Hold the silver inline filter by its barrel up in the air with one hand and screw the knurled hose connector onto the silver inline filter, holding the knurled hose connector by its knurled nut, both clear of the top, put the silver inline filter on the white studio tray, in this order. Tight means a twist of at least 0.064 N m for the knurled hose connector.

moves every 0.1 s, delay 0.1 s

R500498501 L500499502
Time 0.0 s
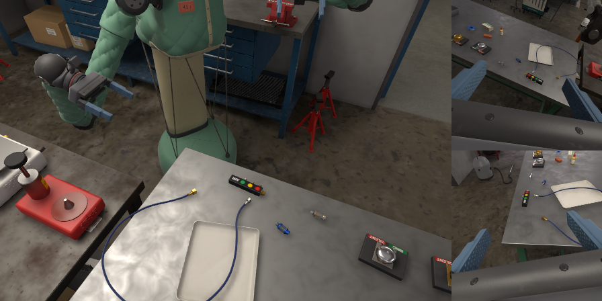C547 R425643424588538471475486404110e344723507 L553600474487537408401501514110e643635602

R505500500 L499503499499501501500
R512503498500499501494 L498509494497502501494
R525508494499499502500 L496520485495504503500
R537513489499498502487 L494530476492507504493
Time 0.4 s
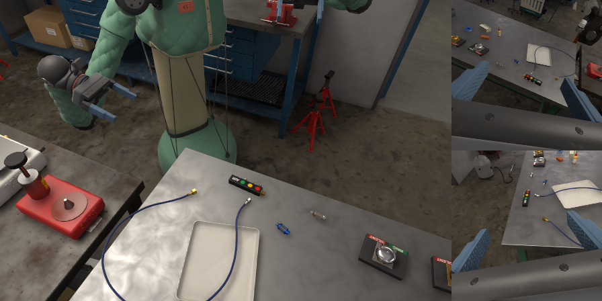C547 R433646422588539472476485404098e345722505 L552606469482531407402499519098e642640602

R549518485499497503500e521501481 L493540467488509505500
R557520483499497504492e527500476 L492545460484511506492
R563521481498496505500e530498472 L492549453482512506500
R564521479498496505491e532495470 L494547450480513504492
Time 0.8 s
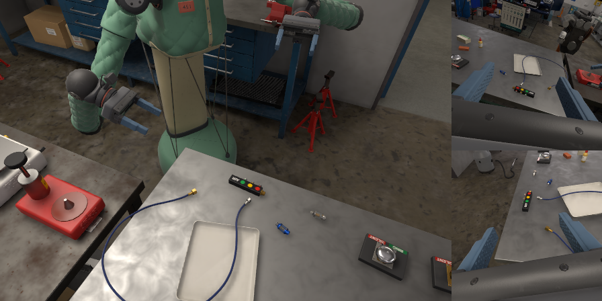C547 R454654415587544476481483403089e355722496 L549623453467512406406497533090e636662600

R562520479498495506500e534493468 L496543448478512502500e483531480
R557518481498494507491e535491468 L499537447478511500492e488511472
R550515482498493507500e533489469 L500531449479511497500
R545513483498493507490e531487470 L502525450481510494491e491489457
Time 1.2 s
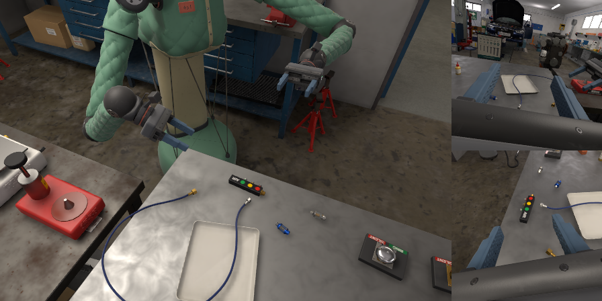C547 R479663406584551482492479402071e368718483 L548641430451484414413510548074e631669589

R540511484497492508500e529484470 L505521450484508491500e490480452
R535509485497491509491e528482471 L506518452487507488492
R530507486497490510500e526480471 L509514453490506484500
R526506488497490510492e525480472 L509513455493506481491
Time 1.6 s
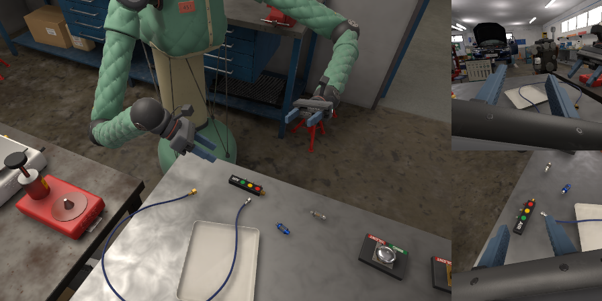C547 R495668399578561491508476403052e379711471 L551650409438478425423535553057e627658570

R523505488497489510500 L510512455496506478500
R521506489497488511491 L510514457499506475492
R518507489496487511500 L511516460502507472500
R518508489496486512491 L512518462505508468492e469431444
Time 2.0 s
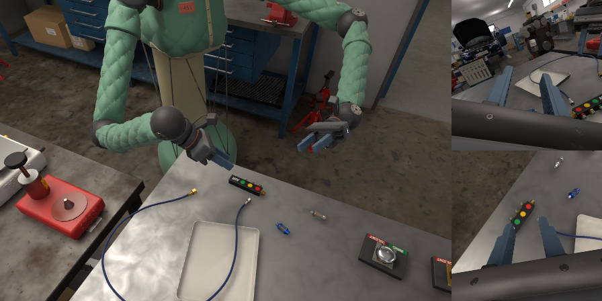C547 R504672393568573501529474408035e387701461 L556657389426500432446560559040e622635550

R517510490496485513500 L512522465509509465500e459431441
R515511490495485513494 L513526469511510464494e446440438
R514515490495485513500 L513532475514511464500
R514517491496485513500 L512533480516511463500e429477440
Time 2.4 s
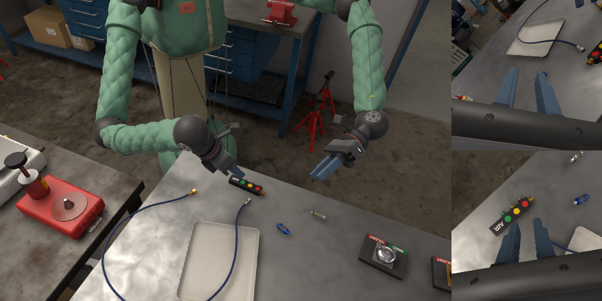C547 R511678388552585510554477419020e395691452 L562669375429547448491567574026e603607527

R513521493496485513500 L510537487517512464500e424501440
R512523494496486512500 L509539492517513466500e421525445
R508523496496488510500 L506537498516511472500e425543452
R505521498496490508500e508484491 L504535503515509477500e424556458
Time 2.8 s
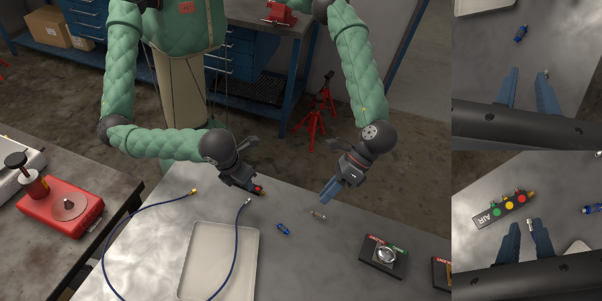C547 R516688385533593514573484433020e403684447 L567685370454585475532542585026e578608509

R502517501497493506500e503484491 L502527506512508482500e424560464
R499510501498496504500 L499519508508506488500e428559470
R499504501499498502500 L497511510505503494500
R501500502500499501500 L495507512
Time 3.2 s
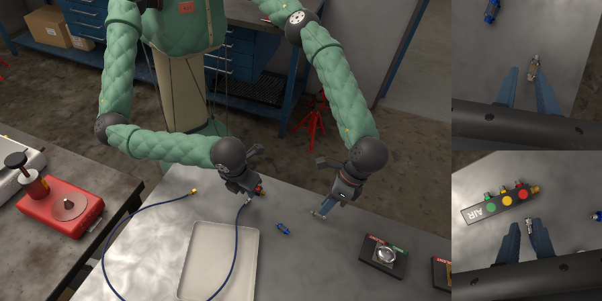C547 R516694384526596514579487440020e402680445 L569692368470595491546523586026e556622498

hold
hold
hold
R500498501 L496499514
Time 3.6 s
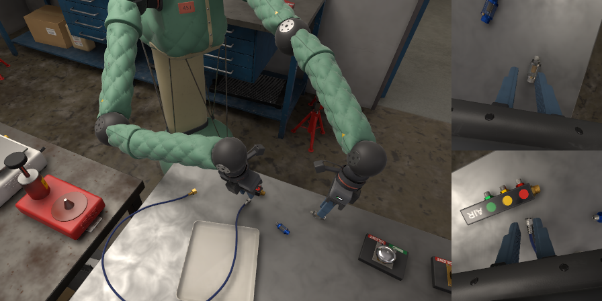C547 R516694385526596514579488440020e402680445 L568694369470595491546522586026e554624498

hold
R500496502
L496498512
hold
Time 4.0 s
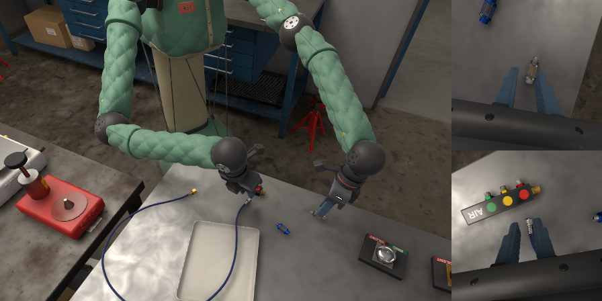C547 R516694385526596514579488440020e402680445 L568694369470595491546523586026e558622499

hold
hold
R501499501 L498498511
R501501500500502500500 L497500512
R501503500500504500500 L498501512
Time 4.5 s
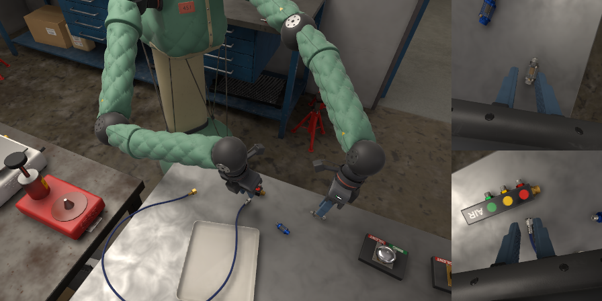C547 R516694385526596514579488440020e403680445 L568694370470595491546523586026e560620500

R502503500499504500500 L499501511500501500500
R502503500499503500500 L497501509
R501503500500503500500 L496501510
R500504500500503500500 L497502511
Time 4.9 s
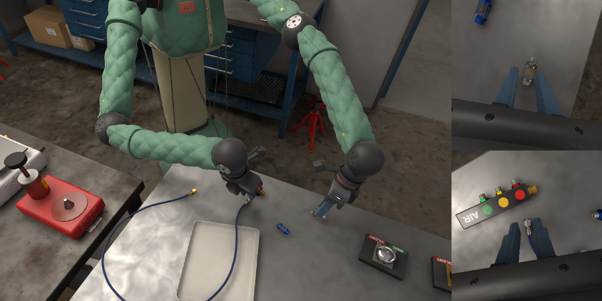C547 R517696384526596512575487436020e402681446 L567696370470595492547522586026e559622499

R501503501500502500500 L500501512
R501503502500501500500 L497503511499501500500
R501503501 L499501511
R500503501 L497502510
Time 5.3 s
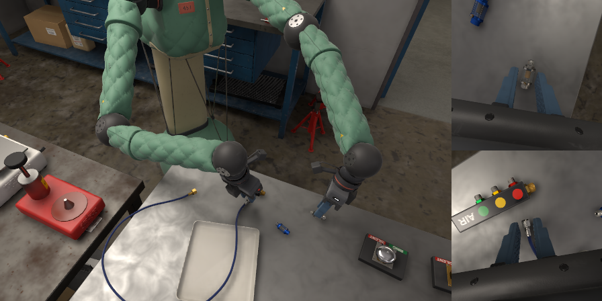C547 R517698384527596512574487434020e402682446 L567698371470595492547523585026e563620501

R500503501 L499502508
R500503501 L498502507
R500502501 L498501508
R500501502 L499500509
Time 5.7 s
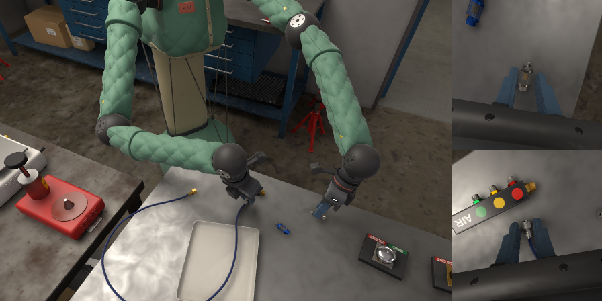C547 R517701383527596512574487434020e402683447 L567700371470595492547523585026e563621501

R501500502 L499500509
R501500502 L499500508
R500500501 L499500507
R500501501
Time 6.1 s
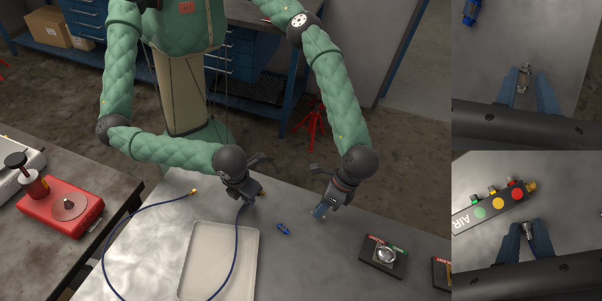C547 R517702384527596512574487434020e402683447 L567701372470595491547523585026e563622501

R500501501 L498499508
hold
hold
hold
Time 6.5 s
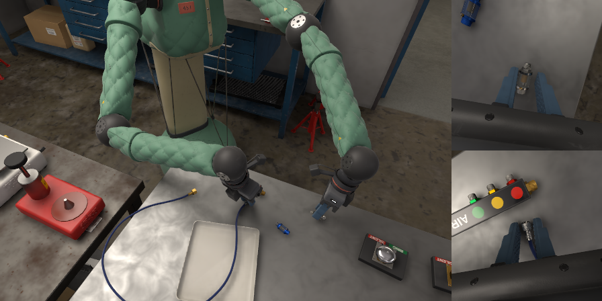C547 R517702384527596512574487434020e402683447 L567701372470595491547523585026e563622501

hold
R500499501
R500500501
hold
R500498502 L499496508499500500500
hold
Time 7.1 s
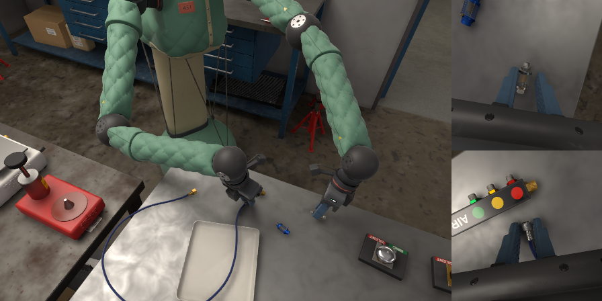C547 R517702384527596512574487434020e402683447 L567701372469595491547523585026e564621501

hold
hold
R500498501
L499497506
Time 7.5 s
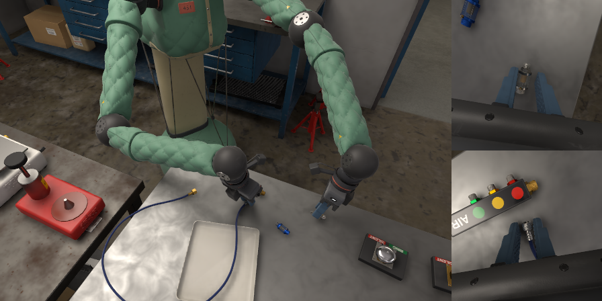C547 R517702384527596512574487434020e402683447 L567701372469595491547523585026e565620502

hold
L499498506
R501498501500500500480 L499500506500500499474
hold
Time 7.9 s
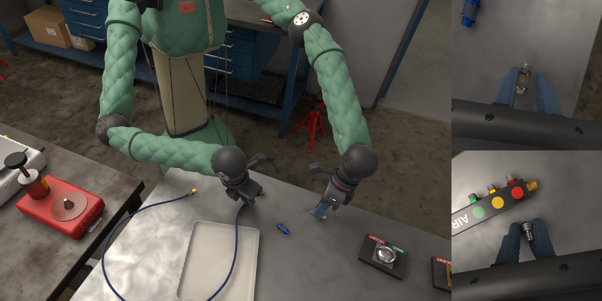C547 R517702384527596512574487434020e402683447 L567701372470595491547523585026e565620502

hold
hold
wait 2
R500497502501502501500 L499495506499500501500
R499494502502504502500 L499491506499500502500
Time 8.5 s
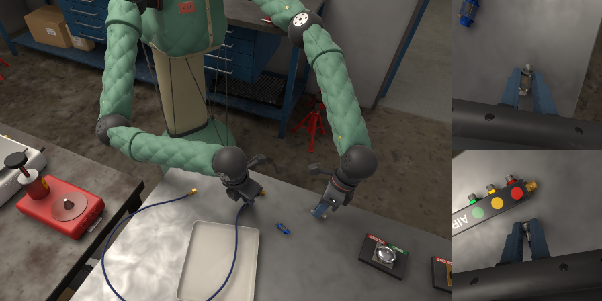C547 R517702384527596512573488433012e402683447 L567701372470595491547523585018e565620502

R499490502504506503500 L498486506500499503500
R499487502506508504500 L496481506500499504500
R498484503509511506500e512482491 L492475506500499505500
R498481503510514507500e507470485 L489472505500499507500
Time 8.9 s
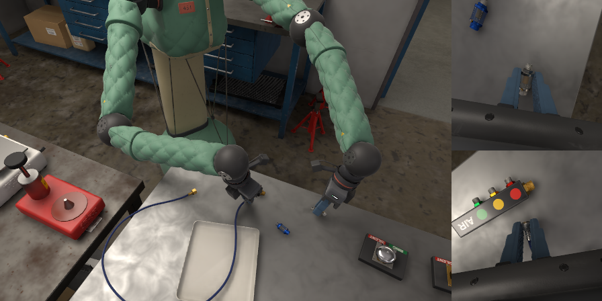C547 R517698384522596518565499424012e404679445 L565694372464593490545526585018e567617503

R496476502512517508500e505464483 L483471504500499508500
R495476502513518508500e506465485 L478472503499499508500
R494474502514519509500e507464486 L474473503499499509500
R493473502514519509500e507464487 L471476502500499509500
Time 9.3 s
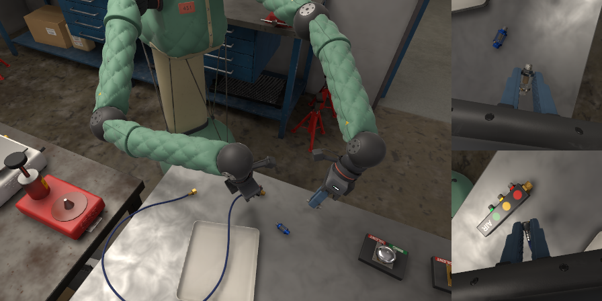C547 R514689384516594531541522411012e403664438 L556682371453588489540532586018e570612504

R492474502514519509500e507467489 L469480502500499509500
R491474501514520509500e506467490 L467481502499498509500
R491475500514520509500e506468491 L467483502499498509500
R491474500515519509500e506467492 L466484502500499509500
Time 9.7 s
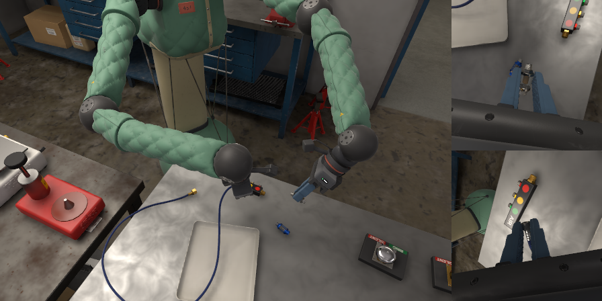C547 R511680384515589543514542410012e401649434 L544676371444582488534536587018e571609505

R490474500515520510500e506469493 L464486501500499509500
R489475498514520510500e505472495 L465487502499499509500
R489476498514520509500e507483496 L466487503499499509500
R489476497514520509500e508492498 L467488503500499509500
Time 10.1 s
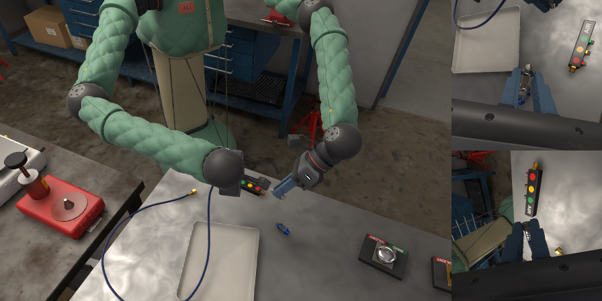C547 R507670383518580557481560422012e397637431 L529671370434574487528541587018e571609505

R490479495514519509500e511497499 L469489504500499509500
R492480493514518509500 L472489505500499508500
R496485491513516508500 L477490506500499506500
R500489489511515507500 L481490507499499505500
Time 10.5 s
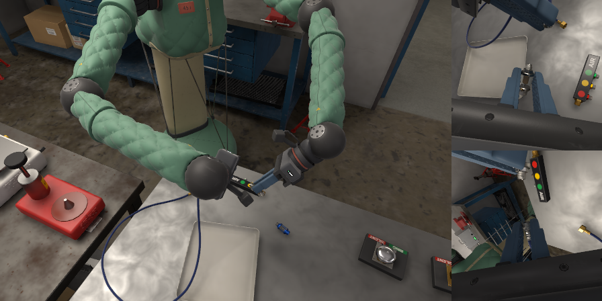C547 R503661380525570567453569446012e397635431 L516667371426565486521544587018e572610505

R505496491509513506500 L489492506499499504500
R508500494507511505500 L494494505
R508502498505507504500 L496496504500500501500
R505500500503504502500
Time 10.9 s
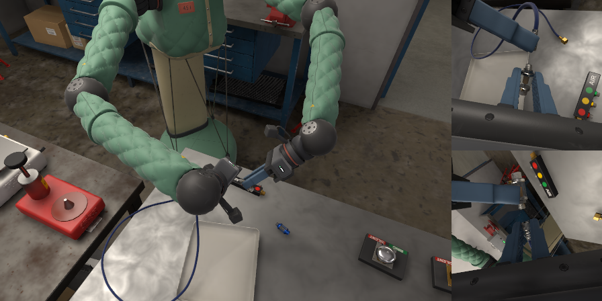C547 R505660376532563571439571464012e401636431 L512665372423562484519545587018e574609507

R502499501501502501500
hold
hold
R501499502
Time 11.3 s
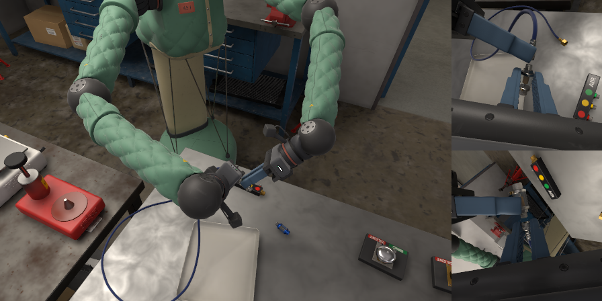C547 R505661375533562571437570467012e401636431 L511664372423562485519545587018e574609507

R502501502
R502501501
R502500501
R503499501
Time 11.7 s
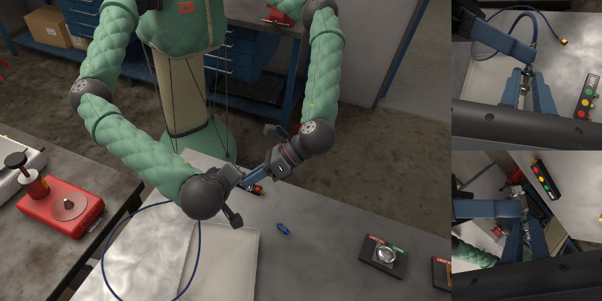C547 R506662375533562571437570467012e402636431 L511664372423562485519545587018e574609507

R503499501 L500498502
R502499501
R502499501
R502500501
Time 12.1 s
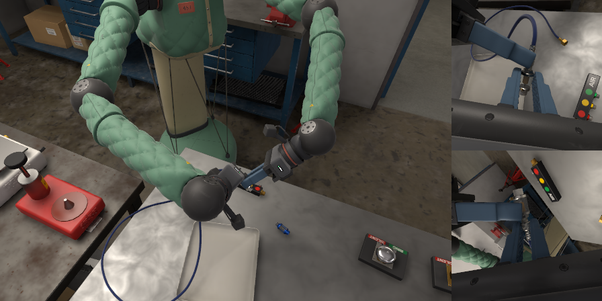C547 R507662375533562571437570467012e404636431 L511665372423562484519545587018e574609507

R502500501
hold
hold
R502499502
R502499502501501499500
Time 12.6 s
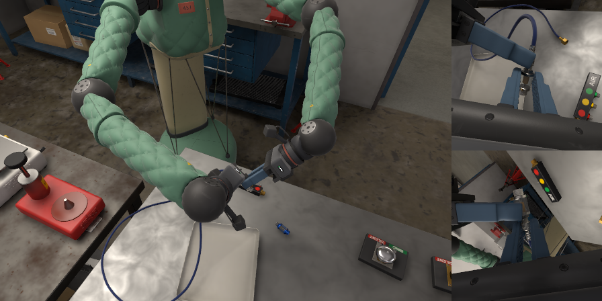C547 R507662375532562571437571467012e404636431 L512665372423562484519545587018e574609507

R502498502506505497500
R501498502511508494500
R501499502513509493500
R501499502513509492500
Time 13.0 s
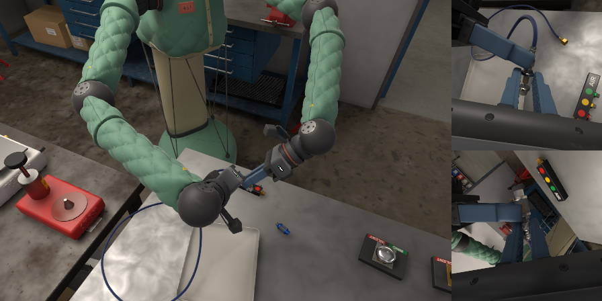C547 R508662375541552575439577480012e402641432 L512665372423562484519545587018e574609507

R501499502514510492500
R501498502514510492500
R501498502514509492500
R502498502514509492500
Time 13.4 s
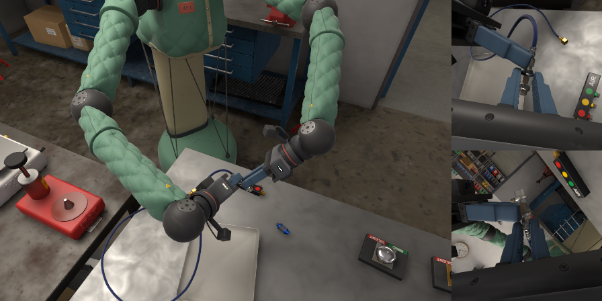C547 R508662375557530577448585506012e397651434 L511665372423562484519545587018e574609507

R502499502514510492500
R501499502513509493500
R499498503508506496500
R498496503
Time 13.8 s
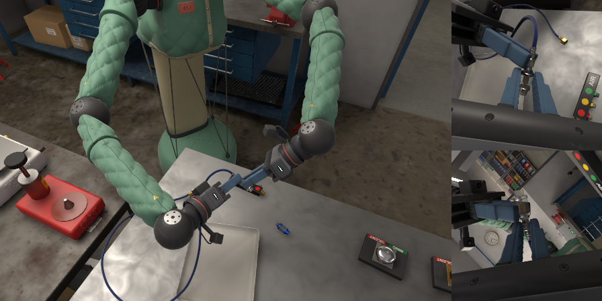C547 R507662375569508572460587529012e392659437 L511665372423562485519545587018e574609507

hold
hold
hold
hold
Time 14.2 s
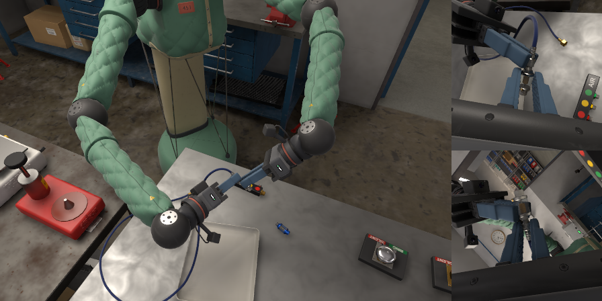C547 R507662375569508572460587530012e391659437 L511664373423562485519545587018e574609507

R500498502500500499513
hold
hold
hold
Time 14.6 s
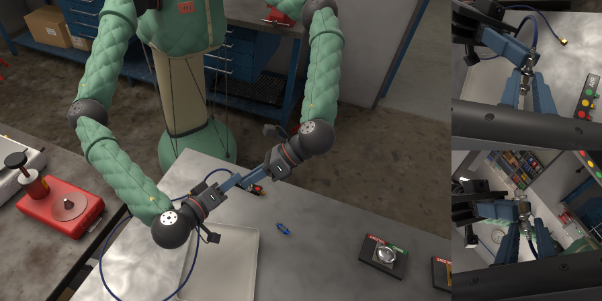C547 R507662375569507572460587530025e391659437 L511664372423562485519545587018e574609507

R500498502
R500498502496500503500
R500498502490500506500
R500498502481500509500
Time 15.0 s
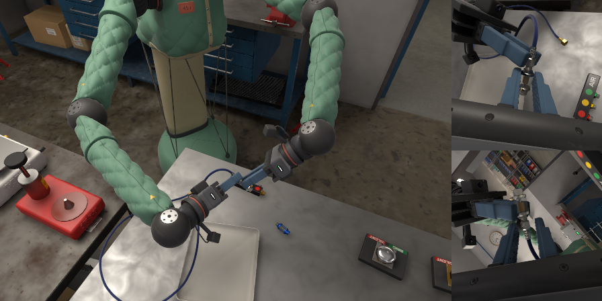C547 R507662375569514571457587524025e390657437 L511665372423562485519545587018e574609507

R501499502473500513500
R501499501465500514500
R501498501458499514500
R500499501455497513500
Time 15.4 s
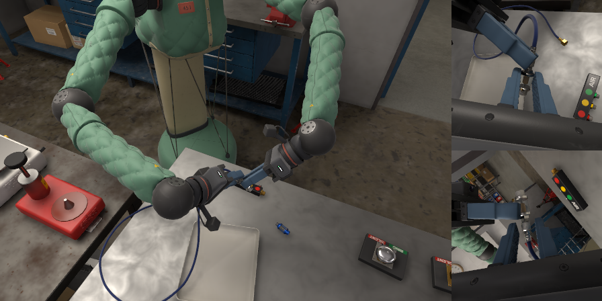C547 R508662375561559553441578481025e382643434 L511664372423562485519545587018e575609507

R500499500453495511500
R500499500452492508500
R500499500454490506500
R500499500455487504500
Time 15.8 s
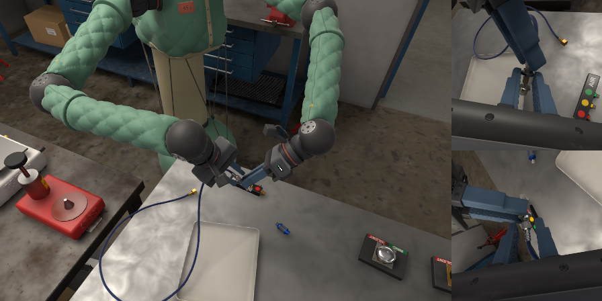C547 R508663375549587506439540432025e372633435 L511664372423562485519545587018e574609506

R500498500456484503500e483493504
R500498500458481502500
R501497500459479502500
R501498501461477503500
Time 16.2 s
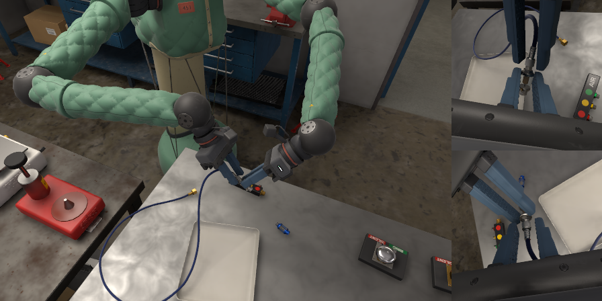C547 R508663374551578465462485409025e361631438 L511664372423562484519545587018e574610506

R501498501463475504500
R500499501465473505500
R501498501466471506500
R501498502467470508500e490497504
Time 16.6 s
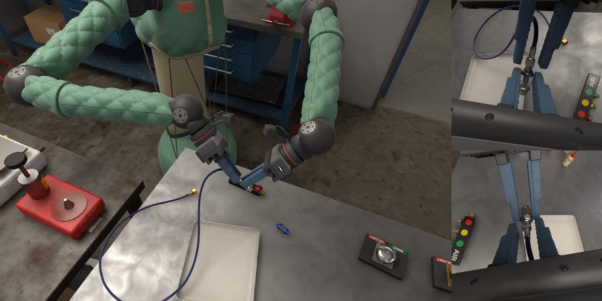C547 R508663374566557451505432427025e353633441 L511664372423562484519545587018e574610506

R501498502469471510500
R500497502470472512500
R500498502472474513500
R500498502475478513500
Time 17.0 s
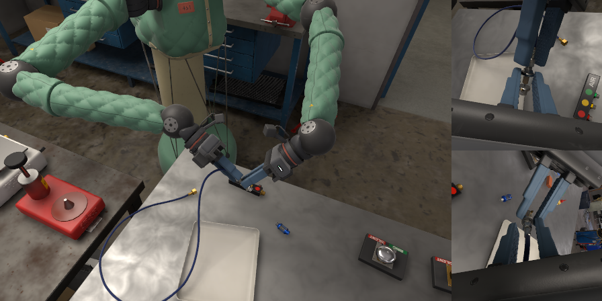C547 R508662374575550457540413471025e348628443 L511664372423562484519545587018e574610506

R501499502479482511500e507488496
R501498502485488509500
R500498502490493506500
R500499503495496503500
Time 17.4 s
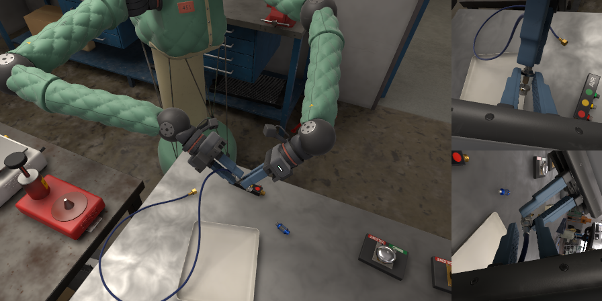C547 R508662374576549458552415495025e348623443 L511664372423562485519545587018e574610506

hold
hold
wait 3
R502498503
hold
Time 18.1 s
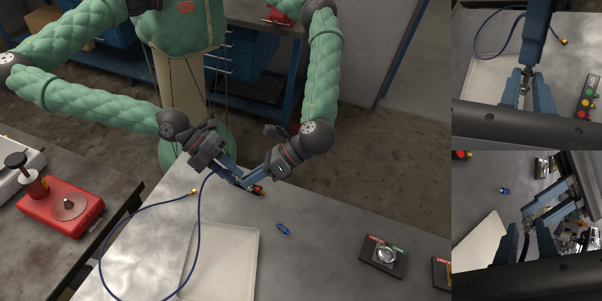C547 R508662374577549459553415497025e348623443 L511664372423562484519545587018e574610506

hold
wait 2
R501498501500500500475
hold
hold
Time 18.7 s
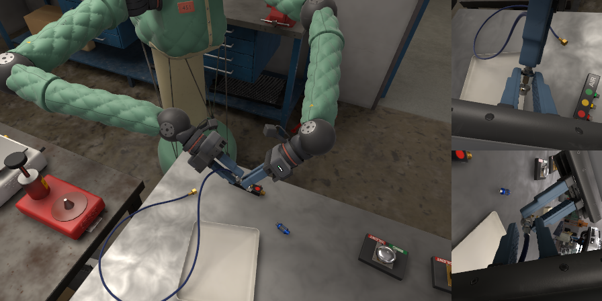C547 R508662374577549459553415497015e348623443 L511664372423562484519545587018e574610506

hold
R501498502503502498500
R501498502519512490500
R500499502536523481500e507518498
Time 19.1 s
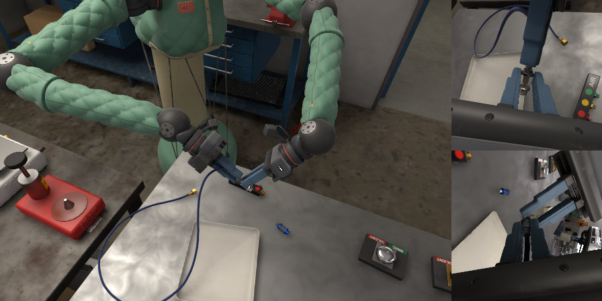C547 R508662374577550459547413483012e348625443 L511664372423562484518545587018e574609506

R500499502543529476500
R501499502545529475500e507523499
R501498502545529475500
R501498502545529475500
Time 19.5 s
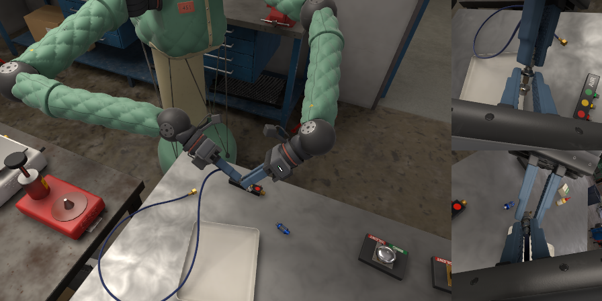C547 R508662374577549459503433425012e348634444 L511665372423562485518545587018e574610506

R501498503545529476500e507522500
R501499502546529475500
R501498502546529475500
R500499502546529475500e508522501
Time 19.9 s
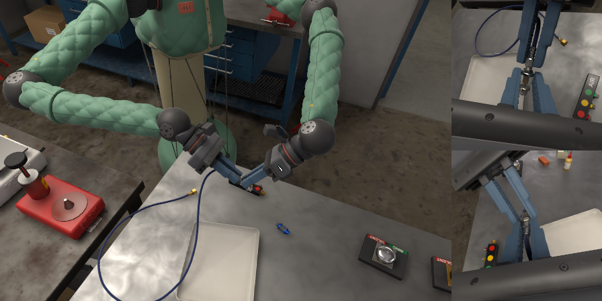C547 R508662374577549459452502413012e349643445 L511664372423562484518545587018e574610506

R501498502545529475500
R501498503546530475500
R501498503546529475500e510524502
R501498502547530474500
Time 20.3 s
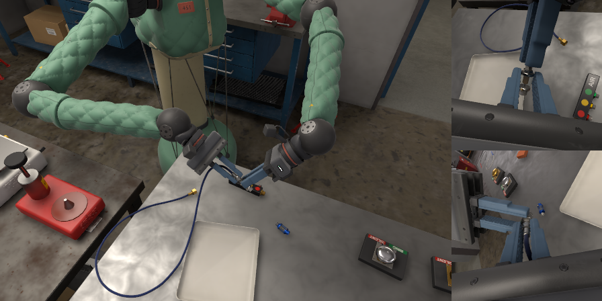C547 R508662374576550458436568464012e351652446 L511664373423562485519545587018e574610506

R501498502545529475500
R501499503542527477500e512523502
R500498502527517485500
R501498502
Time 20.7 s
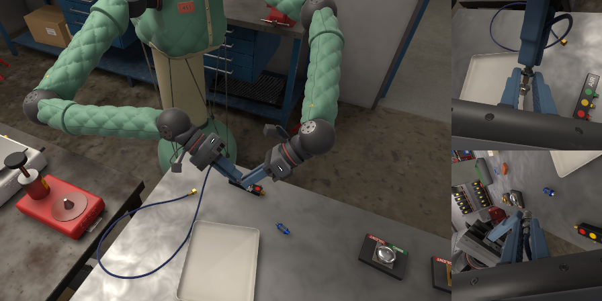C547 R508662374576549458467585540012e353660448 L511665372423562485519545587018e574610506

hold
hold
R500498503500500500510
R500498502500500500509
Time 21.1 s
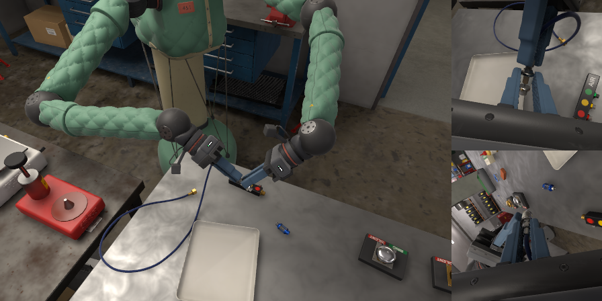C547 R508662374577549458468585541012e353660448 L511664373423562485519545587018e574610506

hold
hold
R501498502497497502500
R501498502481487511500
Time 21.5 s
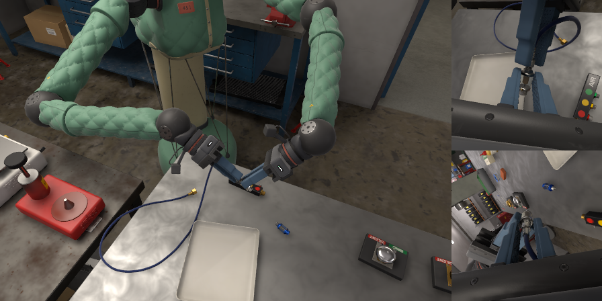C547 R508662374577549459467585541021e353660448 L511664372423562485519545587018e574610506

R501498502464477520500
R501498502456472524500e500481494
R500498502454470525500
R499498501454470525500e500478494
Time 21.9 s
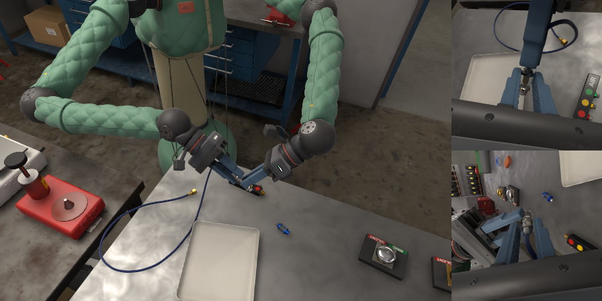C547 R509662374577549459439577479021e351651446 L511664372423562485519545587018e574610506

R500499502455471525500
R500498502453470526500
R501498502454470525500e503481494
R500498501454470525500
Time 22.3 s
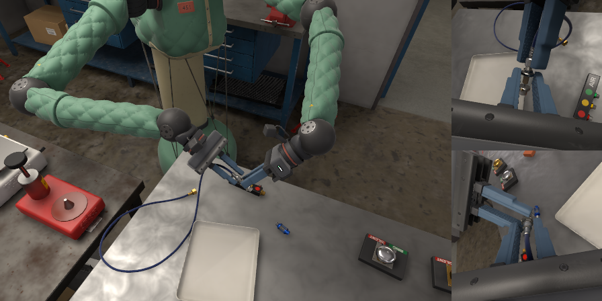C547 R508663374576549459445517418021e349642445 L511665372423562485519545587018e574610506

R500497502454470525500
R500498502454470525500e504481495
R501498502455471525500
R501498502454471525500
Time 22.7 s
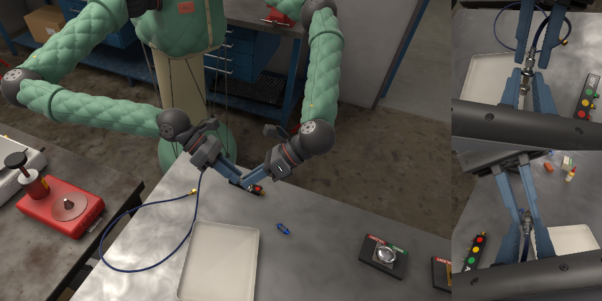C547 R508662374577549459492444418021e348633443 L511664372423562485519545587018e574610506

R500499502455471525500e506481495
R500498502454470526500
R500497502457472524479
R501498502473482515500
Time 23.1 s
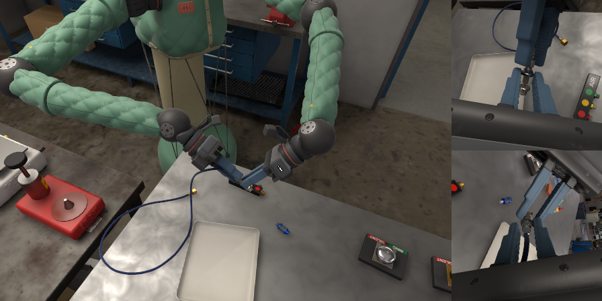C547 R508662374577549459544413478021e348625443 L511665372423562484519545587018e574610506

hold
hold
R500499502503502498500
R501499502519512490500e508510497
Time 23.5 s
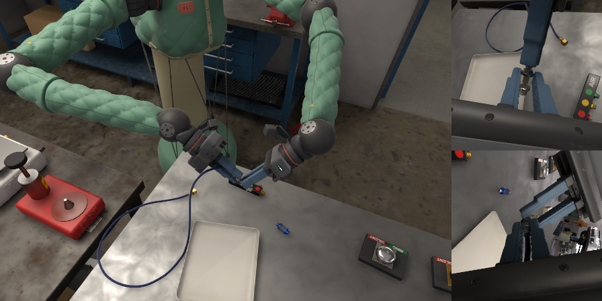C547 R508662374577549459553415496012e348624443 L511664372423562484518545587018e574610506

R501498502536524481500
R501498502545529476500e506522499
R501499502546530474500
R501499502545529475500e508523499
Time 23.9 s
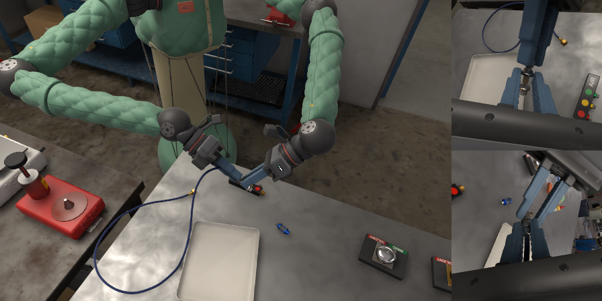C547 R508662374576549459510427432012e348632443 L511664372423562484518545587018e574610506

R501499502545529475500
R500498502545529475500
R500498502547530475500e508522500
R501498502545529476500
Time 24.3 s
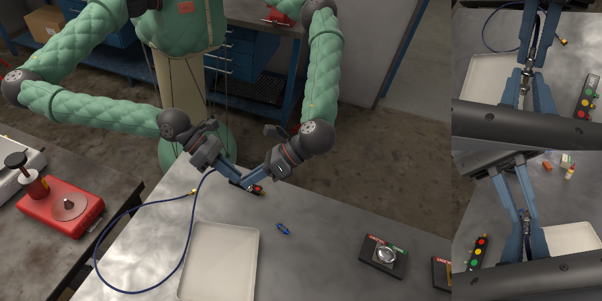C547 R508662374576549458462483409012e349641444 L511665372423562485518545587018e574610506

R501498502545529475500
R501499502545529475500e509522501
R501499502545529475500
R501498502545529475500
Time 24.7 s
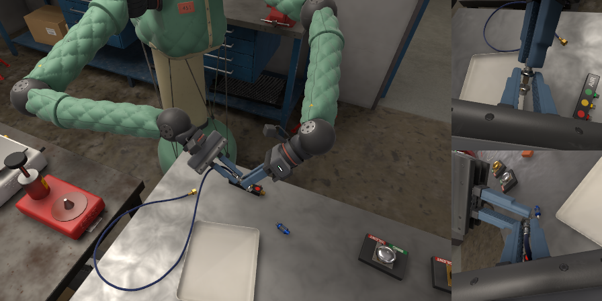C547 R508662374576550458435554446012e350649446 L511665372423562484519545587018e574609506

R501498503546529474500e510526503
R501498502546529474500
R501498502543527476500
R501499502527517486500
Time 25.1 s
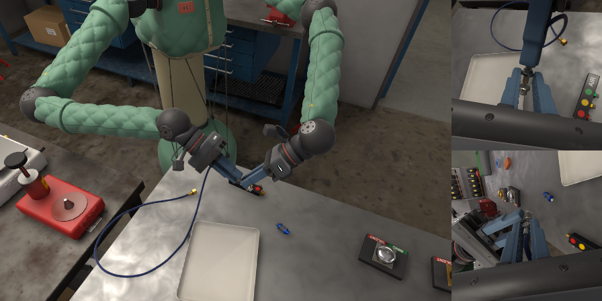C547 R508662374577549459457587523012e353659448 L511664372423562485519545587018e574610506

hold
hold
R500498502500500500500
hold
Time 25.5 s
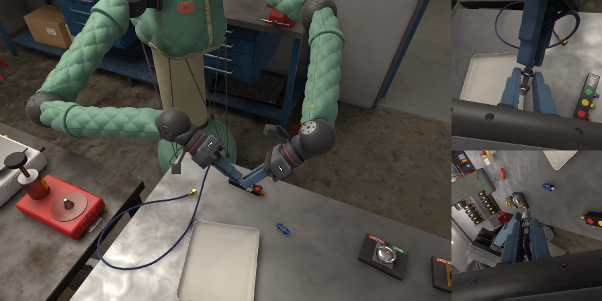C547 R508662374576549459468585542012e353661448 L511664372423562485519545587018e574610506

hold
hold
hold
R501498502500500500510
R501498502500500500509
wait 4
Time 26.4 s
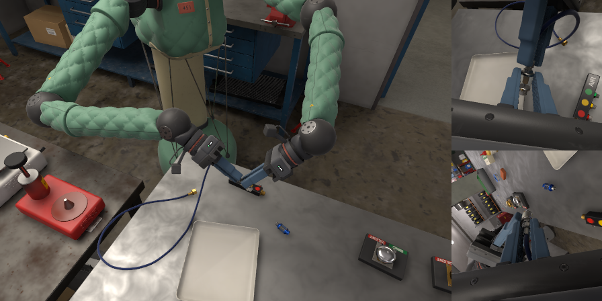C547 R508662374577549459468585542021e354661448 L511664372423562485519545587018e574610506

R500498502
hold
R500498502490493506500e502494497
R501498502471481516500
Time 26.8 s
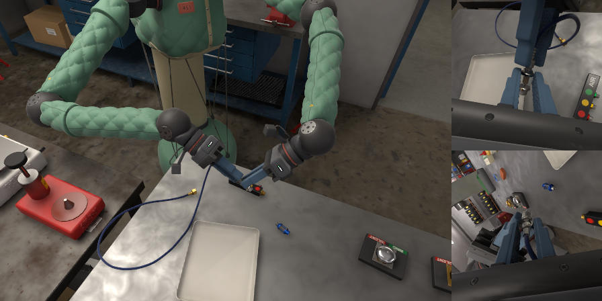C547 R509662374577549459467585540021e353660448 L511664372423562485519545587018e574610506

R501497501458473522500
R501498502455471524500e500478493
R500498502454471525500
R499497502454471526500
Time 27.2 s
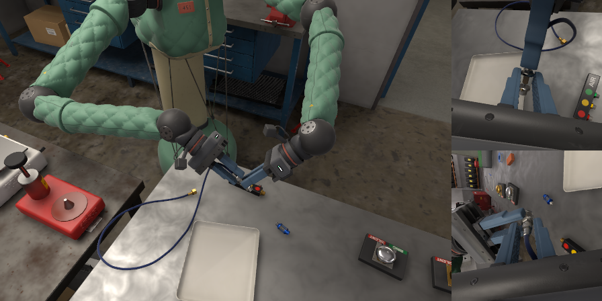C547 R509662374577549459438572470021e350650446 L511665372423562485519545587018e574610506

R500499502454470526500
R500498501454470525500e503480494
R500498502455470525500
R500497502454470525500
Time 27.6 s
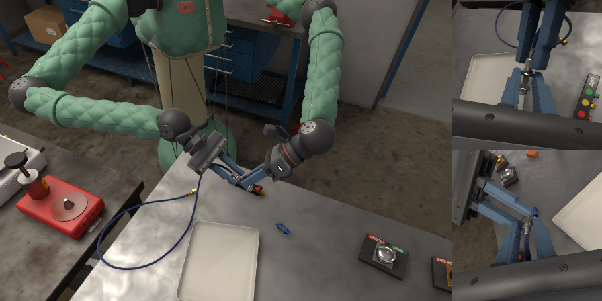C547 R508663374577549459449508415021e349641444 L511665372423562485519545587018e574610506

R501498502454470525500
R501498502454470525500e504481495
R500498502454470526500
R500498502454471525500
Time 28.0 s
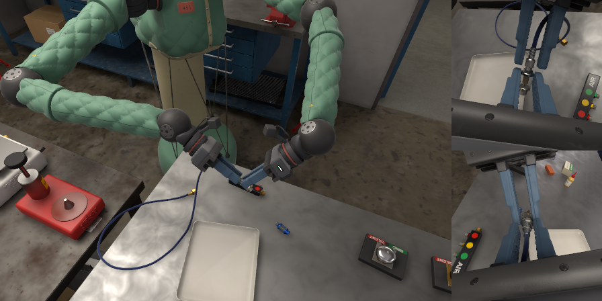C547 R509662374577549459506431428021e348632443 L511665372423562485519545587018e574610506

R500498502454470525500e506479495
R500498502455471525500
R501497502464477520479
R501499502483489510500
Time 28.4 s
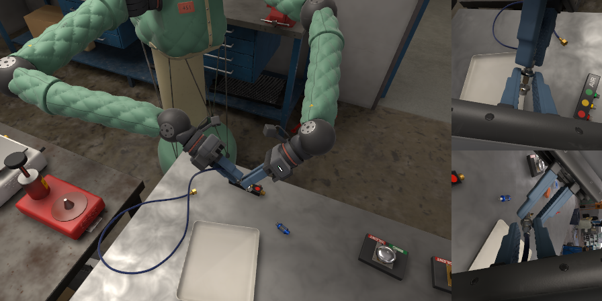C547 R508662374577549458548413487021e348624443 L511664372423562484519545587018e574610506

hold
hold
R500498502510506494500
R501498502528518485500e506514498
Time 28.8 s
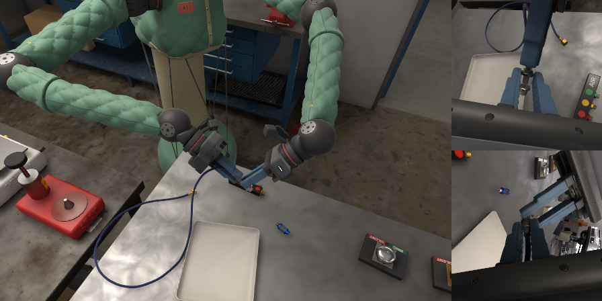C547 R508662374577549459552415495012e348624443 L511665372423562484519545587018e574610506

R501499502541527478500
R501498502546530475500
R500499502545529475500e505522500
R500498502545529475500
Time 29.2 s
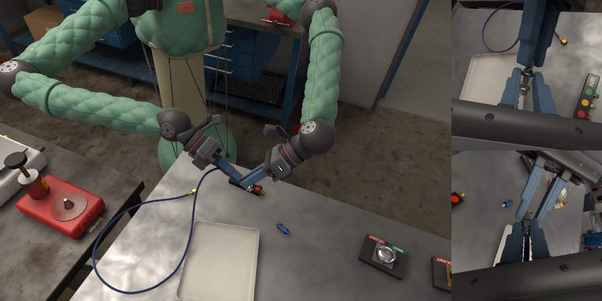C547 R509662374576550459510428432012e348633443 L511664372423562485518545587018e574610506

R501498502545529475500
R501498502546529475500e508523500
R501499502547530475500
R501498502545529475500
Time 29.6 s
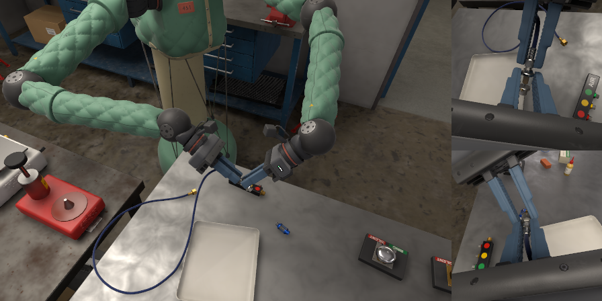C547 R508662374577549459457492410012e349641444 L511664372423562484518545588018e574610506

R501499502545529475500e509523501
R500498502546529475500
R500498502547530474500 L500498502499501501500
R501498502546530474500e511525502
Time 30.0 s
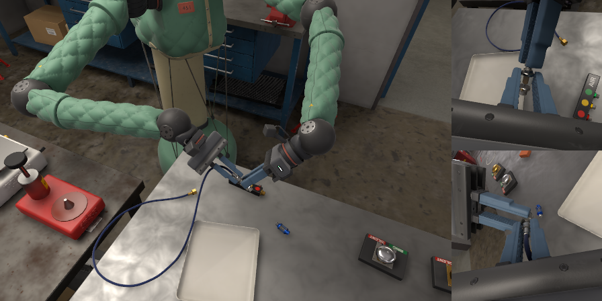C547 R508662374576550459436568464012e351651446 L511664372423562484519545587018e574610506

R501498502546529475500
R501498502546529475500
R500498502535523481500
R500498502517512490500
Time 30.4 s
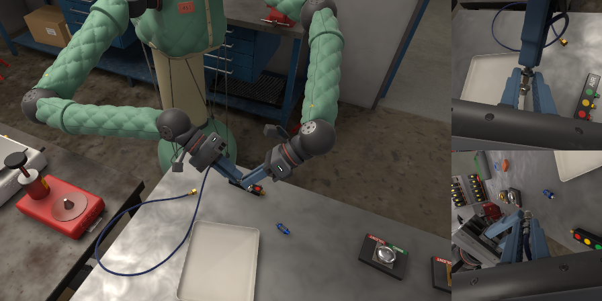C547 R509662374576550459461586532012e353660448 L511665372423561485519545587018e574610506

hold
R501498502500500500500
hold
R500498502500500500510
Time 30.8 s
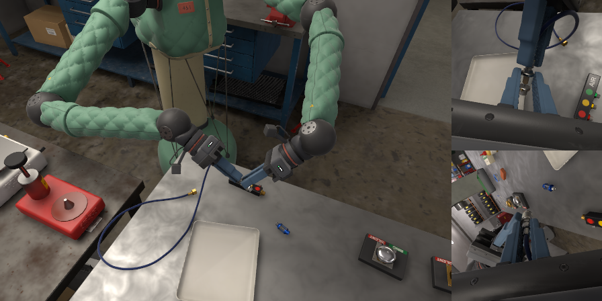C547 R509662374576549458468585541012e354661448 L511664372423561485519546587018e574610506

R500498502500500500509
L500498502
hold
R500498502490493506500e502494497
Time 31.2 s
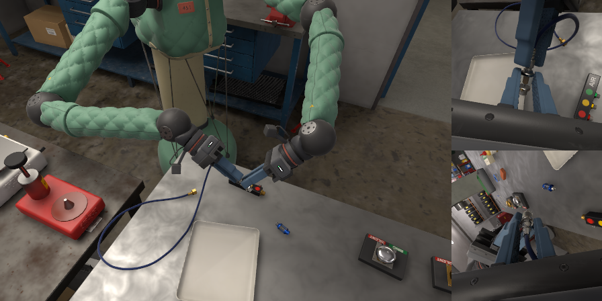C547 R509662374576549459468585541021e354661448 L511665372422561485519546587018e574610506

R501499502472481516500
R501497502459473522500 L500498502500499500500
R501498502454471524500e499479494
R500498502453470525500
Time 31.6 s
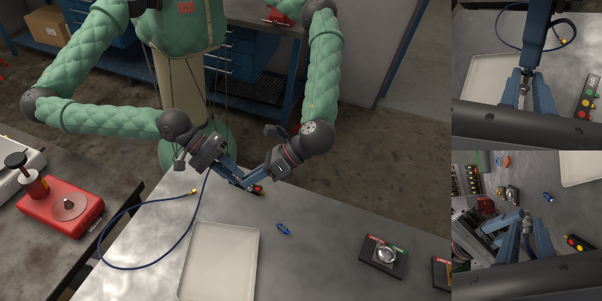C547 R509663374577549459440577480021e351653446 L511665372423561484518545587018e574610507

R499498502455471525500
R500498502455471525500
R500497501454470526500e502480494
R500498501454470526500
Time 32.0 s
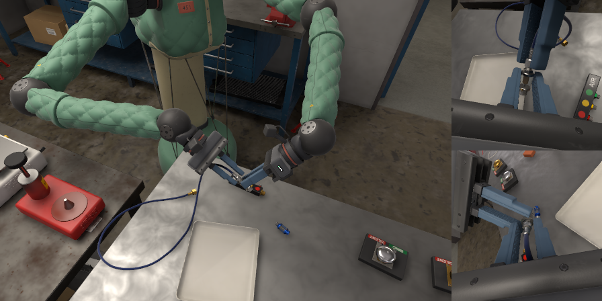C547 R509663374576550459445517418021e349643445 L511665372423561484518545587018e574610506

R501498502454470525500
R501498503455470525500e504481495
R500498502455471525500
R500498501454470525500
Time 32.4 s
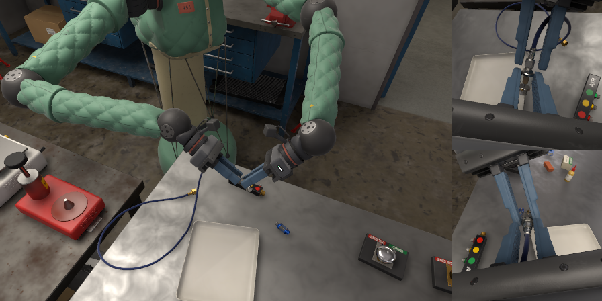C547 R509662374576549458492443418021e348634444 L511664372423561484518545587018e574610507

R501499502455470525500e505480495
R500497502454470525500
R500497502454470525500
R500499502464477520479
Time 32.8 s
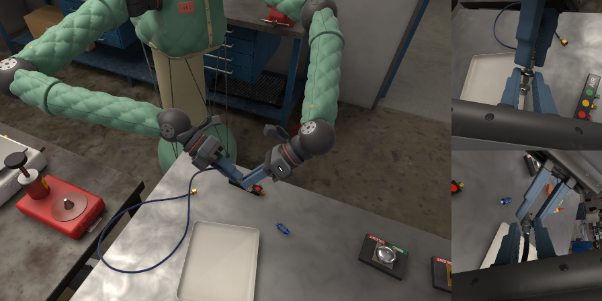C547 R509662374577549459545413479021e348626443 L511665372423561484518545587018e574610507

R500498502483489510500e508492496
hold
R501499502
hold
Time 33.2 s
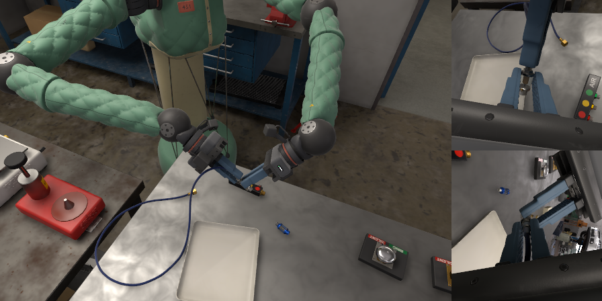C547 R508663374577549459553415497012e348623443 L511665372423561484518545587018e574610506

hold
R501498502510507494500
R501498502528518484500
R501499502542527477500e507519498
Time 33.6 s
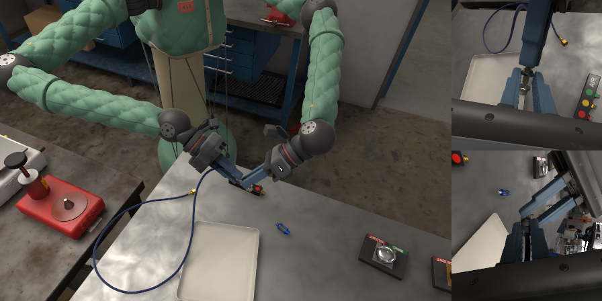C547 R509662374577549459542413475012e348626443 L511664372423561484518545587018e574610506

R501499502545529475500
R501498502545529476500
R501498502546529475500
R501498502546530475500e507523500
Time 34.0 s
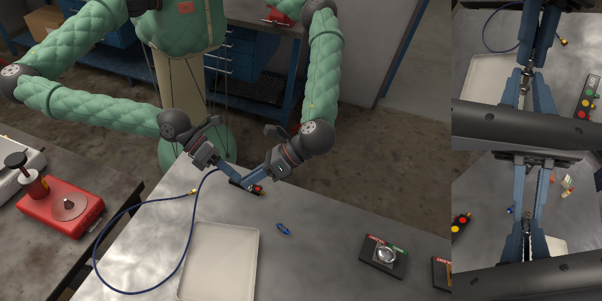C547 R509663374577549459482455413012e349635444 L511665372423561484518545587018e574610507

R501499502546530475500
R501498502546529475500
R501498502545529475500e508522501
R501498502546530474500
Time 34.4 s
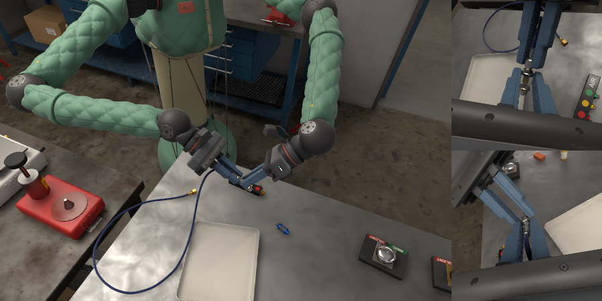C547 R508662374576550458443521420012e349644445 L511664372423562484518545587018e574610507

R501498502545529475500
R501499502546529474500e511524501 L500499502500501500500
R501498502546529474500
R500498502546529475500 L500498502
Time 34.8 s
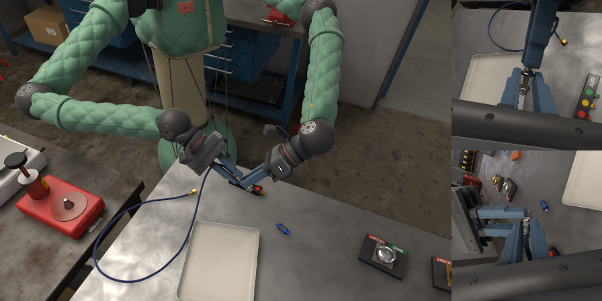C547 R509663374576549458440578483012e351653446 L511665372423562485519545587018e574610506

R501498502546529475500e513526503
R501498502535523480500
R501498502518512490500
hold
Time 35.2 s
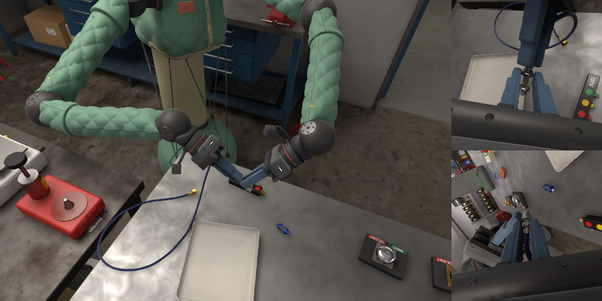C547 R509663374576549458468585541012e354661448 L511665372423562485519545587018e574610506

R500498502
hold
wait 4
R500498502500500500510
R500498502500500500509
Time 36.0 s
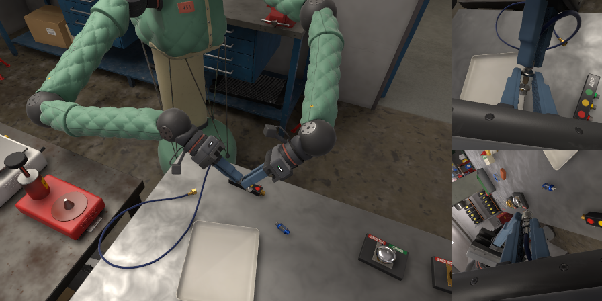C547 R509663374576549458468585541014e354661448 L511665372423562485519545587018e574610506

hold
hold
R500498502490493506500
R500498501472481516500
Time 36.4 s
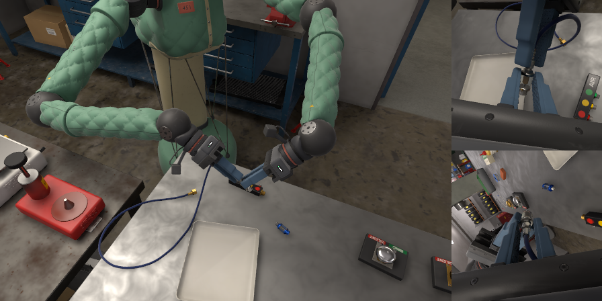C547 R508663374576550459463586535021e353660448 L511665372423562485519545587018e574610506

R501498501459473522500e500480493
R501498502455471524500
R500497502453470525500
R500498502454471525500e501480494
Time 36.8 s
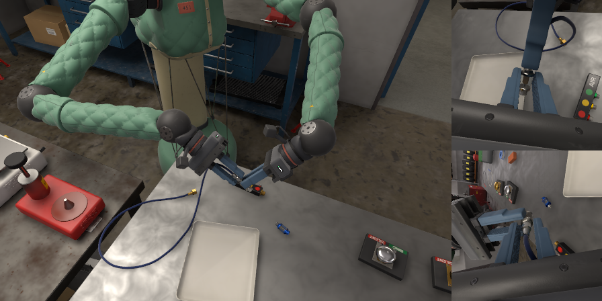C547 R509663374577549459436567461021e351651446 L511665372423562485519545587018e574610506

R500498502454470525500
R500498502455471525500
R500498502455471525500e503483495
R501498502454470525500
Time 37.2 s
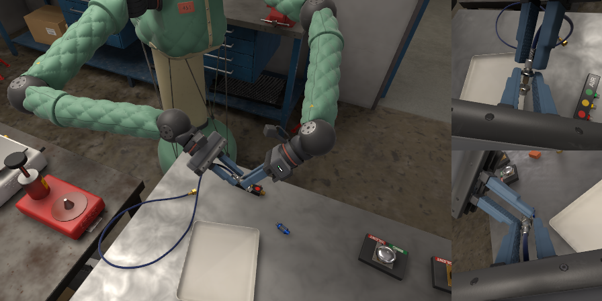C547 R508663374577549459459488410021e349641444 L511664372423562485519545587018e574610506

R501498502454470525500e505479494
R501498502454471525500
R500497501454470526500
R500499502455471525500
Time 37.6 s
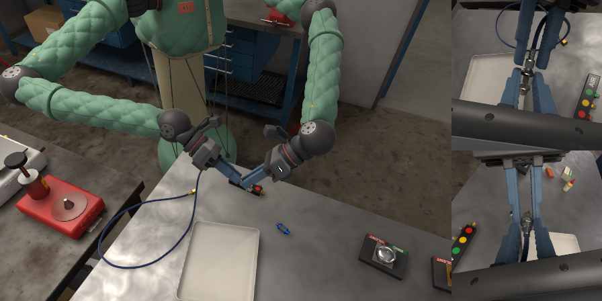C547 R509663374576549459506431428021e348632443 L511665372423562485519545587018e574610506

R500498502454470525500e506479495
R500498502454470525500
R500497502464477520479
R500499502482489511500
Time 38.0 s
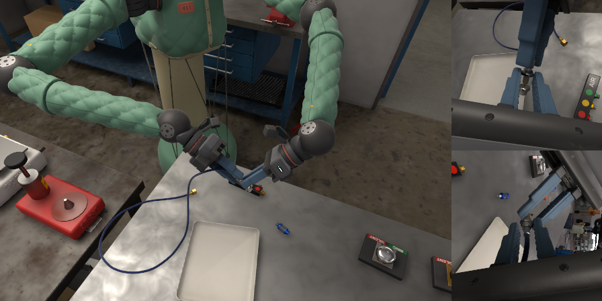C547 R508662374577549458551414492021e348624443 L511664372423562485519545587018e574610506

R501499502496497503500
hold
hold
hold
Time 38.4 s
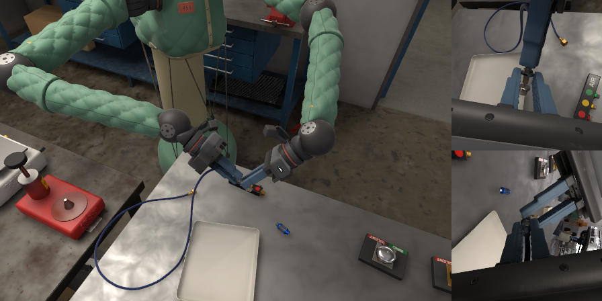C547 R508663374577549459553415497012e348623443 L511665372423562485519545587018e574610506

R501498502510507495500
R501498502528518485500
R500499502541526477500e506521499
R500499502545529475500
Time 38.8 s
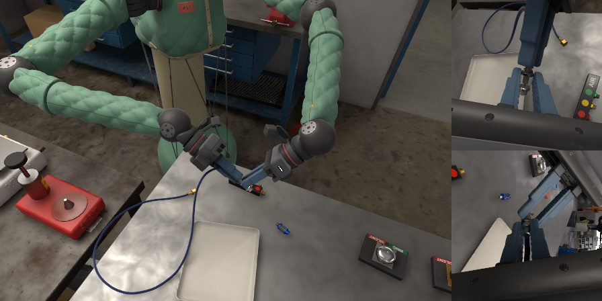C547 R509663374577549459531415457012e348628443 L511665372423562485519545587018e574610506

R500498502546530475500
R501499502546530475500e508523499
R501498502546530475500
R501498502546530475500
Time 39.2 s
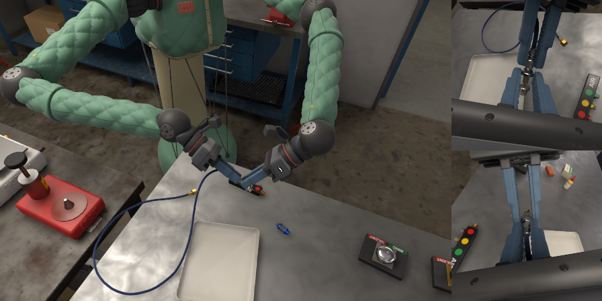C547 R508663374576549458475463411012e349637444 L511665372423562485518545587018e574610506

R501498502546530474500e507522501
R500499502545529475500
R500498502547529474500
R501498502545529475500
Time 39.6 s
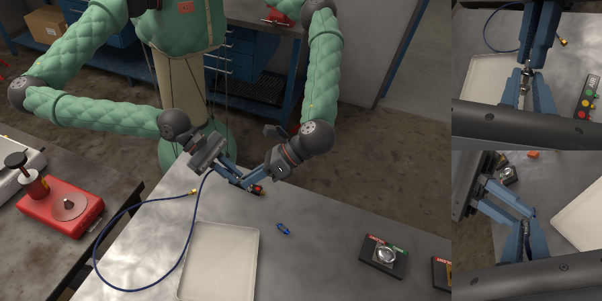C547 R508663374576549459438538431012e350646445 L511665372423562485519545587018e574610506

R501498502546530475500e509524502
R501498502546530475500
R501498502547530474500
R500498502546529474500e512525503
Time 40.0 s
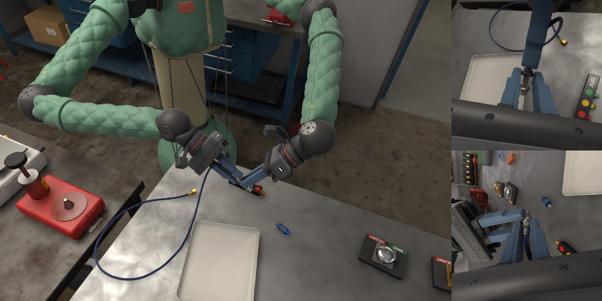C547 R509663374576550459447585504012e352656447 L511664372423562485519545587018e574610506

R500498502535523480500
R500498502518512491500
R501498502505503498500
L501498502
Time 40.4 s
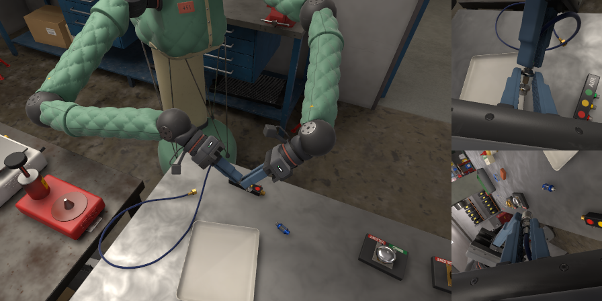C547 R509663374577549459468585542012e354661448 L511665372423561485519545587018e574610506

hold
R500498502500500500510
R500498502500500500509
hold
hold
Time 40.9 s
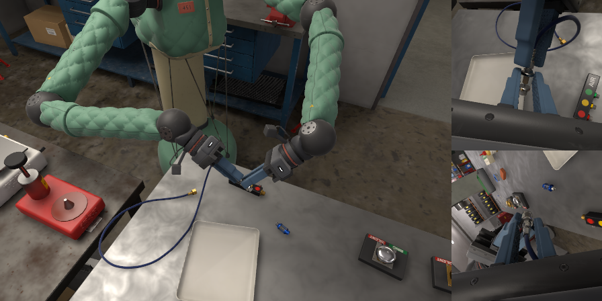C547 R509663374577549459468585542022e354661448 L511664372423562485519545587018e574610506

R500498502490493506500
R500498502471481516500
R500498501458473522500e498480494
R501498502454471525500
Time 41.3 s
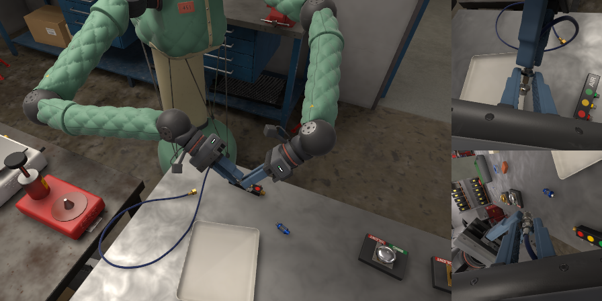C547 R509663374577549459446584501021e352655447 L511665372423562485519545587018e574610506

R500497502454471525500
R501498502455471525500
R501498501455470525500e502480494
R500498502454470525500
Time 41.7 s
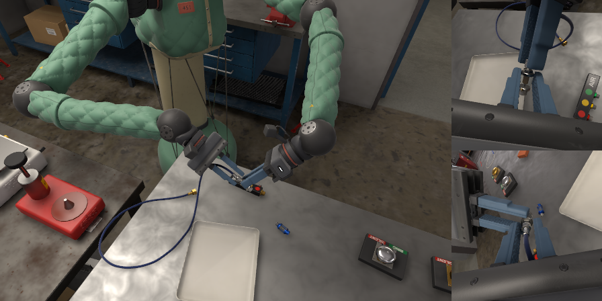C547 R509663374577549459439535429021e350646445 L511665372423562485519545587018e574610506

R499498502454471525500
R500498502454471525500e505482494
R501498502455470525500
R501498502455470525500
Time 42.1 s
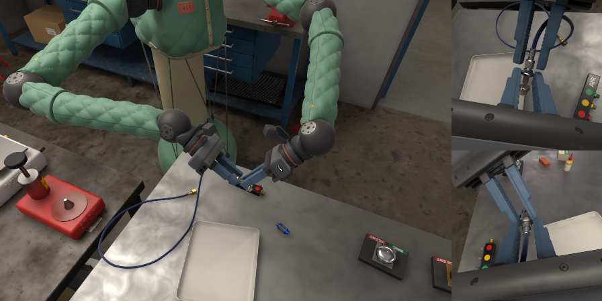C547 R509663374577549459477461411021e349637444 L511665372423562485519545587018e574610506

R500498502453470526500e505481495
R500498502453470526500
R500498502455471525500e506480495
R500498502454470525500
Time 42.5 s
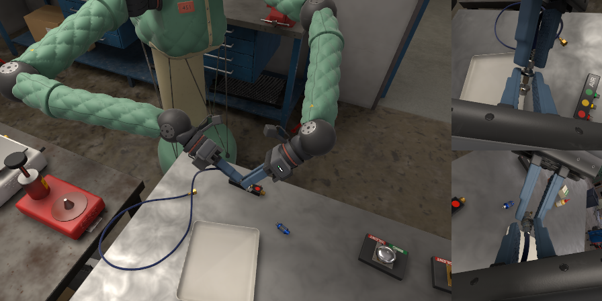C547 R509663374577549459539413469021e348628443 L511665372423562485519545587018e574610506

R500498502465477520479
R501498502483489510500
R501498502
hold
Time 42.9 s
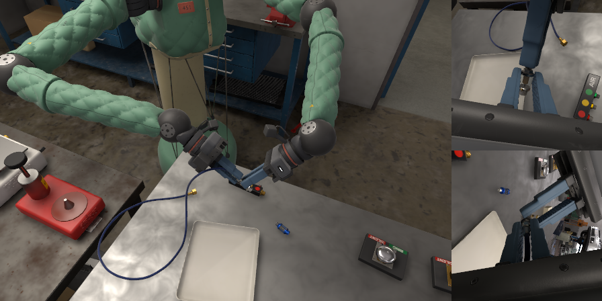C547 R509663374577549459553415497012e348624443 L511665372423562485519545587018e574610506

R500499502511507494500e507504497
R501498502529518484500
R501498502541527478500
R501499502545529476500
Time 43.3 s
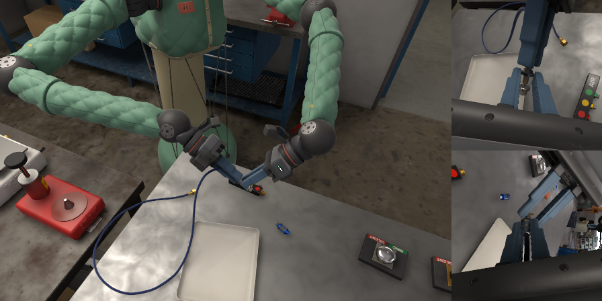C547 R509663374576550459531416456012e348628443 L511664372423562485519545587018e574610506

R501499502545529475500e508523499
R500498502545529475500
R500498502546530475500
R501498502547530475500e508522500
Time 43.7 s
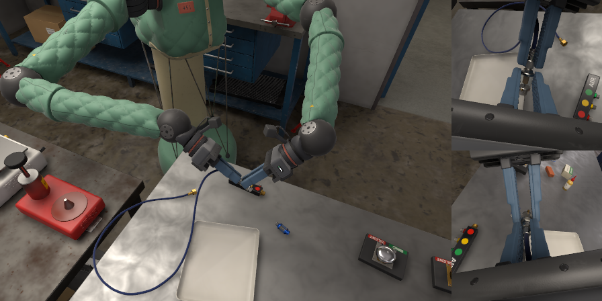C547 R508663374577549459475463410012e349638444 L511664372423562485519545587018e574610506

R501498502546529475500
R501498502545529475500
R501499502546530475500e509524501
R501498502546530475500
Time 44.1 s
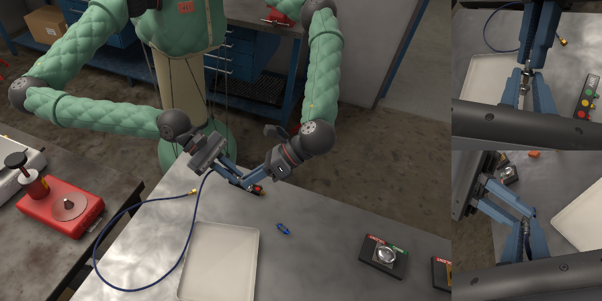C547 R509663374576549459438538431012e350646445 L511665372423562485519545587018e574610506

R500498502546530475500
R500498502545529475500e511524502
R501498501546529475500
R501498501546530475500
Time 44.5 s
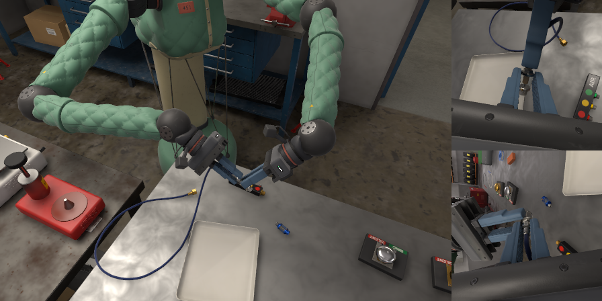C547 R509663374577549459447585503012e352656447 L511664372423562485519545587018e574610506

R500498502536524480500e512521502
R500499502518512490500
hold
hold
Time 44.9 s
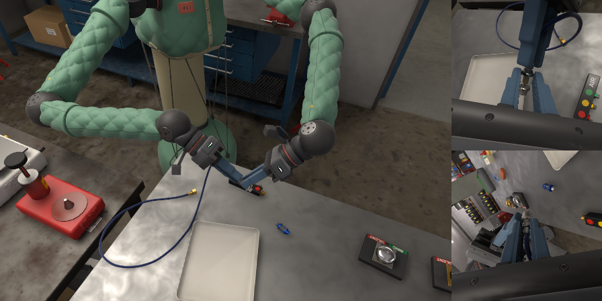C547 R509663374577549459468585541012e353661448 L511665372423562485519545587018e574610506

R500498502500500500510
R500498501500500500509
hold
hold
R501498502498499502500
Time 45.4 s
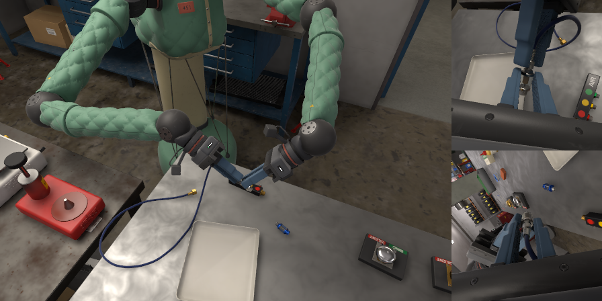C547 R508663374577549459468585541021e353661448 L511664372423562485519545587018e574610506

R501498502483489510500
R501498502465477519500
R501497502456472524500e500479493
R501498502454470525500
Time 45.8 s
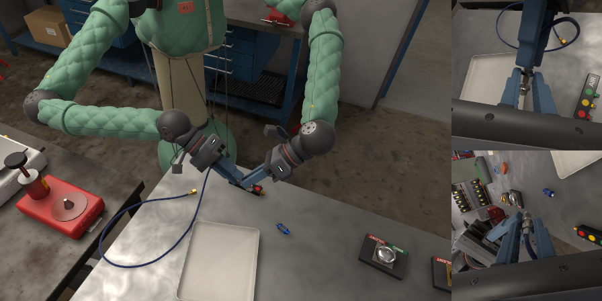C547 R509663374577549459443582492021e352654447 L511665372423562485519545587018e574610506

R500498502455471525500
R500499502454471525500e501480494
R500498502454470525500
R500497501454470526500
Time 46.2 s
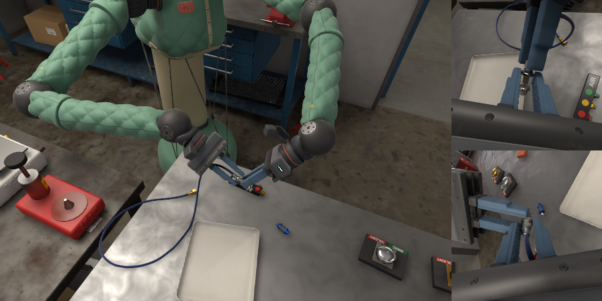C547 R509663374577549458438537431021e350645445 L511665372423562485519545587018e574610506

R500498502454470526500
R501499503454470526500e503481495
R500498502454470525500
R501497502454470525500
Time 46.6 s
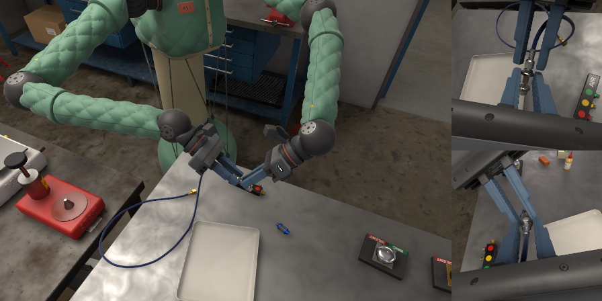C547 R509663374576549458476462411021e349636444 L511664372423562485519545587018e574610506

R500499502454470525500e505480495
R500499502454470525500
R500498501454470526500
R500498502456472525479
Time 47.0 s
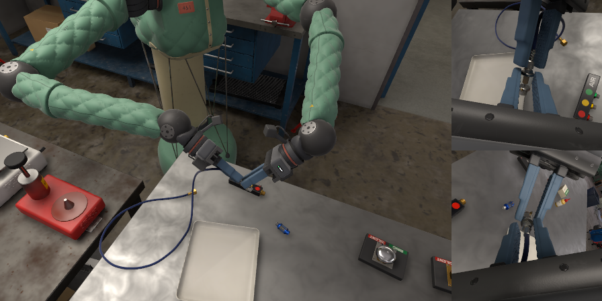C547 R509663374577549459531415458021e348627443 L511665372423562485519545587018e574610506

R501498502471481516500
R500499502489493506500
hold
R500498502503501499500
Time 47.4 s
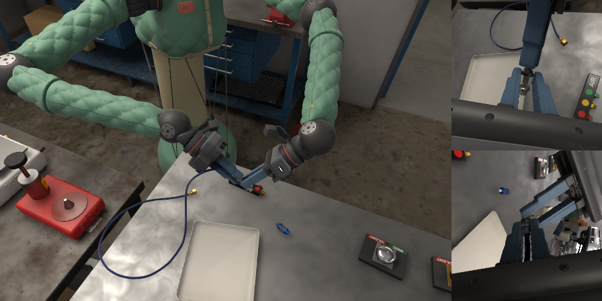C547 R509663374577549458553415497012e348624443 L511665372423562485519545587018e574610506

R501498502518511491500e507505497
R501498502535523481500
R501499502543528476500
R500499502545529475500
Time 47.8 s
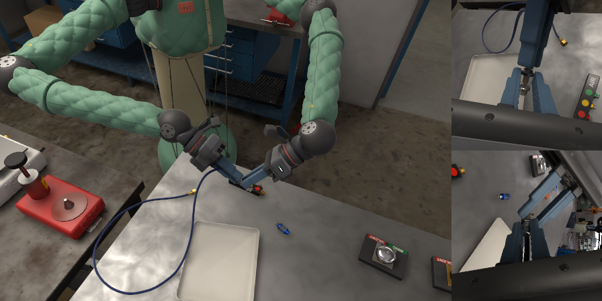C547 R509663374577549459531415457012e348630443 L511664372423561485519545587018e574610506

R500498502545529476500e508522499
R501498502546530475500
R501498502547530475500e507521500
R501498502545529475500
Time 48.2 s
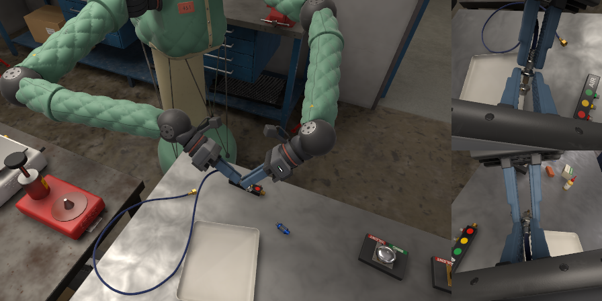C547 R509663374576549458476462411012e349638444 L511664372423562485519545587018e574610506

R501498502545529475500
R501498502546530475500e509524501
R500498502545529475500
R500498502546530475500e510522501
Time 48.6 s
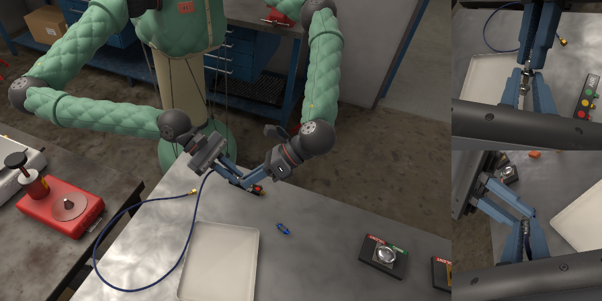C547 R509663374576549458438537431012e350648445 L511664372423562485519545587018e574610506

R501498502545529475500
R501498502546529475500
R501498502545529475500e511525503
R500498501543528476500
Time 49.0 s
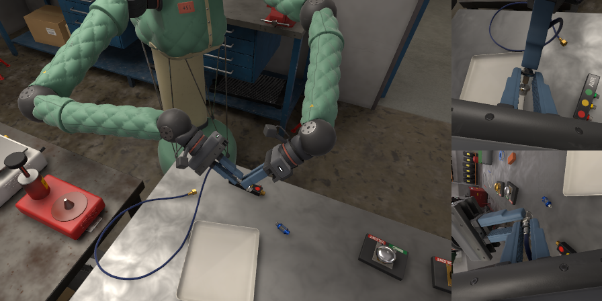C547 R509663374577549459451586512012e352657447 L511665372423562485519545587018e574610506

R500498501529519484500
hold
hold
R500498502
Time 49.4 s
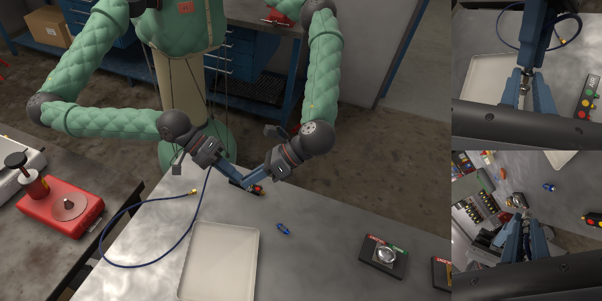C547 R509663374577549459468585541012e354661448 L511664372423561485518545587018e574610506

R500498502500500500510
R500498502500500500509
hold
hold
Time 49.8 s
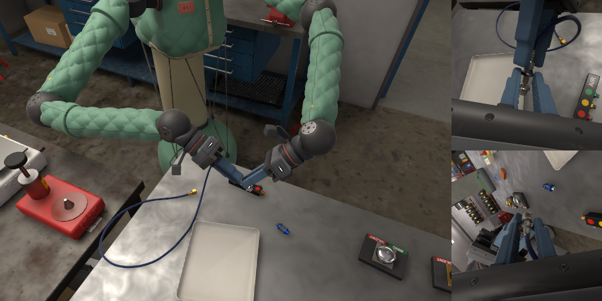C547 R509663374577549459468585541021e354661448 L511665372423562485519545587018e574610506

R501498502498499502500
R501498502483489510500
R501498502465477519500e500483494
R500498501456472524500
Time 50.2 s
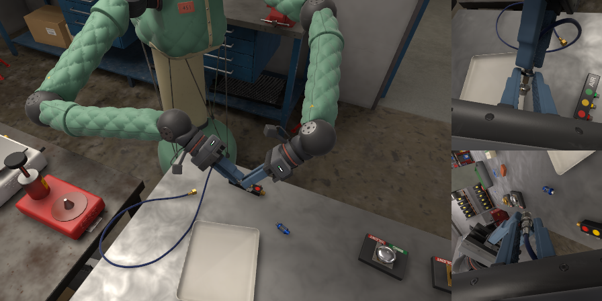C547 R509663374577549459451586512021e353657447 L511665372423562485519545587018e574610506

R500498502455471525500
R500498502455470525500e501481494
R500498502455470525500
R501498502453470525500e502479494
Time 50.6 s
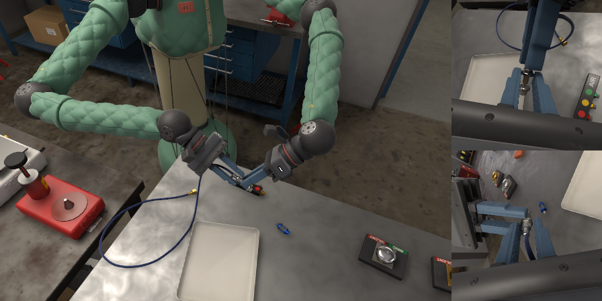C547 R509663374577550459437546438021e350648445 L511665372423562485519545587018e574610506

R501498502454470525500
R500497501454470525500
R500499502454471525500e503482495
R500499502455471525500
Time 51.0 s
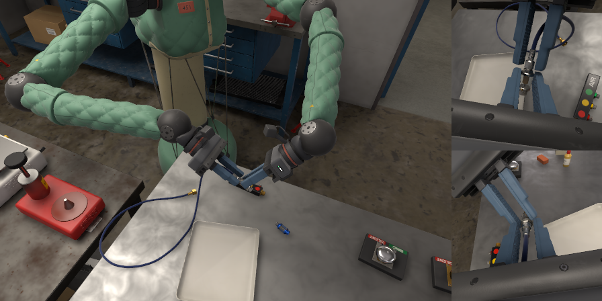C547 R509663374577549459470471409021e349638444 L511665372423562485519545587018e574610506

R500498502455470525500
R500498502454470525500
R500498502454471525500e506481495
R501498502454471525500
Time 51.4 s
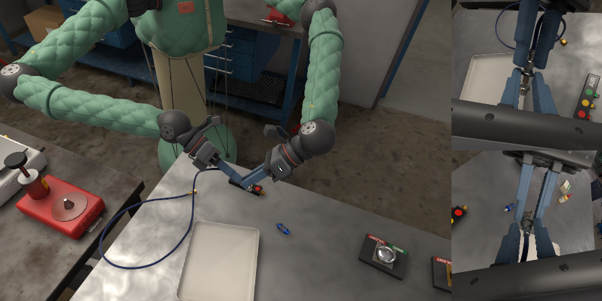C547 R509663374577549459525418449021e349630443 L511665372423562485519545587018e574610506

R500498502456472525479
R500499502471481517500
R500498502
R501498502498498501500
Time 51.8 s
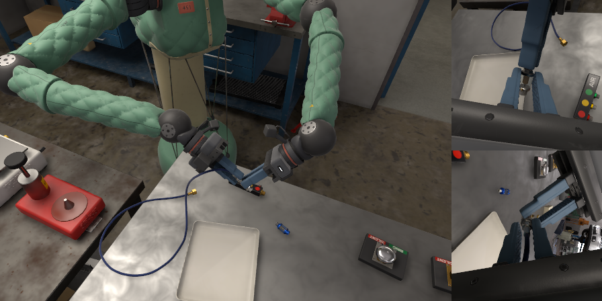C547 R509663374576549458553415497012e349624443 L511664372423562485519545587018e574610506

R501499502502501499500
R501498503517511491500e507506497
R500498503535522481500
R500498502544528476500
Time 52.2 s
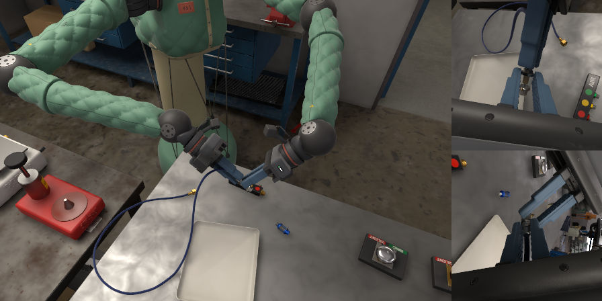C547 R509663374576549459538414467012e349627443 L511664372423561485519545587018e574610506

R501498502546529475500
R501499502546530475500e508521499
R501498502545529475500
R500498502545529476500
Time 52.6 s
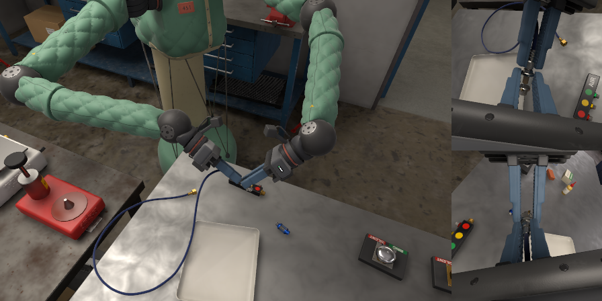C547 R509663374577549459476462411012e349636444 L511664372423562485519545587018e574610506

R501499503546530475500
R501498502545529475500e509522500
R501498502546530474500
R500497502545529475500
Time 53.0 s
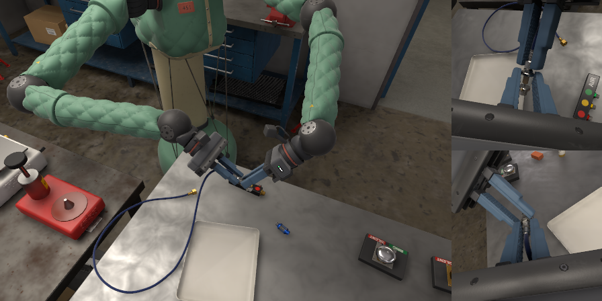C547 R509663374577549458441528424012e350645445 L511664372423562485519545587018e574610506

R500498502546529475500
R501498502546529475500e512523501
R501498502545529475500
R500498502545530475500
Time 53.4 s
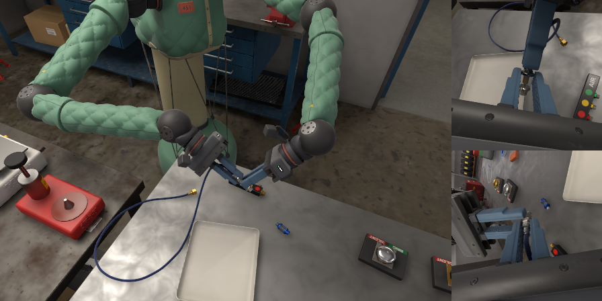C547 R509663374577549459447585502012e352655447 L511664372423562485519545587018e574610506

R500498502544529476500e513525503
R500498501528518485500
R500498501512507494500
R500498502
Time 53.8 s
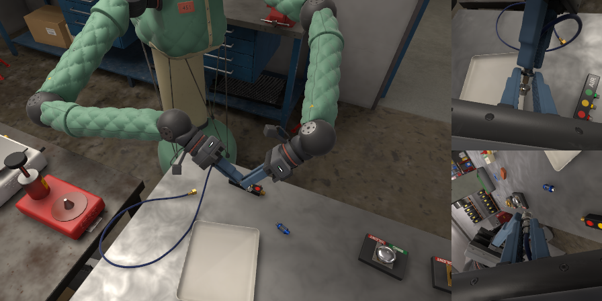C547 R509663374577549459468585541012e354661448 L511664372422561485519545587018e574610506

R500498502
R500498502500500500510
R500498502500500500509
hold
hold
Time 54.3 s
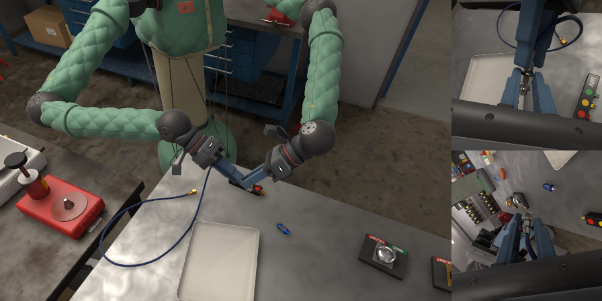C547 R509663374577549459468585541021e354661448 L511665372423562485519545587018e574610506

R500498502498498502500
R501498502483489510500
R501498502465478519500
R501498502456472523500e499479493
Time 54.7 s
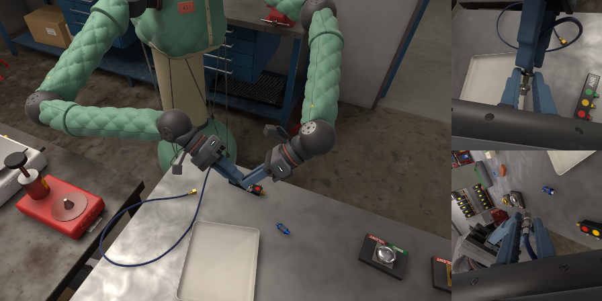C547 R509663374576549459451586513021e353658447 L511665372423562485519545587018e574610506

R500498502454470525500
R500498502455471525500
R500498502455471525500
R501499502455471525500e502479494
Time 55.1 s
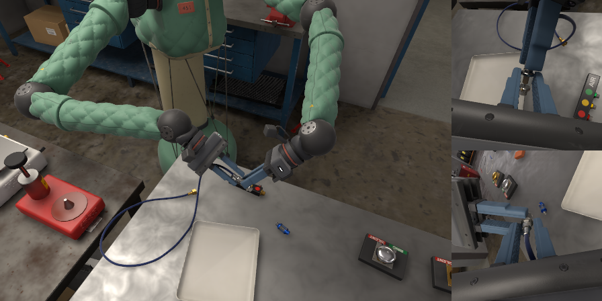C547 R509663374576549459437546438021e350648445 L511664372423562485519545587018e574610506

R500498501454470525500
R500497501454470525500
R500498502455471525500
R501498502454470526500e506481494
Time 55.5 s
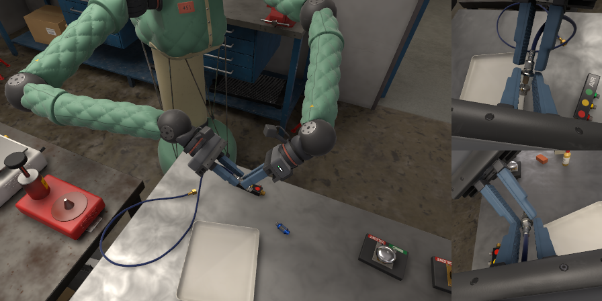C547 R509663374577549459469472409021e349639444 L511665372423562485519545587018e574610506

R501498502455470525500
R500498502454470525500e505480495
R500499502454470525500
R500498502455471525500
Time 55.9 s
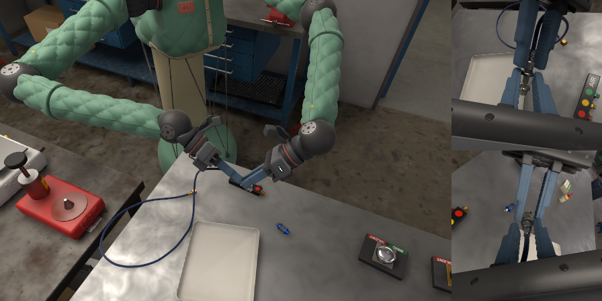C547 R509663374577549459525418448021e349629443 L511665372423562485519545587018e574610506

R500498502457473524493e507479495
R500498502471481516500
hold
R500498502498499501495
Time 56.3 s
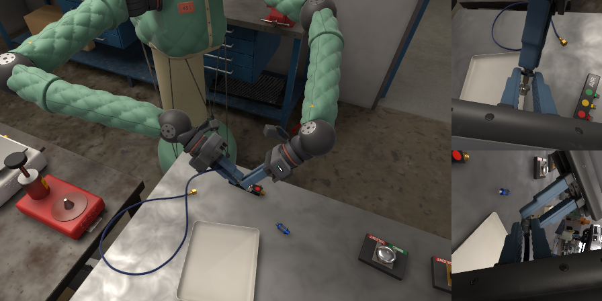C547 R509663374577549459552415495014e349623442 L511664372423562485519545587018e574610506

hold
R501499502500500500496
hold
R501498503500500500496
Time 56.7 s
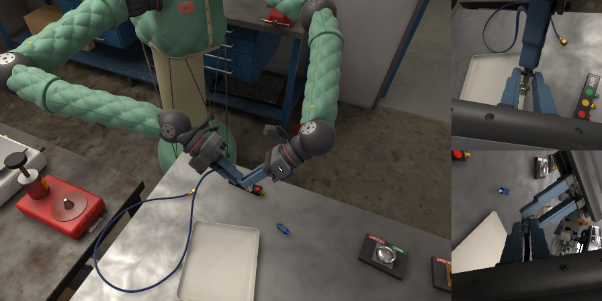C547 R509663374577549459552415496012e349623442 L511665372423562485519545587018e574610506

R501498502502501499500
R501498502516510492500
R501498502533521482500
R500499502541527478500
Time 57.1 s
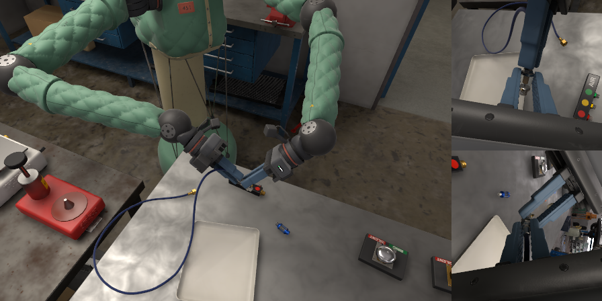C547 R509663374577549459538413468012e349627443 L511664372423562485519545587018e574610506

R500499502543528476500e507522499
R501499502542527477500
R501498502542527477500
R501498503543528476500
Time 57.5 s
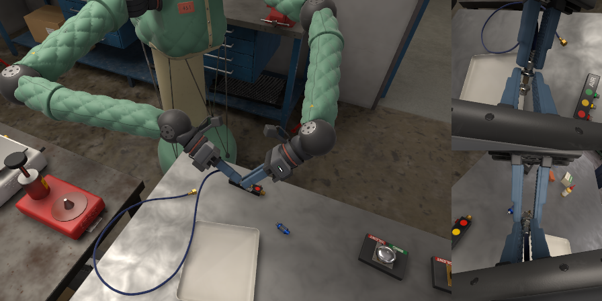C547 R509663374577549459481456412012e349635444 L511664372423562485519545587018e574610506

R501498502544528476500e508522500
R501498502544528476500
R501498502542527477500
R501499502542527477500e508521501
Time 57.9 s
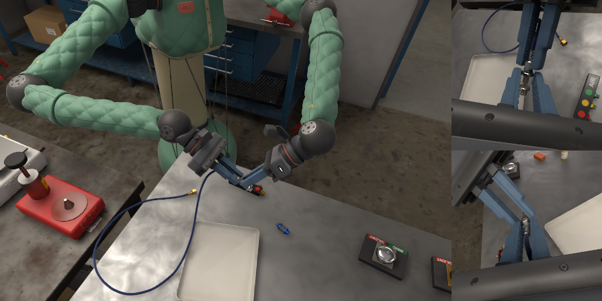C547 R509663374577549459444519419012e350644445 L511664372423562485519545587018e574610506

R500498502541527477500
R500498502535523481500
R501498502527518485500
R501498502523515488500
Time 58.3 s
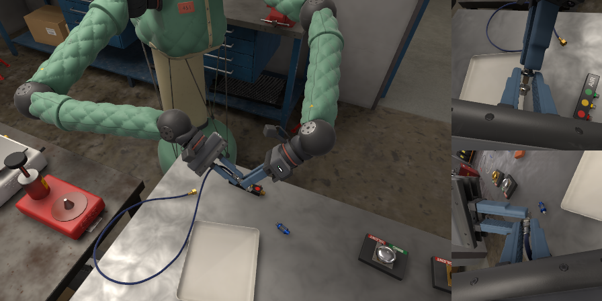C547 R509663374576549459437570468013e351651446 L511665372423562485519545587018e574610506

R501498502521514488500
R500498501521514488500e508511500
R500499502521513488500
R500498502521513489500
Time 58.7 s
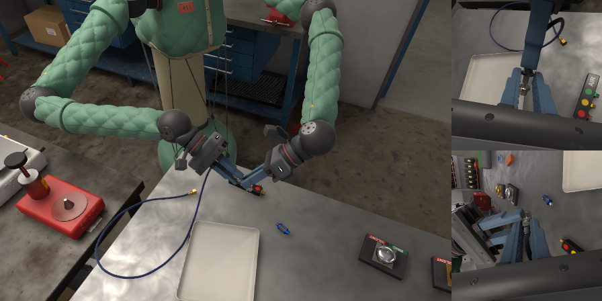C547 R509663374577549459448585504013e352655447 L511665372423562485519545587018e574610506

R501498502522514489500
R501498501522515488500
R501499502520514489500 L501498502499499500500
R500499502513509493500 L500498502
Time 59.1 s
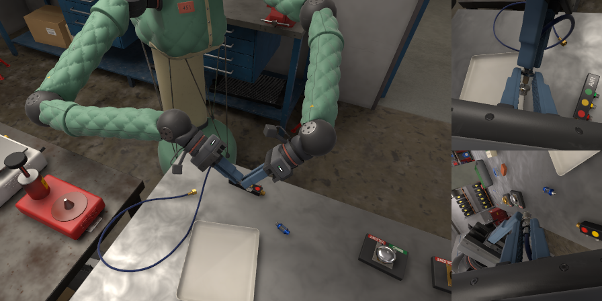C547 R509663374577549459464586537012e354661448 L511665372423562485519545587018e574610506

R500498501505503497500
Re505500498
hold
hold
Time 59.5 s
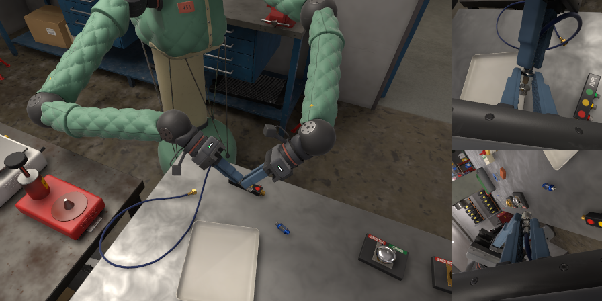C547 R509663374577549459468585541012e354661448 L511665372423562484518545587018e574610506

R501499502509506496500
R501498502516511492500
R501498502512508493500
hold
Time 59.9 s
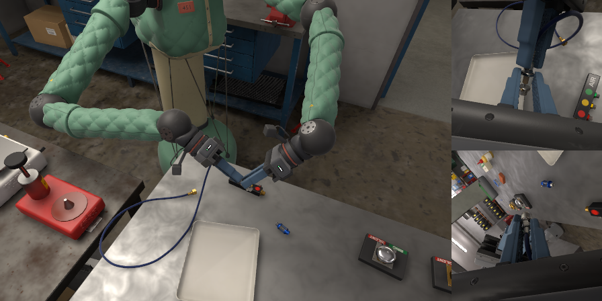C547 R509663374577549459479580556012e355664449 L511665372423562484519545587018e574610506

R500498502501501500500
hold
hold
R501499502511506494500
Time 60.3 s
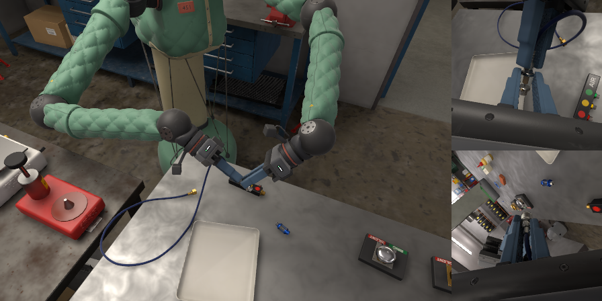C547 R509663374576549458480580557012e355664449 L511664372423562484519545587018e574610506

R501499501519512489500
R500499501514509493500
R500498502506504498500e507503498
hold
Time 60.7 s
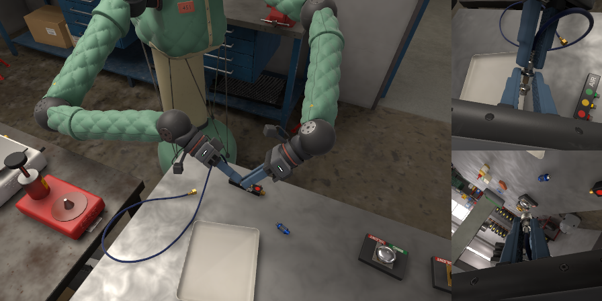C547 R509663374577549459495568573012e356667449 L511665372423562484519545587018e574610506

R501498502
R501498502500500500514
hold
hold
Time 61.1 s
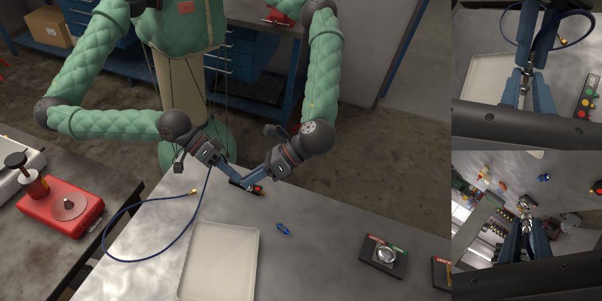C547 R509663374577549459495568573026e356667449 L511664372423562484519546587018e574610507

hold
R500498501499499501500
R499498501487492507500
R499498501472482515504
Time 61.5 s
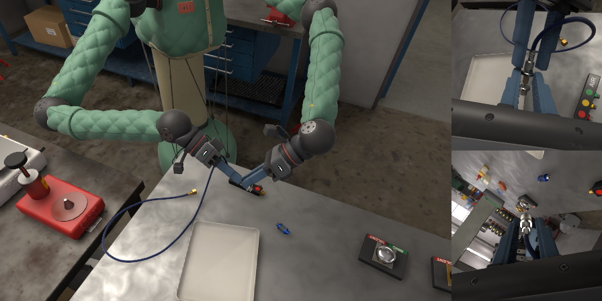C547 R509663374577549459489573567026e356666449 L511664372423562484518546587018e574610507

R497497498464476520500e496478493
R494496496462475521505
R489493493462476521500
R487489491461476521504
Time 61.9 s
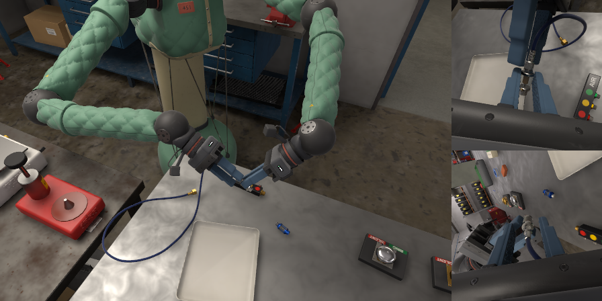C547 R506662371576550459449586510035e351656447 L511665372423562484518545587018e574610507

R485483492462475521500
R484478495462475521505e492475497
R484474500462475521500
R484470507461475521504
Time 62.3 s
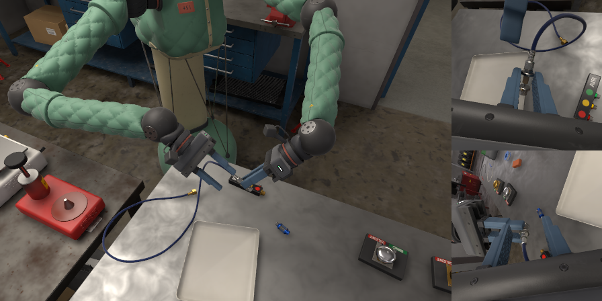C547 R500654369576550459436554446044e345645447 L511664372423562484518545587018e575610507

R484468516461475521500
R484469524463476520504
R476470521475483514500 L499498499500499499500
R466471515490493506505 L497499495501496498500
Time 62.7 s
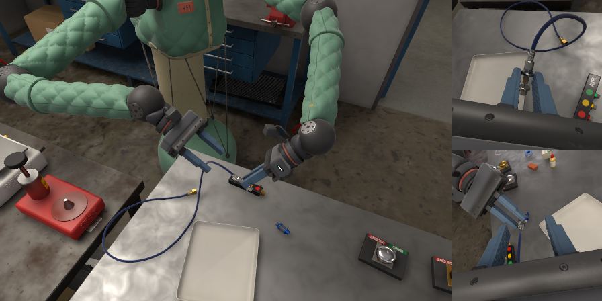C547 R489640376576549458452500412057e335636451 L511664371424562483518545588018e574610506

R457474511e470485518 L493500489501492496500
R452478512500500500503e467486522 L490501483500489493500
R450483514e465487526 L488502479500486491500e465494485
R452490515 L487505476500483490500e460493483
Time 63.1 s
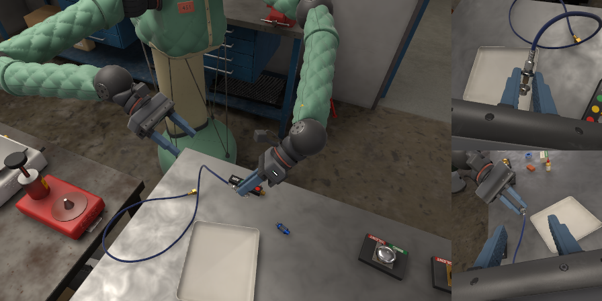C547 R471633380576549458452499412060e318628462 L507666364432569474509543590018e567605503

R463494512 L489509475500482490500
R475496508 L489513476500482490500
R489499505 L491518478500482490500
L493521481500482489500
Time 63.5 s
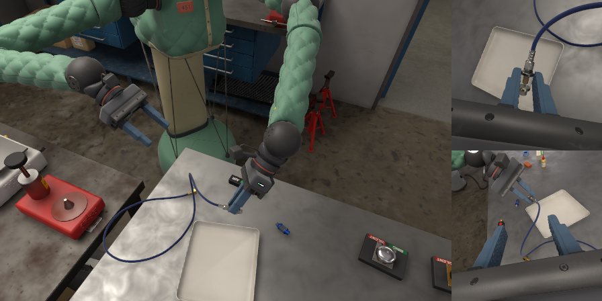C547 R459632384577549458452499412060e309625470 L502672354452577459491542590018e554600499

L494524484500482489500e455517485
L495525488500482490500e459524486
R500497503 L498527492501482490500e459527488
L500527495500483489500e461530488
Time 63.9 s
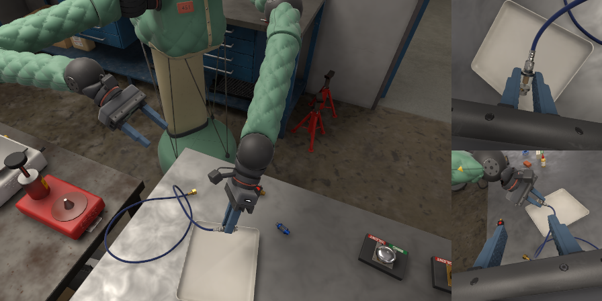C547 R459632384576549458452500412060e309624470 L500684347475584451475543587018e541602495

L500526498500486491500e467535491
L501524500500490494500e473538492
R501498501 L502517501e480535494
L500511503e485531495
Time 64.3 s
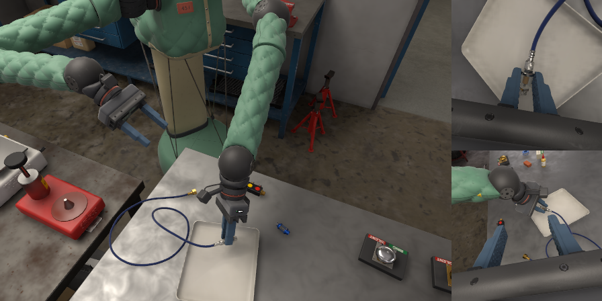C547 R459632384576549458453500412060e309625470 L500695345490585449466545582018e535609493

L501504503e488527497
Le487523497
hold
hold
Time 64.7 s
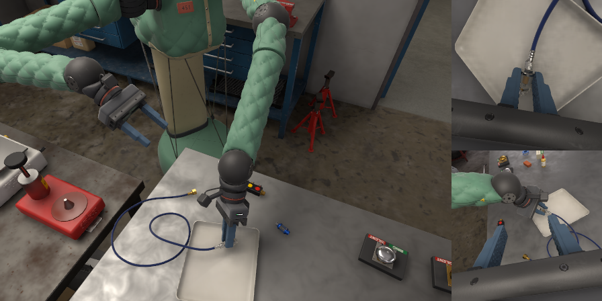C547 R459632384576549458452499412060e309624470 L500696345490585449466546582018e535610493

hold
L500499502
L500501503e489526497
L500502503e490527498
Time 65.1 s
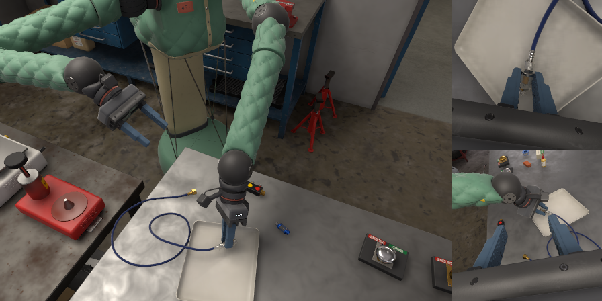C547 R459632384576549458453500412060e309625470 L500697345490585449466546582018e535611493

L501502503e488526497
Re504504496 L500501503e487526497
L499501503e488527498
L500500503e487524497
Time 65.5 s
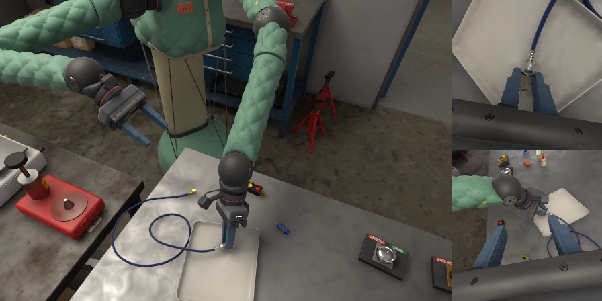C547 R459632384576549458452500412060e309625470 L500699345490585449466545582018e537615493

L500500503499499500500e487524497
Re504504496 L500500502
L501500502
L501501503
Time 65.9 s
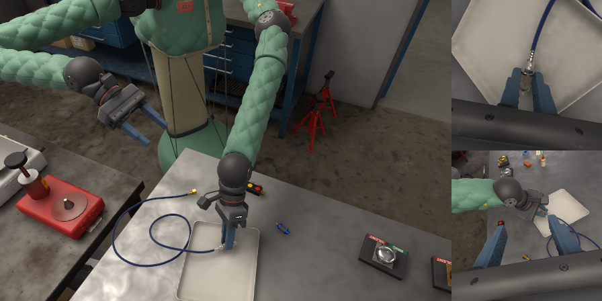C547 R459632384576549459453500412060e309624470 L500700345491585448466546582018e538617493

R500498501 L501498502
hold
L500498503
hold
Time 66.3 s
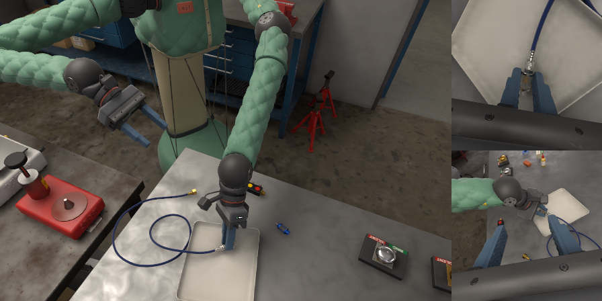C547 R458632384576549458452500412060e309624470 L501700345491585448466546582018e538617493

hold
R501498502
L500498503500500500510
L500498503500500500506
L499497503
L499497503
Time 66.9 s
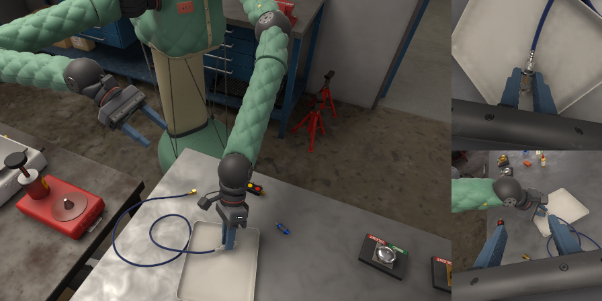C547 R459632384576549458453500412060e309624470 L500699345491585448466546582027e538617493

L500497502
L501490503500500500505
L501481506500500500512
L503469513
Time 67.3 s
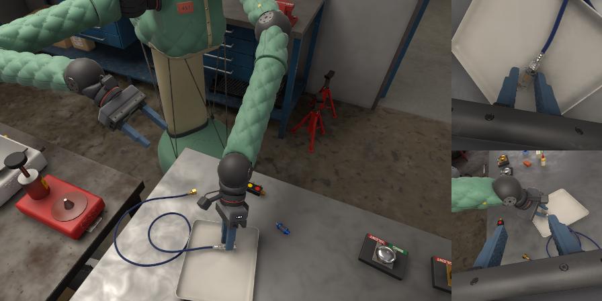C547 R459633383576549459453500412060e309624470 L500698346491585449466545582024e539614494

L505461519499500500513
L507460526
L507462531500500500507
L508466535
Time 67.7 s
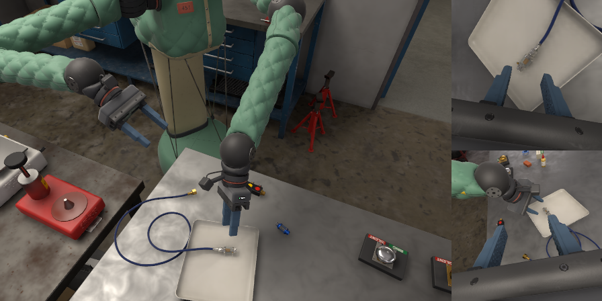C547 R459632384576549458452499412060e309624471 L503683354491585448466546582050e552595499

L508471537501500500507
L510474539e521471515
L510477538500501500503e520475515
L508482532e515483512
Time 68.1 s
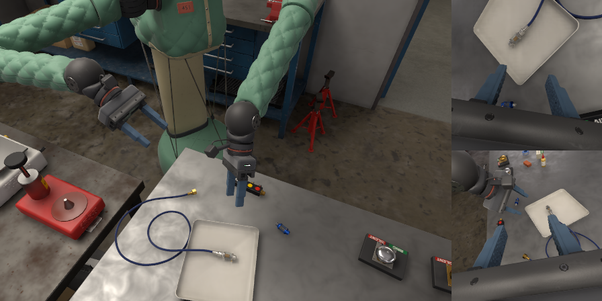C547 R459632384577549459453500412060e309624470 L507672369491585448466546582060e564577508

L505489523e508495505
L502494512501500500500e502504499
Le499510496
L500499502
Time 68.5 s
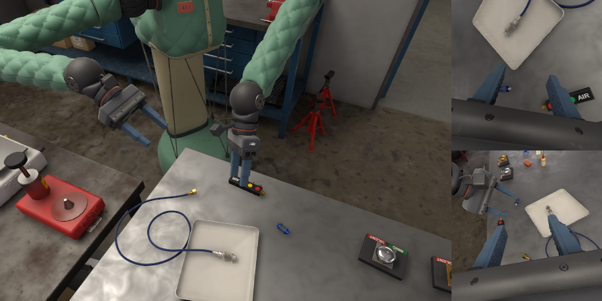C547 R459632384576549458453500412060e309624470 L508668377491585448466546582060e567572511

hold
L501497502
hold
hold
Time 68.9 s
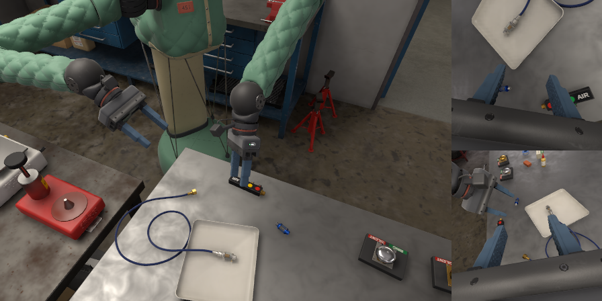C547 R459632384576549458453500412060e309624471 L509668377491585448466546582060e567572511

hold
hold
hold
hold
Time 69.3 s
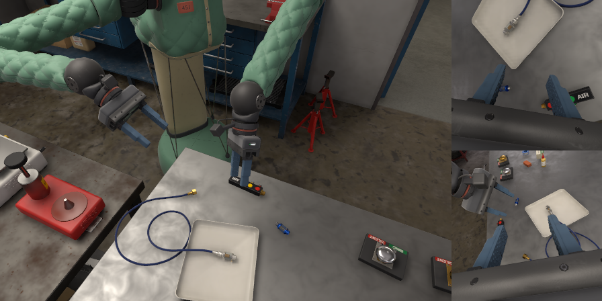C547 R459632384576549458453500412060e309624471 L508668377491585449466546582060e567572511

hold
hold
hold
hold
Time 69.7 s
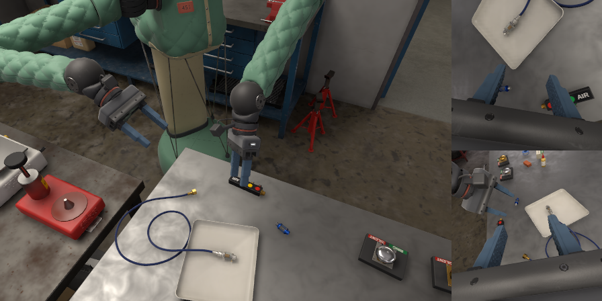C547 R459632384576549458453500412060e309624471 L508668377491585449466546582060e567572511

done
